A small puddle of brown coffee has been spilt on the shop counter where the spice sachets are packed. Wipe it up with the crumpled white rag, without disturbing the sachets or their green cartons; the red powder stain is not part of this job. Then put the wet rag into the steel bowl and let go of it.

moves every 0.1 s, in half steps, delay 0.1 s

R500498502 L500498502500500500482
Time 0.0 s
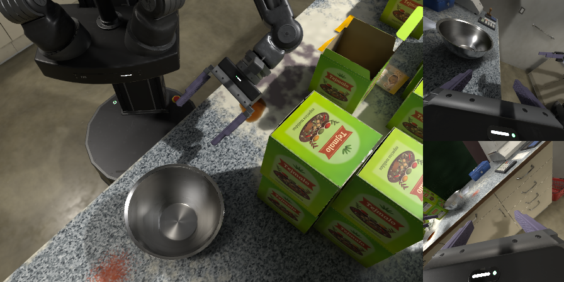C560 R354669359554546430416535458110e333598479 L488670357428550451435475572110e498599456

L504500500500496498500
L510500496498488498500
L516498493496478496500
L524498491496472494500
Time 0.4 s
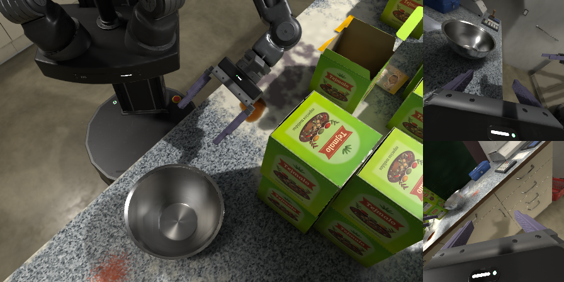C560 R354669359554546430416535458110e333598479 L489670357432550446430477567100e497599457

L528498491496468494500
L530500489496466494500
L530500489496466492500
L530498489496466492500
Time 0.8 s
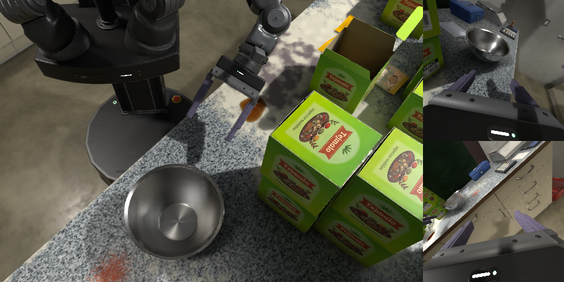C560 R354669359554546430416535458110e333598479 L496670354450551430414482548092e491595463

L530498491496466494500
L530498491496466494500
L532498491496468492500
L532498491496468492500
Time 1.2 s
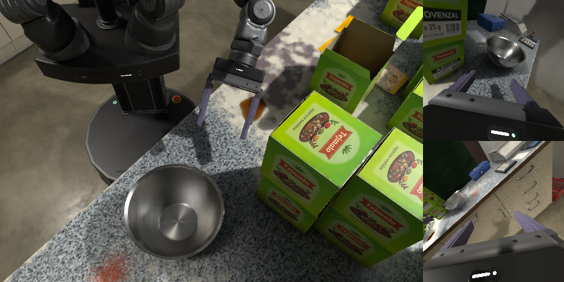C560 R354669359554546430416535458110e333598479 L503670351472551419404488525092e485593469

R500500500 L532498493496466494500
L530498493496466494500
L532498495496466492500
L536498497498466492500
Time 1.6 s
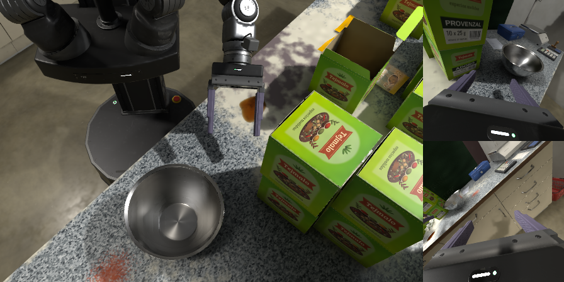C560 R354669359554546430416535458110e333598479 L510670350497550413400494500092e481592473

L542498503500466496500
L546498510502466498500
L549498516506466500500
L553498522508466502500
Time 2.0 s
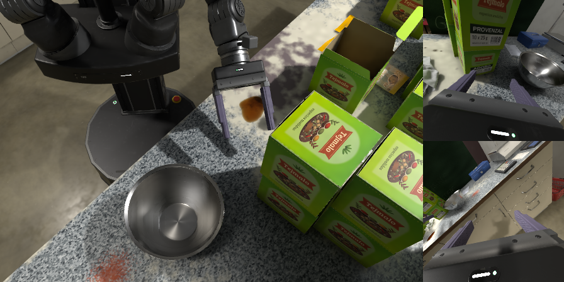C560 R354669359554546430416535458110e333598479 L519670351521551416403497474092e478592475

L555498528512466504500
L557498532514468506500
L561496536514470506500
L565498542516472509500
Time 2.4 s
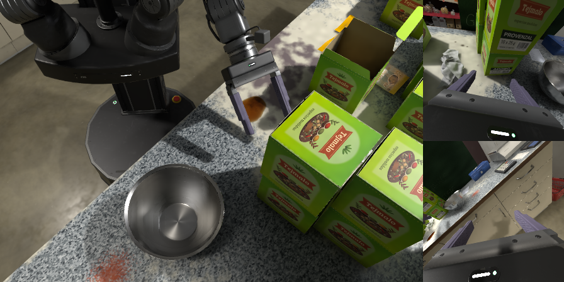C560 R354669359554546430416535458110e333598479 L534670358540560431415497448092e472591472

L564498544518472513500
L562498546520472513500
L562498546520474513500
L560496544518474513500
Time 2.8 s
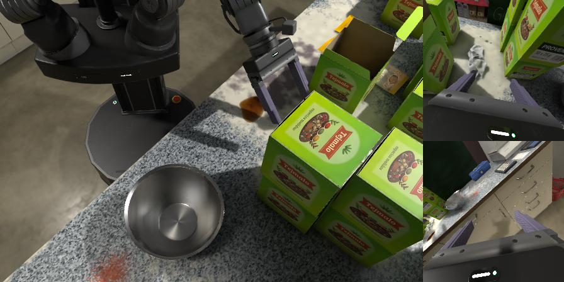C560 R354669359554546430416535458110e333598479 L546670367545572447426497433092e476591473

L551498538516478511500
L537498529512484506500
L521498517506492502500
L510498508502496500500
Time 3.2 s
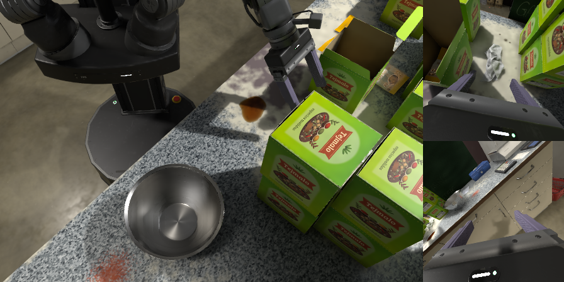C560 R354669359554546430416535458110e333598479 L556669374546580461436500423092e481592470

hold
hold
L500502498
L512510486
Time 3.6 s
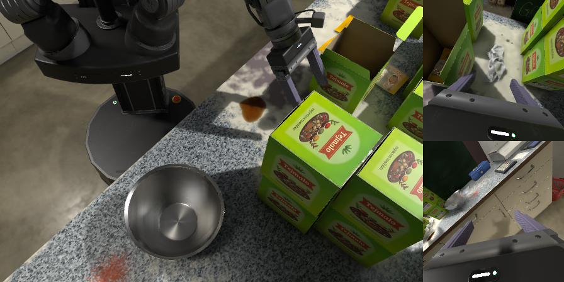C560 R354669359554546430416535458110e333598479 L556669375547580462437500422092e481592469

L529518473
L541526459
L548534452
L546538454
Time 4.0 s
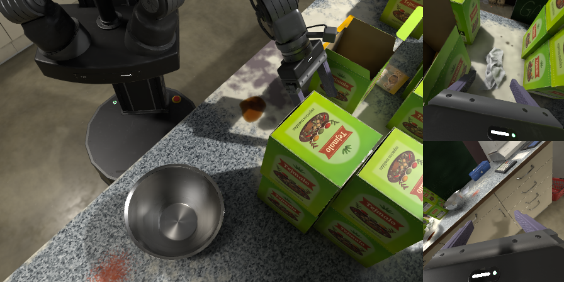C560 R354669359554546430416535458110e333598479 L564674368547580462437500422092e488594464

L539540461
L529540471
L519540483
L512536490
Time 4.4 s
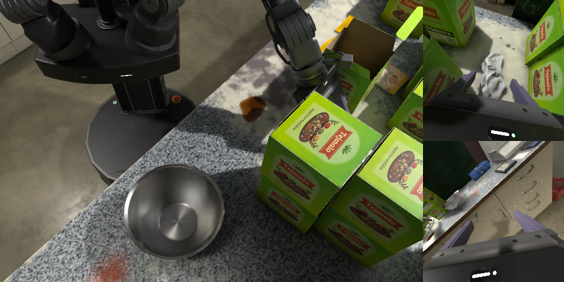C560 R354669358554546430416535458110e333598479 L572685359547580462437500422092e501601454

L510530492
L506516496
hold
hold
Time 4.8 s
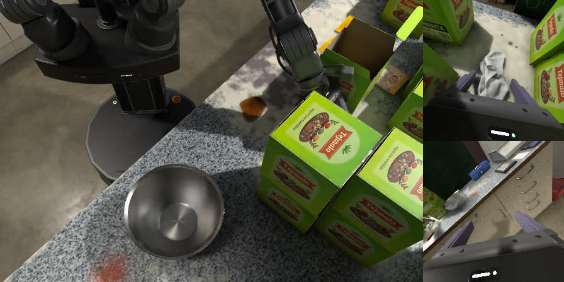C560 R354669358554546430416535458110e333598479 L574690358547580462437500422092e503603452

L498498502500500500460
L498498502500500500460
L498498502500500500460
hold
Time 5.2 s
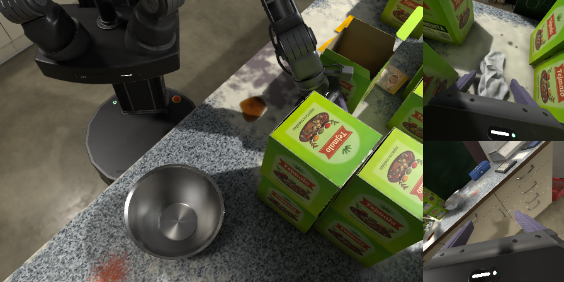C560 R354669358554546430416535458110e333598479 L573690358547580462437500422092e503603452

L500498502500500500460
L500498500500500500460
L500498500500500500460
L498498502500500500490
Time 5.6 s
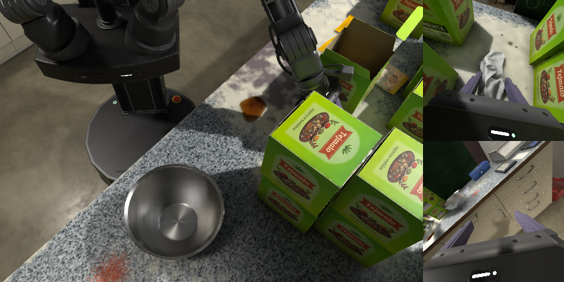C560 R354669358554546430416535458110e333598479 L574690358547580462437500422057e503603452

L498498502500500500490
L500498502500500500490
L500500502500500500490
L500500502500500500490
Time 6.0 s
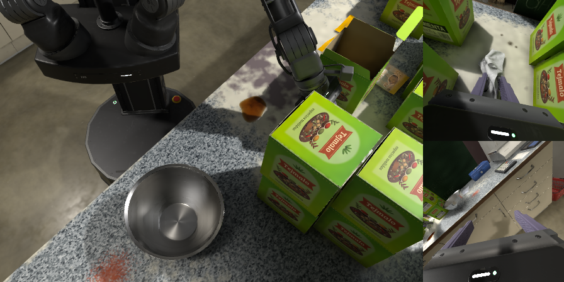C560 R354669358554546430416535458110e333598479 L574690358547580462437500422029e503603452

L500498502500500500490
L500498502500500500490
L498498500500500500492
L498498500500500500493
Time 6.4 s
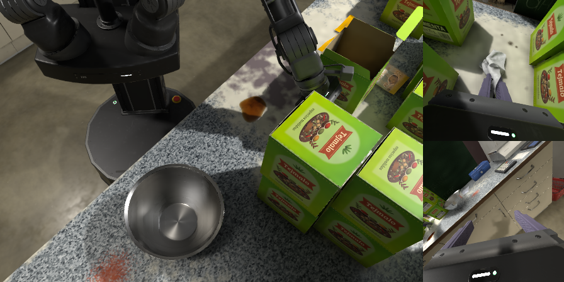C560 R354669358554546430416535458110e333598479 L574690358547580462437500422010e503603452

hold
hold
hold
hold
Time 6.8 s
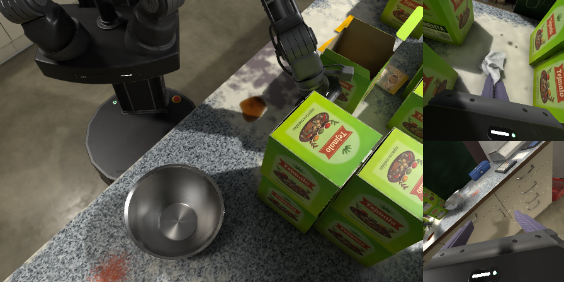C560 R354669358554546430416535458110e333598479 L573690358547580462437500422006e503603452

hold
hold
hold
hold
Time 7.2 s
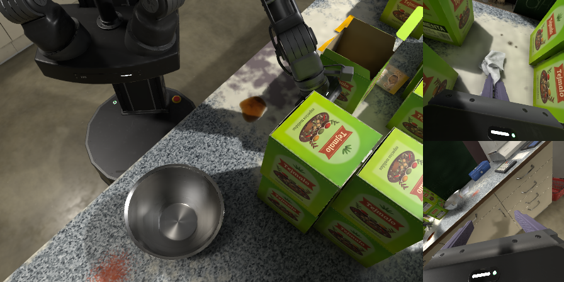C560 R354669358554546430416535458110e333598479 L573690358547580462437500422006e503603452

hold
hold
hold
hold
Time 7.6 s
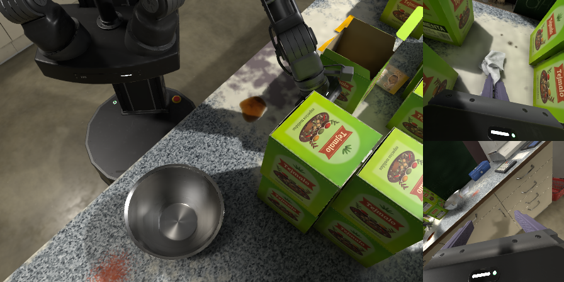C560 R354669358554546430416535458110e333598479 L573690358547580462437500422006e503603452

hold
hold
hold
hold
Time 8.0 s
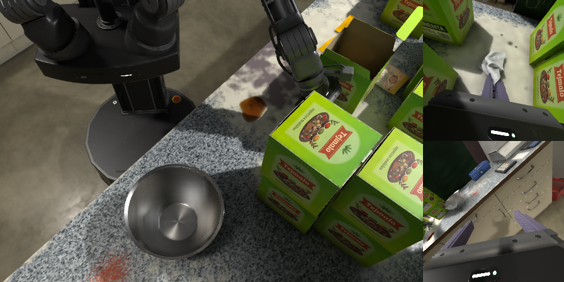C560 R354669358554546430416535458110e333598479 L573690358547580462437500422006e503603452

hold
hold
hold
hold
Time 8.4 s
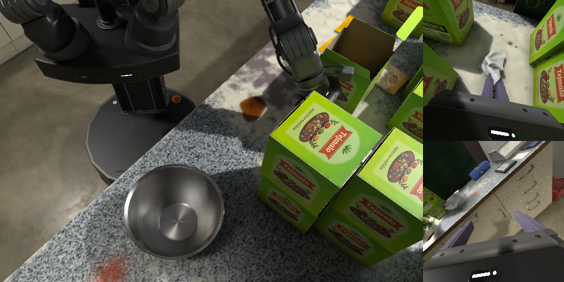C560 R354669358554546430416535458110e333598479 L573690358547580462437500422006e503603452

hold
hold
hold
hold
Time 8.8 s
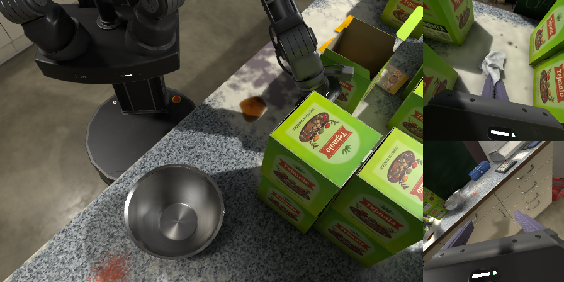C560 R354669358554546430416535458110e333598479 L573690358547580462437500422006e503603452

hold
hold
hold
hold
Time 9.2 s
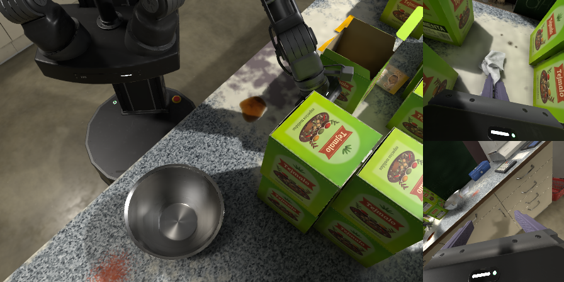C560 R354669358554546430416535458110e333598479 L573690358547580462437500422006e503603452

hold
hold
hold
hold
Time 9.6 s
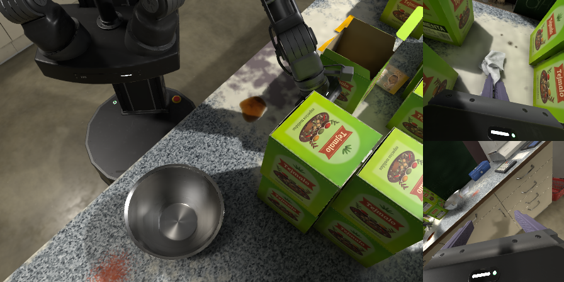C560 R354669358554546430416535458110e333598479 L573690358547580462437500422006e503603452

hold
hold
hold
hold
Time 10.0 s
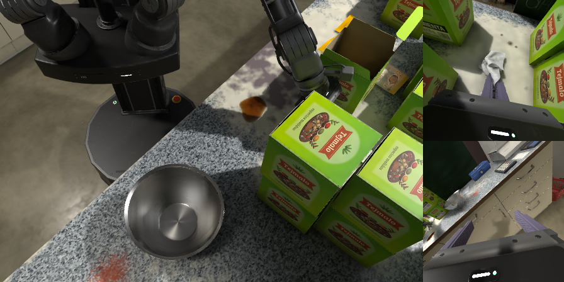C560 R354669358554546430416535458110e333598479 L573690358547580462437500422006e503603452

hold
hold
L500498504
hold
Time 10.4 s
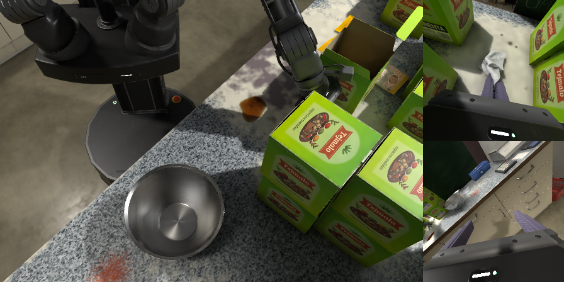C560 R354669358554546430416535458110e333598479 L573690358547580462437500422006e503603452

hold
hold
L490476506
L482450511
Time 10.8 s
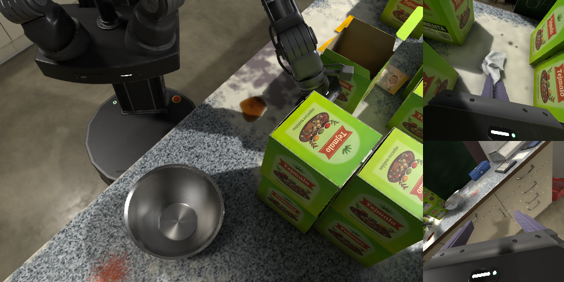C560 R354669358554546430416535458110e333598479 L573688359547580462437500422006e502602453

L471434517500502500500
L461430521500508500500
L449446526498518500500
L441468528498528500500
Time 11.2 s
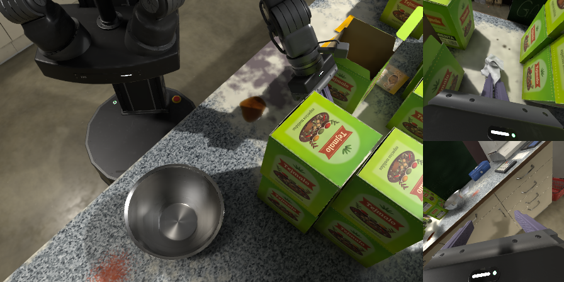C560 R354669358554546430416535458110e333598479 L564674363544579458432500427006e492596461

L439488530500534500500
L441500528500536500500
L451502522500530500500
L461502517500524502500
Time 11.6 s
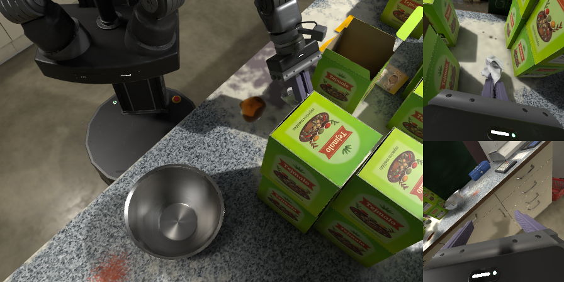C560 R354669359554546430416535458110e333598479 L553673368535579449417501444006e484593468

L463504517500522502500
L457504520500526500500
L449502526498532500500
L441504528498536500500
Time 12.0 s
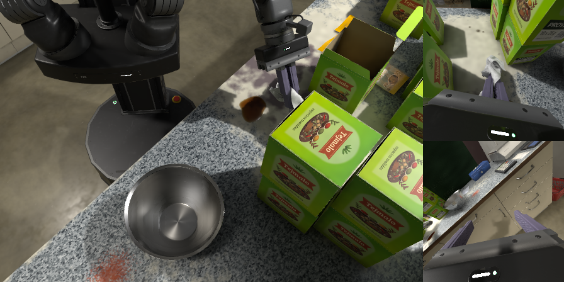C560 R354669358554546430416535458110e333598479 L542673373522578442407500464006e486595482

L439504528500536500500e526530569
L441504528500536502500e532536567
L441504528500536502500e534542563
L451504524500530500500e532542553
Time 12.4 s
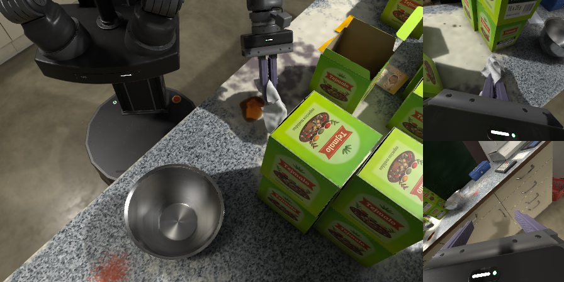C560 R354669359554546430416535458110e333598479 L530674379508578438401500488006e490601494

L463502519500522500500e529536539
L478500511500512502500e519522523
L492500504
L498500500500502500500
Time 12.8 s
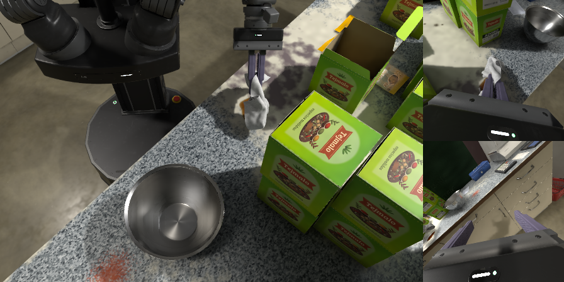C560 R354669359554546430416535458110e333598479 L523675382499578437400500502006e496608503

hold
hold
hold
hold
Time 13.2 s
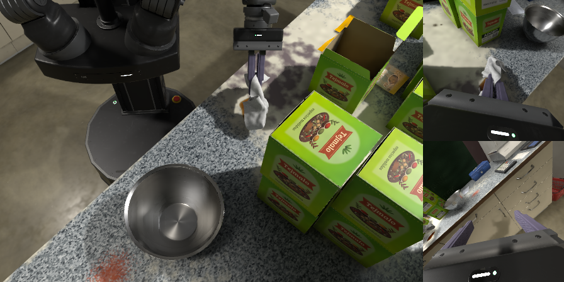C560 R354669359554546430416535458110e333598479 L523675382499578437400500502006e496608503

hold
hold
hold
hold
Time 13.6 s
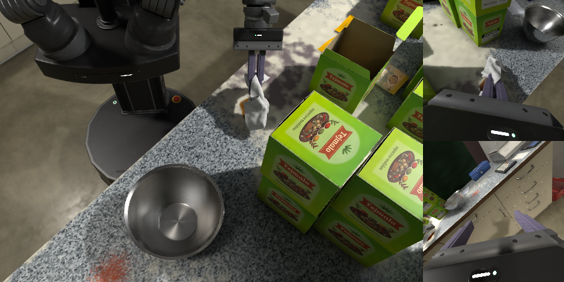C560 R354669359554546430416535458110e333598479 L523675382499578437400500502006e496608503

hold
hold
hold
hold
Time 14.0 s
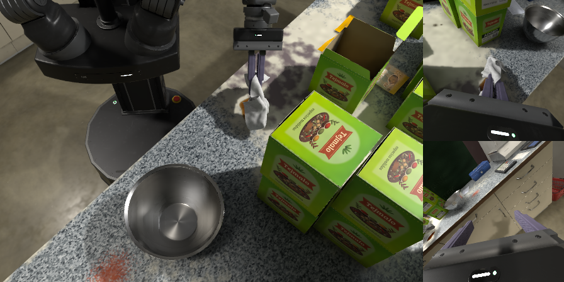C560 R354669359554546430416535458110e333598479 L523675382499578437400500502006e496608503

hold
L502522500e510506500
L504544500e522514499
L504556500e528518499
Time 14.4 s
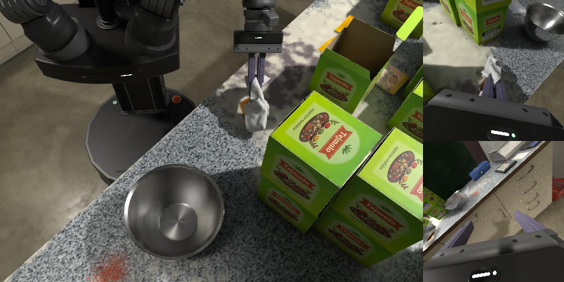C560 R354669359554546430416535458110e333598479 L524679382499578437400500502006e497609503

L502558500e530520499
L496546500e524518501
L490532504e510508500
L484516509
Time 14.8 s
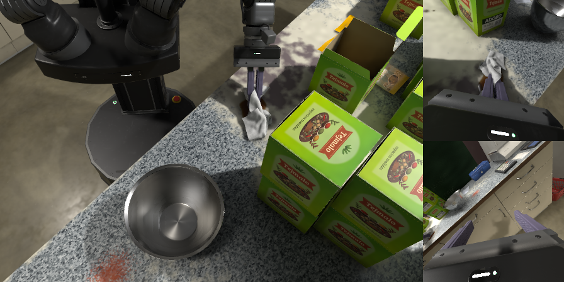C560 R354669359554546430416535458110e333598479 L524690382499577437400500502006e504613503

L482506513
L502506514
L526508511
L540506509
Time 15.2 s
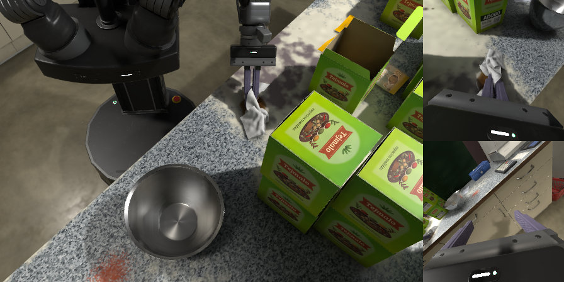C560 R353669359554546430416535458110e333597479 L523690384499577436400500502006e503614505

L542506511e516518505
L528506511e514518508
L510506510e506514510
L488506510
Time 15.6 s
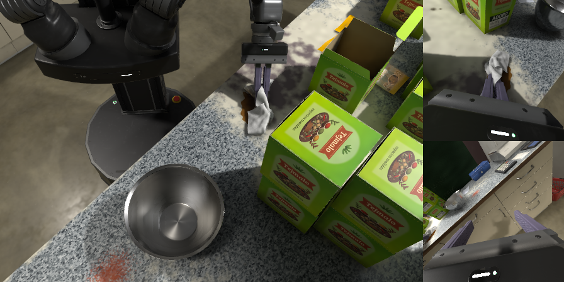C560 R354669359554546430416535458110e333597479 L529690386498577436400500503006e506618507

L470506509
L458506507
L456506504
L464506503
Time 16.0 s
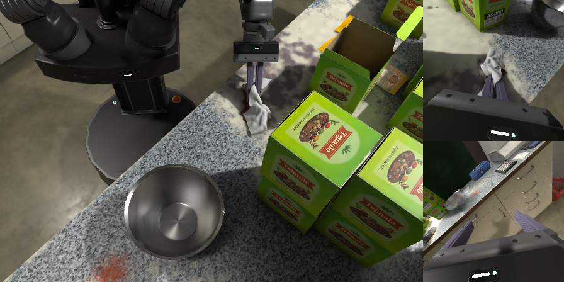C560 R354669359554546430416535458110e333598479 L522690387499577436400501502006e503618510

L476506499
L502506496
L524506493
L538506491
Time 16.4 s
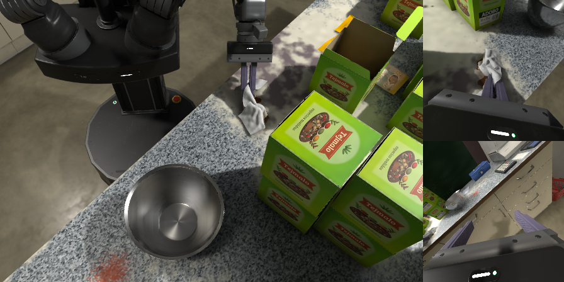C560 R353669359554546430416535458110e333598479 L521690386499577437400500502006e502617509

L544506490
L544506490
L536506489
R500500500 L510506488
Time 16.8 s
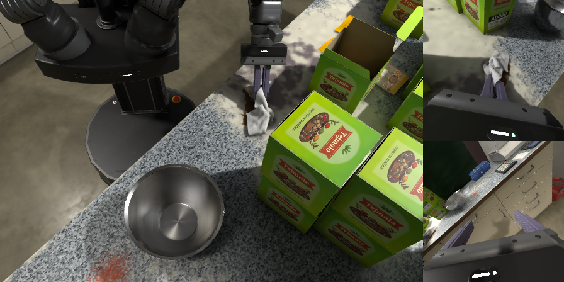C560 R354669359554546430416535458110e333598479 L529690384498577437400500503006e507619506

L480506489
L462506489
L456506490
L454506492
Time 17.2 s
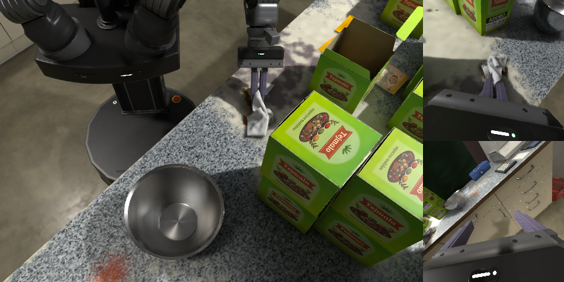C560 R354669359554546430416535458110e333598479 L526690382499577436400500502006e507617504

L458506493
L478506489
L498506486
R502500498 L518506487
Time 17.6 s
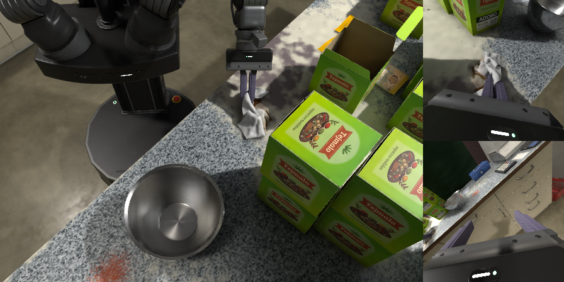C560 R353669359554546430416535458110e333598479 L520690380499577437400501502006e504614503

L534506487
L542506489
L544506492
R500500500 L544506492
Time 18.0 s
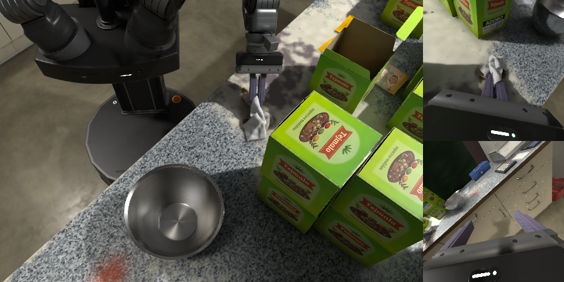C560 R354669359554546430416535458110e333598479 L526690377498577437400500503006e508615500

L542506489
L537506479
L527506467e523502465
L510506454e520494457
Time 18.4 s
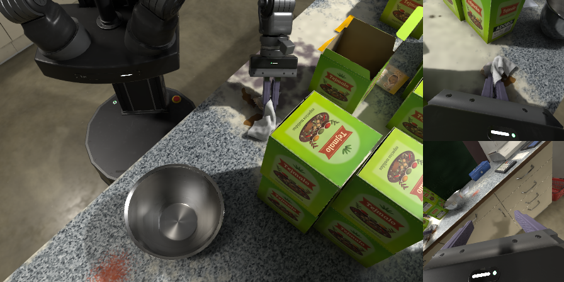C560 R353669359554546430416535458110e333598479 L534690374498577437400500503006e512617496

R502500498 L492506452e506484452
L471506465e493478464
L453506482
L444506494
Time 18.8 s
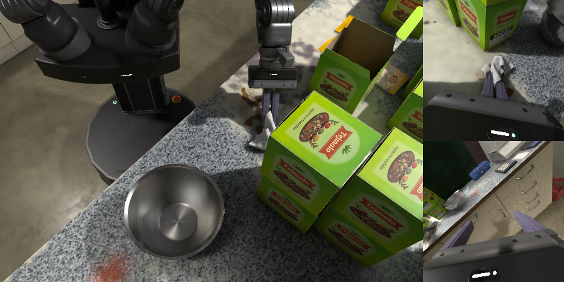C560 R354669359554546430416535458110e333598479 L531690366499577437400500502006e514614488

L442506500
L442506502
L442506502
L446506502
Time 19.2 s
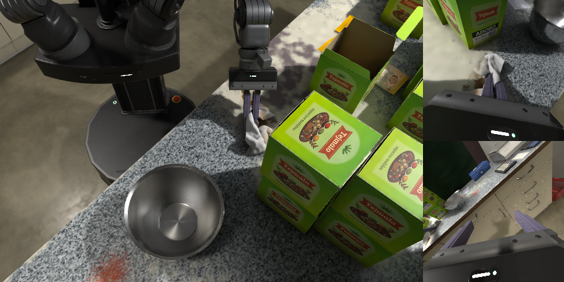C560 R354669359554546430416535458110e333597479 L518690365499577436400501502006e508609487

L452508502
L470508503
hold
hold
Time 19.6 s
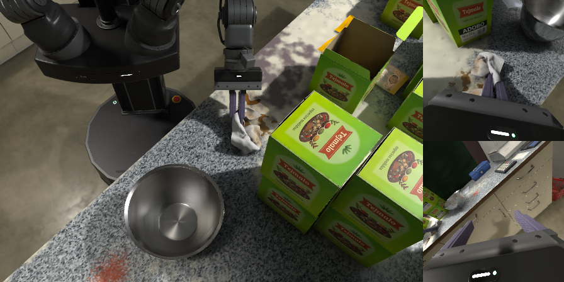C560 R354669359554546430416535458110e333597479 L512690365499577436400501502006e506607487

hold
hold
L495506522
L499504538
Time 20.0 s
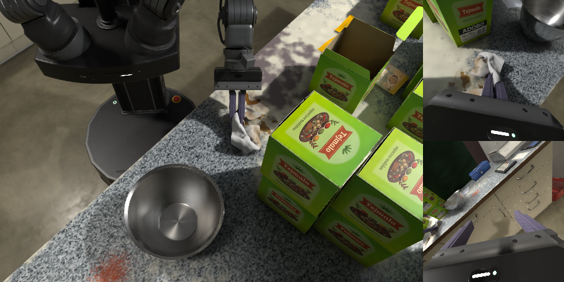C560 R354670359554546430416535458110e333597479 L512690367499577436400501502006e506608489

L523506531
L550506514
L562506504
L564506500
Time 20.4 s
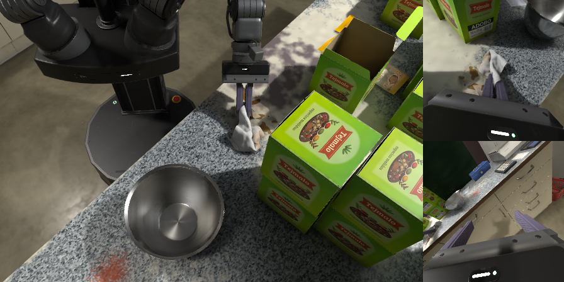C560 R353669359554546430416535458110e333597479 L518690370498577436400500503006e508611493

R500500500 L564504500
L564504500
L564506504
L556506512
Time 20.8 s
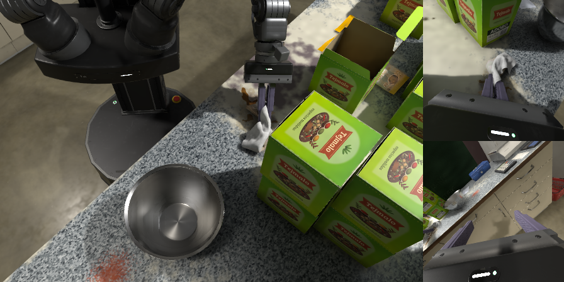C560 R353669359554546430416535458110e333597479 L532690370498577437400500503006e514616493

L525506525506498498500
L491506534
L463506527e471482515
L445506514504500500500
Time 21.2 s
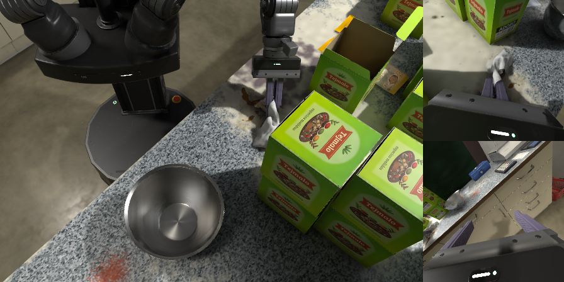C560 R354669359554546430416535458110e333597479 L535690375499578438400500502006e514618496

L436506506
R500500498 L434504504
L436504504
L436506504
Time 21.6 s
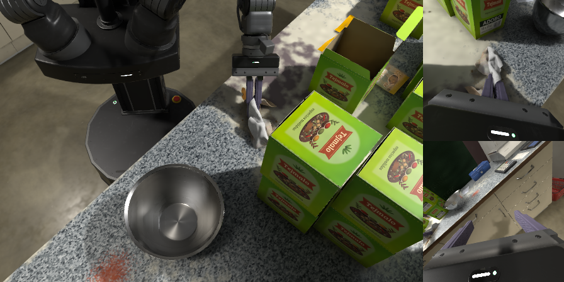C560 R354669359554546430416535458110e333598479 L520690376500579438400501502006e507613498

L443506514
L459506527504502502500
L493506528506502502500
L529506523506500502500
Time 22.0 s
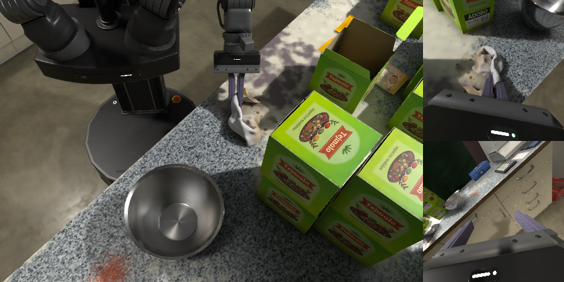C560 R353669359554546430416535458110e333598479 L513690380499580439400501502006e504613502

L552506514
L562504504
L564504500
R500500500 L564504500
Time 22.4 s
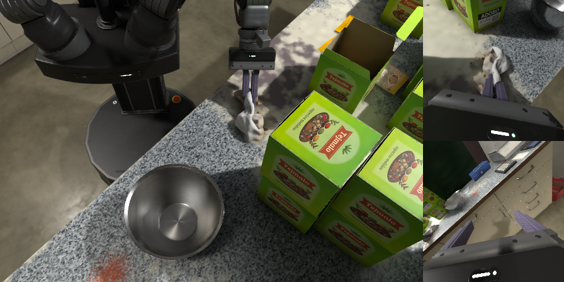C560 R354669359554546430416535458110e333598479 L523690381498580440400500502006e507616502

L564504500
L562506502502500498500
R502498500 L545506520504500498500
L523506535506498498500
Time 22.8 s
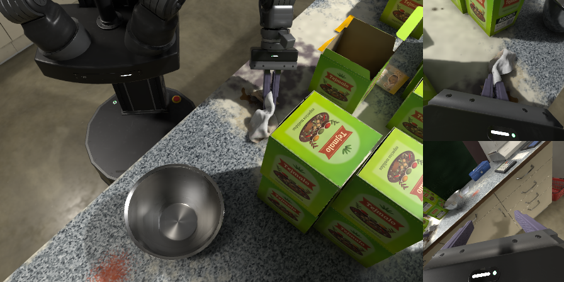C560 R353669359554546430416535458110e333598479 L535690382498580441400500503006e512619501

L489506532
L455506518
L440506508
L436506504
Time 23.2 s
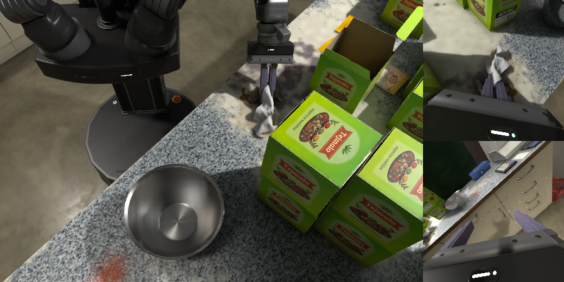C560 R354669359554546430416535458110e333598479 L531690387500581442400501502006e509620505

L434506504
L434506504e478482501
L436506506504502502500
L442506510
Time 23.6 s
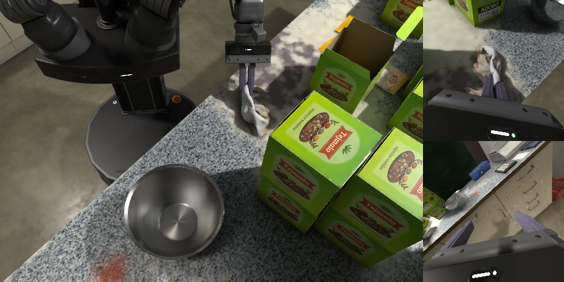C560 R354669359554546430416535458110e333598479 L518690387500582442400501502006e504616507

L469506523504500502500
R500500500 L503506534506500502500
L533506527
L554506512
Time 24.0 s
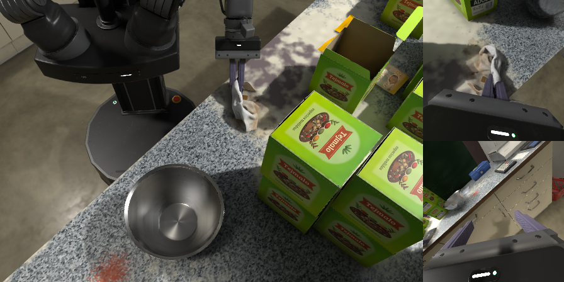C560 R353669359554546430416535458110e333598479 L514690392499583444400501502006e501617511

L562506502
L564506498
L564506498
L564506502
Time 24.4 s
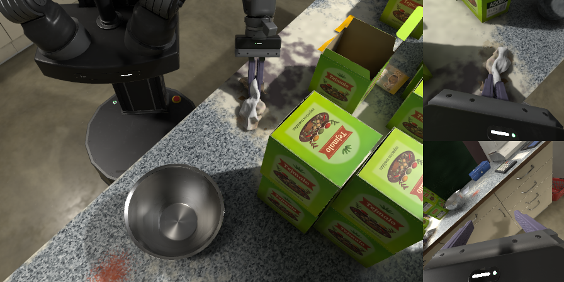C560 R354669359554546430416535458110e333598479 L527690392498583444400500502006e505620510

L560506510504500498500
L549506520
L513506526504498498500
L477506527506498498500
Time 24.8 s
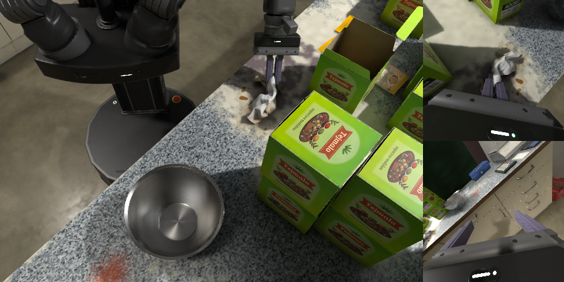C560 R354669359554546430416535458110e333598479 L537690395499584445400500502006e507623511

L451506520
L440506510
L436506504
L434506502
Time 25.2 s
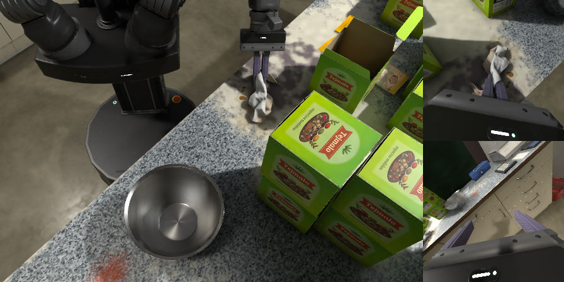C560 R354669359554546430416535458110e333598479 L526690398500584446400501502006e502621514

L434506504
L434502504
L432492500
L430478494
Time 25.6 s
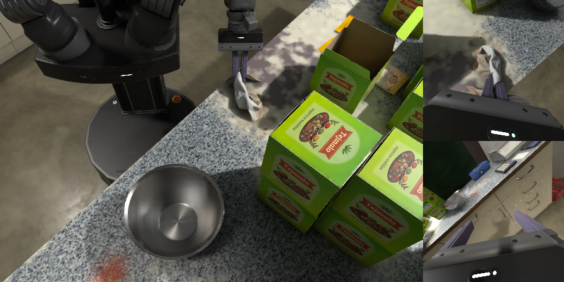C560 R354669359554546430416535458110e333598479 L512690398500585447400501502006e497620516

L432454488
L437434484
L445420482
L453414482
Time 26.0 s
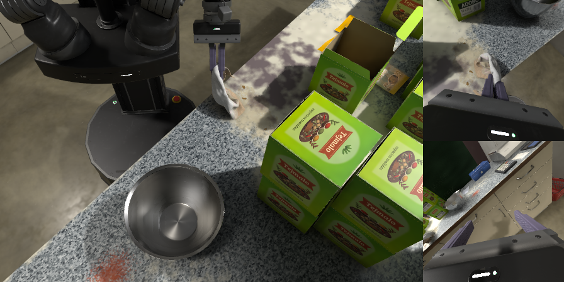C560 R354669359554546430416535458110e333598479 L499679395500585447400501502006e496618516

L465430485
L474452489
L486474496
L496490498
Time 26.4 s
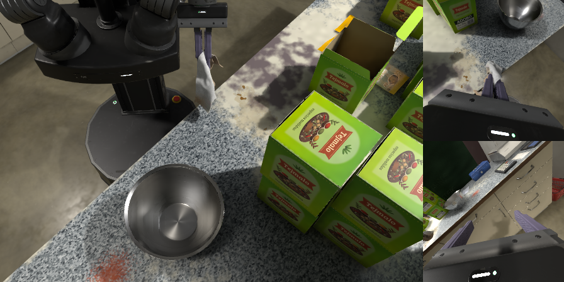C560 R354669359554546430416535458110e333598479 L492665392500585447400501502006e497616512

hold
hold
hold
hold
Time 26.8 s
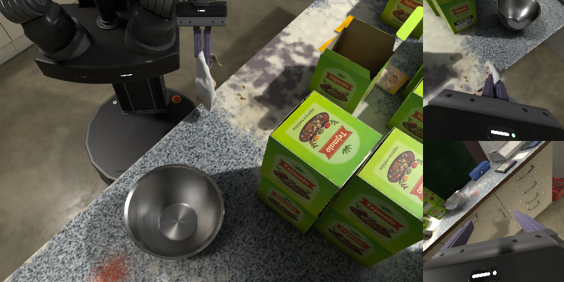C560 R354669359554546430416535458110e333598479 L492665392499585447400500502006e497616512

hold
L502502500
hold
hold
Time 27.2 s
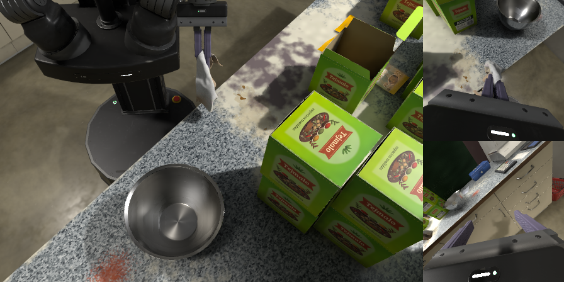C560 R354669359554546430416535458110e333598479 L492665392499585447400500502006e497616512

hold
hold
hold
hold
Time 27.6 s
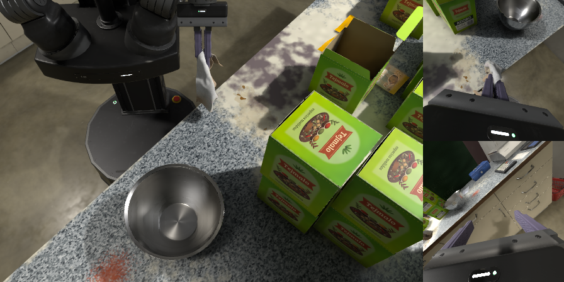C560 R354669359554546430416535458110e333598479 L492665392499585447400500502006e497616512

hold
hold
hold
hold
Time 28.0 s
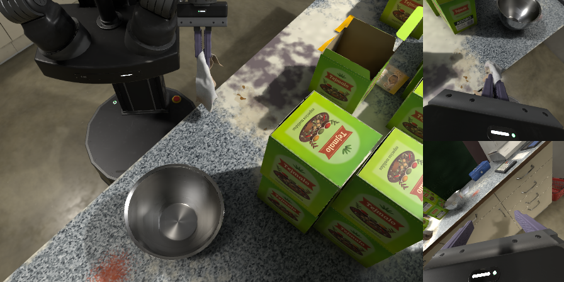C560 R354669359554546430416535458110e333598479 L492665392499585447400500502006e497616512

hold
hold
hold
hold
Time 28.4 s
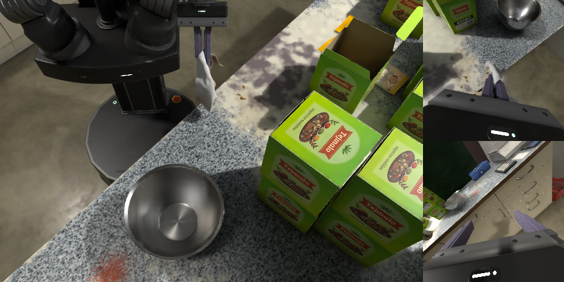C560 R354669359554546430416535458110e333598479 L492665392499585447400500502006e497616512

hold
L516516507
L535534515
L553552522
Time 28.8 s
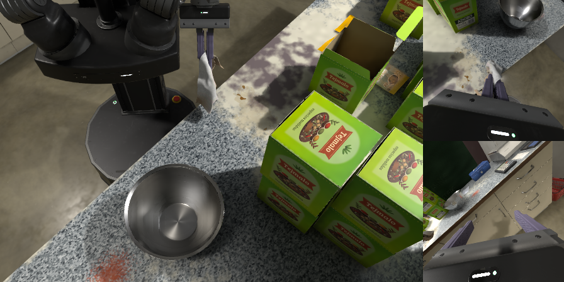C560 R354669359554546430416535458110e333598479 L495668393499585447400500502006e497616513

L563564526
L559566522
L547564516500500500500e496506508
L536558507
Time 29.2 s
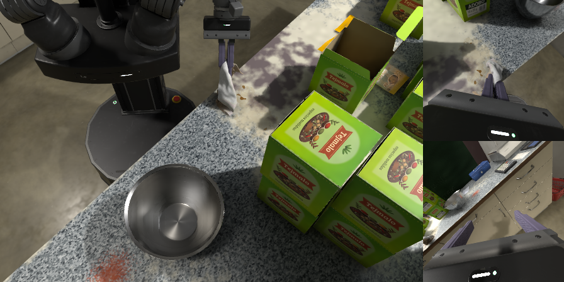C560 R354669359554546430416535458110e333598479 L508684399498585447400500503006e497621518

L528550503
L528532501
L532514501
L536508501
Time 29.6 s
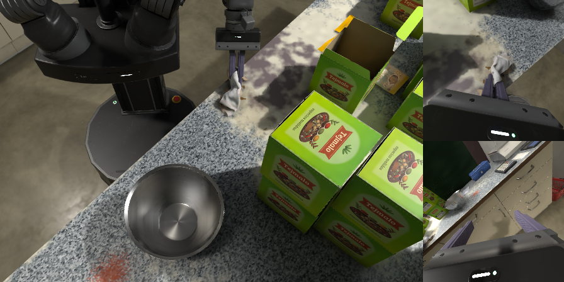C560 R353669359554546430416535458110e333597479 L515690399498584446400500503006e498621517

L538508499
L538508495
L534508491
L523508479
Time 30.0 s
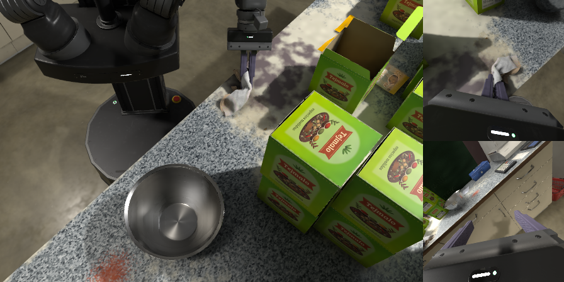C560 R353669359554546430416535458110e333597479 L522690398498584446400499503006e501621515

L511508468498498498500
L495508466
L483508471
L471508481
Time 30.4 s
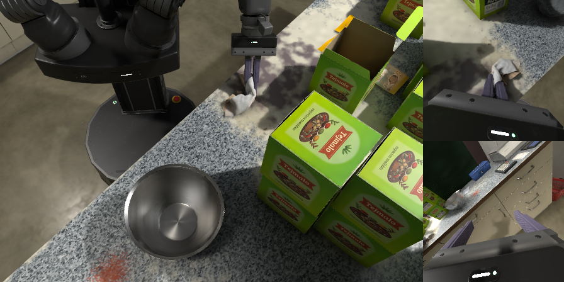C560 R354669359554546430416535458110e333598479 L523691393499584446400500502006e503619511

L464508491
L460508497
L460508497
L464508491500502502500
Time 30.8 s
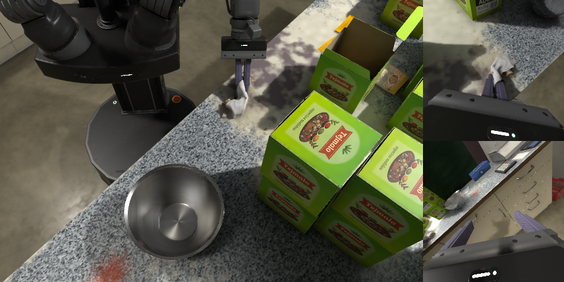C560 R354669359554546430416535458110e333598479 L516690391500584445400501502006e502617510

L473508483
L491508480500500502500
L511508478498500502500
L527508485
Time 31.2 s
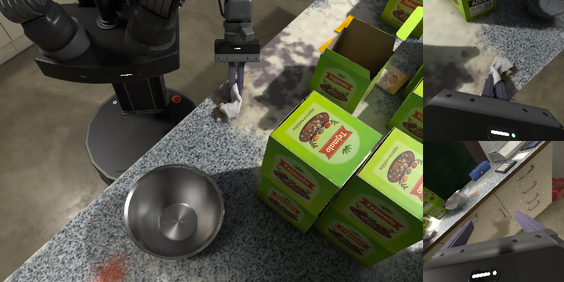C560 R353669359554546430416535458110e333598479 L513690388499583444400500502006e502615508

L536508493
L540508495
L542508491
L543508478500500498500
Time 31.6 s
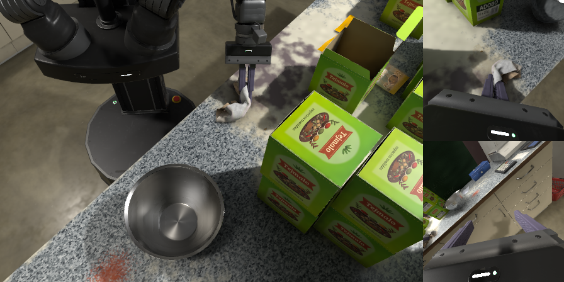C560 R353669359554546430416535458110e333598479 L521690386498583444400499502006e506616505

L543508462498500498500
R500500498 L540506451
L538506445498498498500
L538508443496498498500
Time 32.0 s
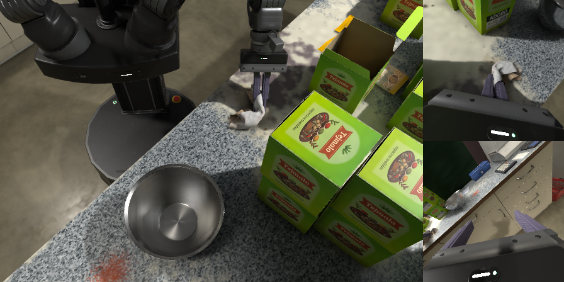C560 R353669359554546430416535458110e333598479 L530690377498582442400500503006e511615495

R502500498 L534506445496500498500
L520506451496500500500
L503506458e515504471
L485506475498498498500e505500482
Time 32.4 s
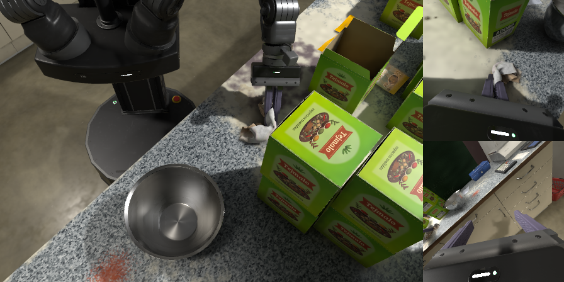C560 R354669359554546430416535458110e333598479 L534690367498580440400500503006e515615487

L470508487e492490492
L462508495e488484494
L458508497
L458506497
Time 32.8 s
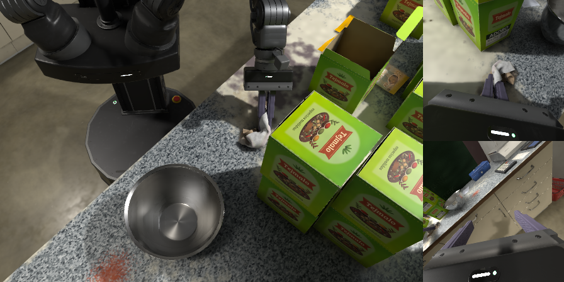C560 R354669359554546430416535458110e333598479 L529690365500580439400501502006e514613486

L456502498
L448480502
L440454502
L436432500
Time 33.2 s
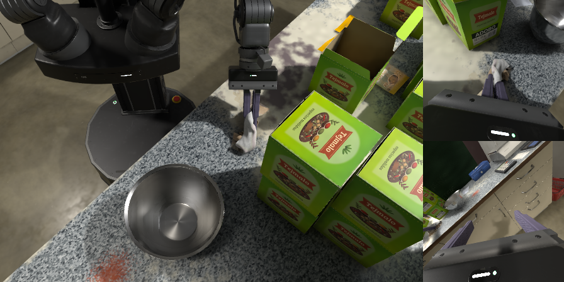C560 R354669359554546430416535458110e333598479 L519687365499580440400501502006e511610486

L434422496
R498500502 L432418494
L434422492
L448438492
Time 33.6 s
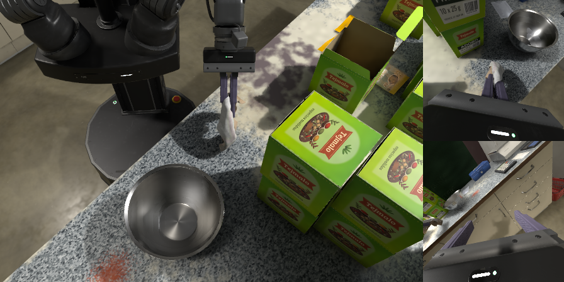C560 R354669359554546430416535458110e333597479 L505670364500580440400501502006e507608489

L464458495
L480478499
L494492500
hold
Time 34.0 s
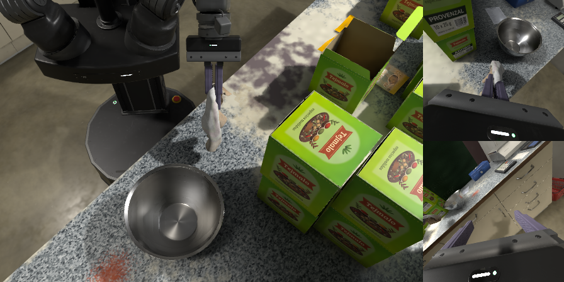C560 R353669359554546430416535458110e333597479 L498663363499580440400501502006e506607488

hold
hold
hold
hold
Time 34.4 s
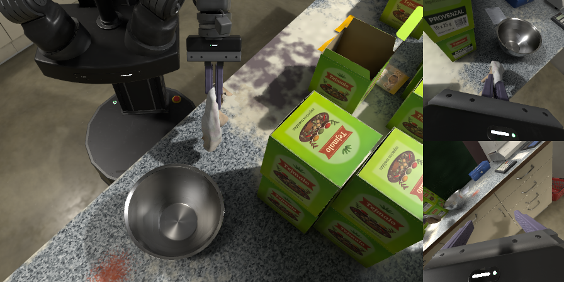C560 R354669359554546430416535458110e333597479 L498663363499580440400500502006e506607488

hold
hold
hold
hold
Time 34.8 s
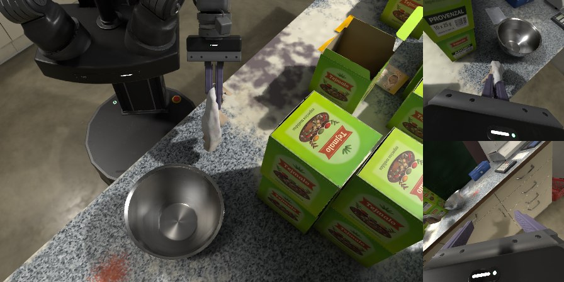C560 R354669359554546430416535458110e333597479 L498663363499580440400500502006e506607488

hold
hold
hold
hold
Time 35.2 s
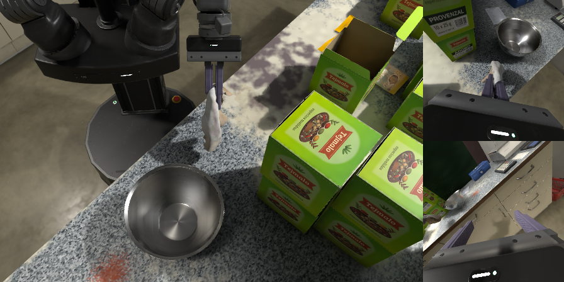C560 R354669359554546430416535458110e333597479 L498663363499580440400500502006e506607488

hold
hold
hold
hold
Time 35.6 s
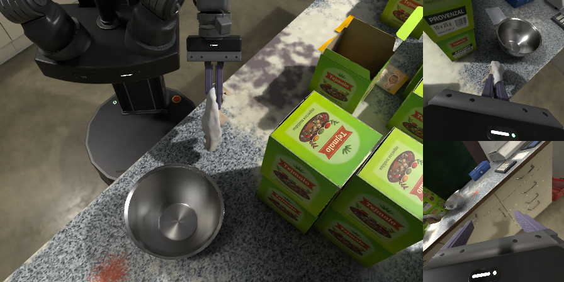C560 R354669359554546430416535458110e333597479 L498663363499580440400500502006e506607488

hold
hold
hold
hold
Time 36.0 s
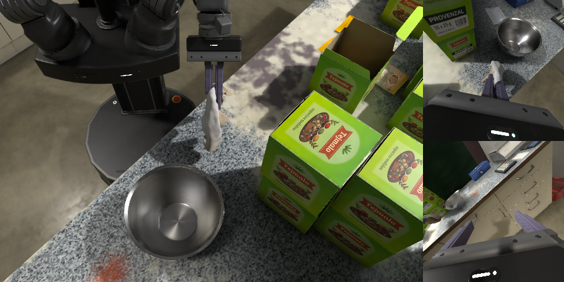C560 R354669359554546430416535458110e333597479 L498663363499580440400500502006e506607488

L493482484
L485464463
L478448443
L473440429500498500500
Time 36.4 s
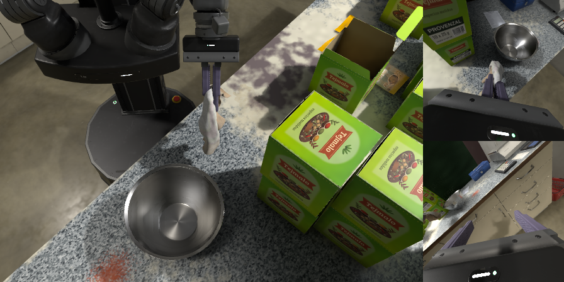C560 R354669359554546430416535458110e333597479 L496657357499580440400500502006e505605484

L467448419
L465460411498498500500
L465476405498498500500
L465488403498498500500
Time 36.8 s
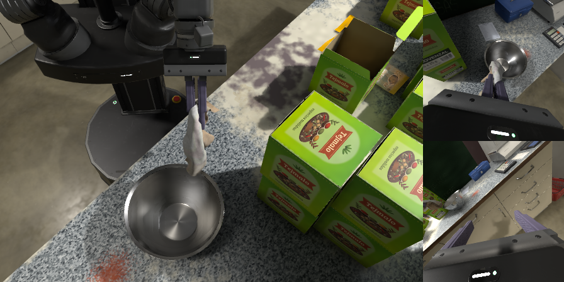C560 R354670359554546430416535458110e333597479 L489647338500580441400500501006e494597466

L469494413e443496416
L475498425e473508427
R502498502 L479506429498498500500e484516431
L477522429e484520431
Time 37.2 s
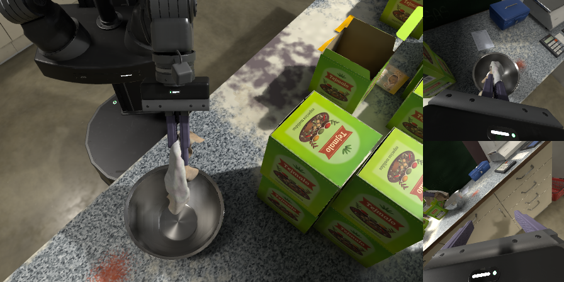C560 R353670359554546430416535458110e333598479 L482646319500581441400500500006e481595446

L476542435e488522440
L486560457e501518460
L495570480e513514480
L500572492e518512489
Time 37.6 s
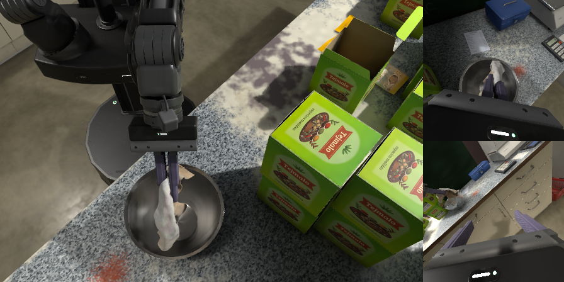C560 R353670358554546430416535458110e333598479 L478657307501580441400501499006e479600432

L500572496e518512489
L500574498e518512487
L498570498e517514485
L498558498e515514485
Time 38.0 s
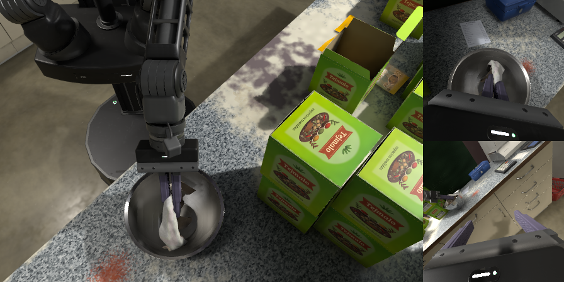C560 R354670358554546430416535458110e333598479 L477676305501580440400500499006e483603428

L500542500e512512488
L500522502
hold
hold
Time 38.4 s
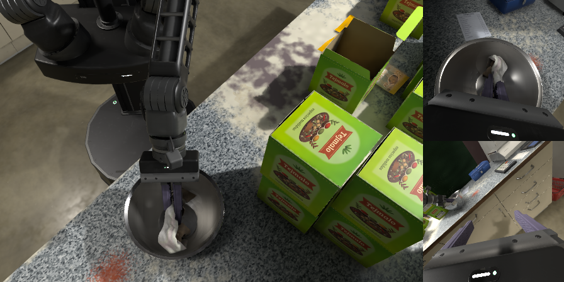C560 R354670359554546430416535458110e333598479 L477682305501580440400500499006e485605427

hold
hold
hold
L500496502
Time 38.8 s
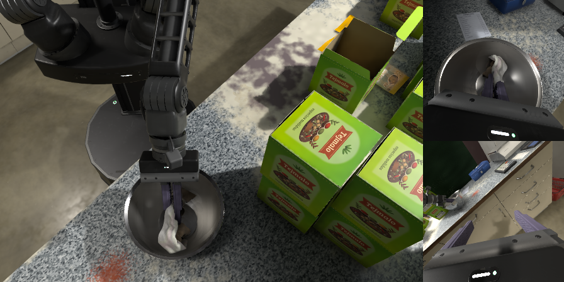C560 R354670359554546430416535458110e333598479 L477682305501580440400500499006e485605427

hold
hold
hold
hold
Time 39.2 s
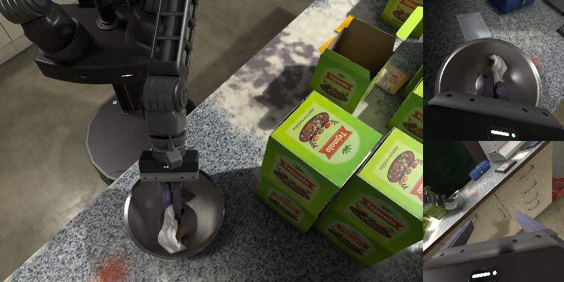C560 R354670359554546430416535458110e333598479 L477682305501580440400500499006e485605427

L502498502500498500540
L502498502500498500540
L500498502500500500540
L500498502500500500540
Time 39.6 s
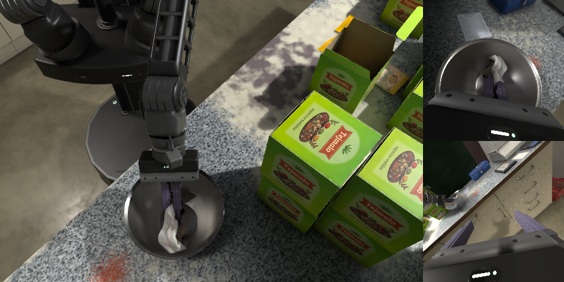C560 R354670359554546430416535458110e333598479 L477682305501580440400500498007e485605427

L500498502500500500540
L500500502500500500540
L502500504500500500536
L502498504
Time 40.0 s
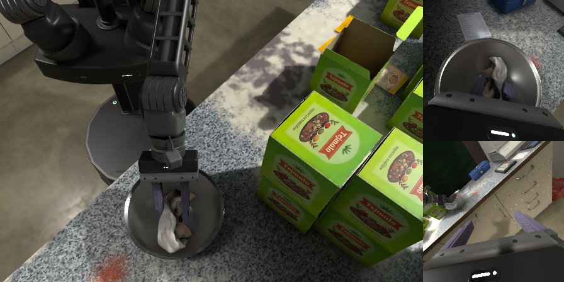C560 R354670359554546430416535458110e333598479 L477682305501580440400500498043e485605427

hold
hold
hold
L500484506
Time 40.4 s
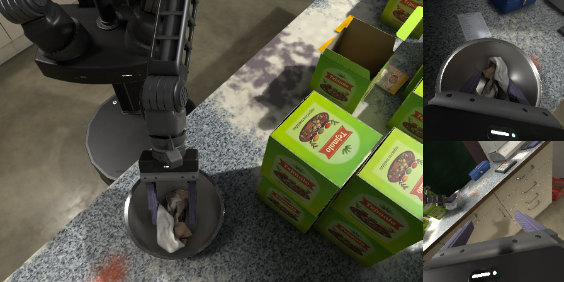C560 R354670359554546430416535458110e333598479 L477682305501580440400500498065e485605427

L500466514
L499450524
L501440532
L500436546
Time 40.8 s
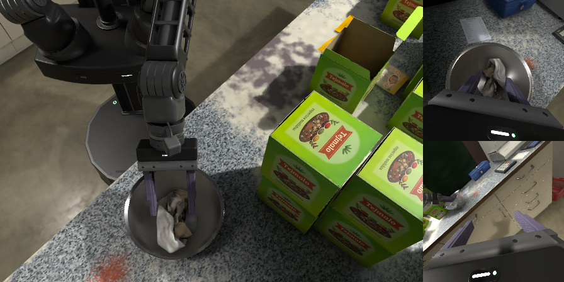C560 R354670359554546430416535458110e333598479 L477674308501580440400500498065e485603431

L500436558
L500440568
L499446572
L500456562
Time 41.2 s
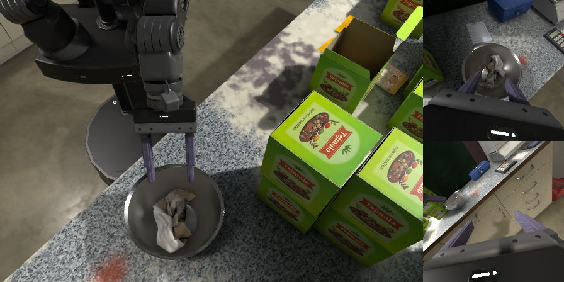C560 R354670359554546430416535458110e333598479 L477660321501580440400500498065e486597444

L498468546
L499484526
L500494510
hold
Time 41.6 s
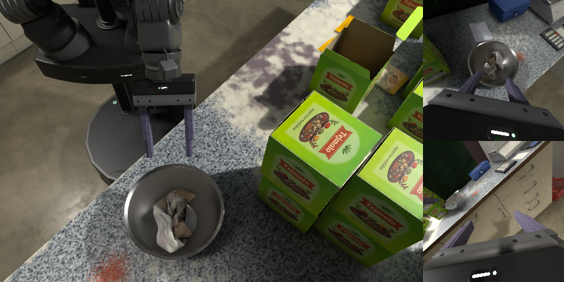C560 R354670359554546430416535458110e333598479 L477654330501580440400500498065e487595454

hold
L502500502
hold
hold
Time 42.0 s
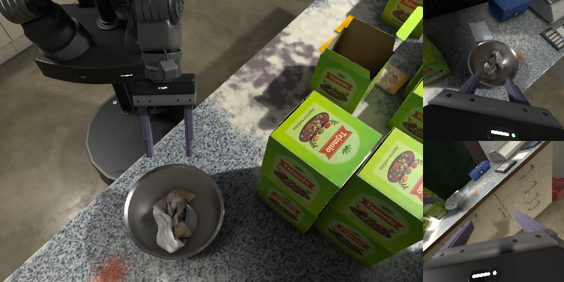C560 R354670359554546430416535458110e333598479 L477654330501580440400500498065e487595454

hold
hold
hold
hold
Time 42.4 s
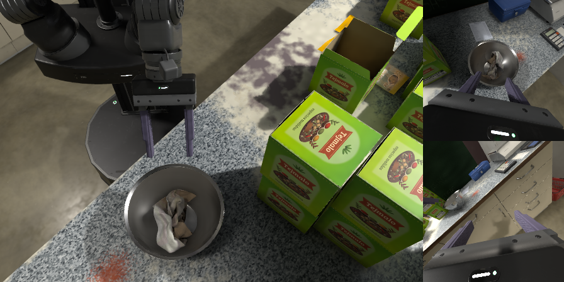C560 R354670359554546430416535458110e333598479 L477654330501580440400500498065e487595454

hold
hold
hold
hold
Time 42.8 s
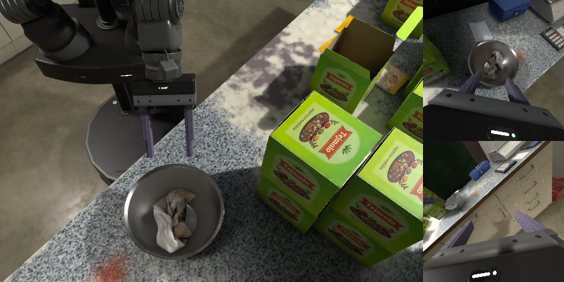C560 R354670359554546430416535458110e333598479 L477654330501580440400500498065e487595454

hold
hold
hold
hold
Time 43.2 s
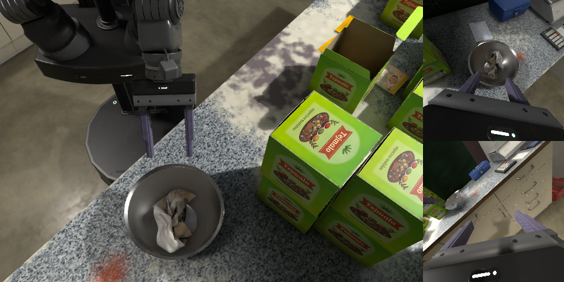C560 R354670359554546430416535458110e333598479 L477654330501580440400500498065e487595454

done
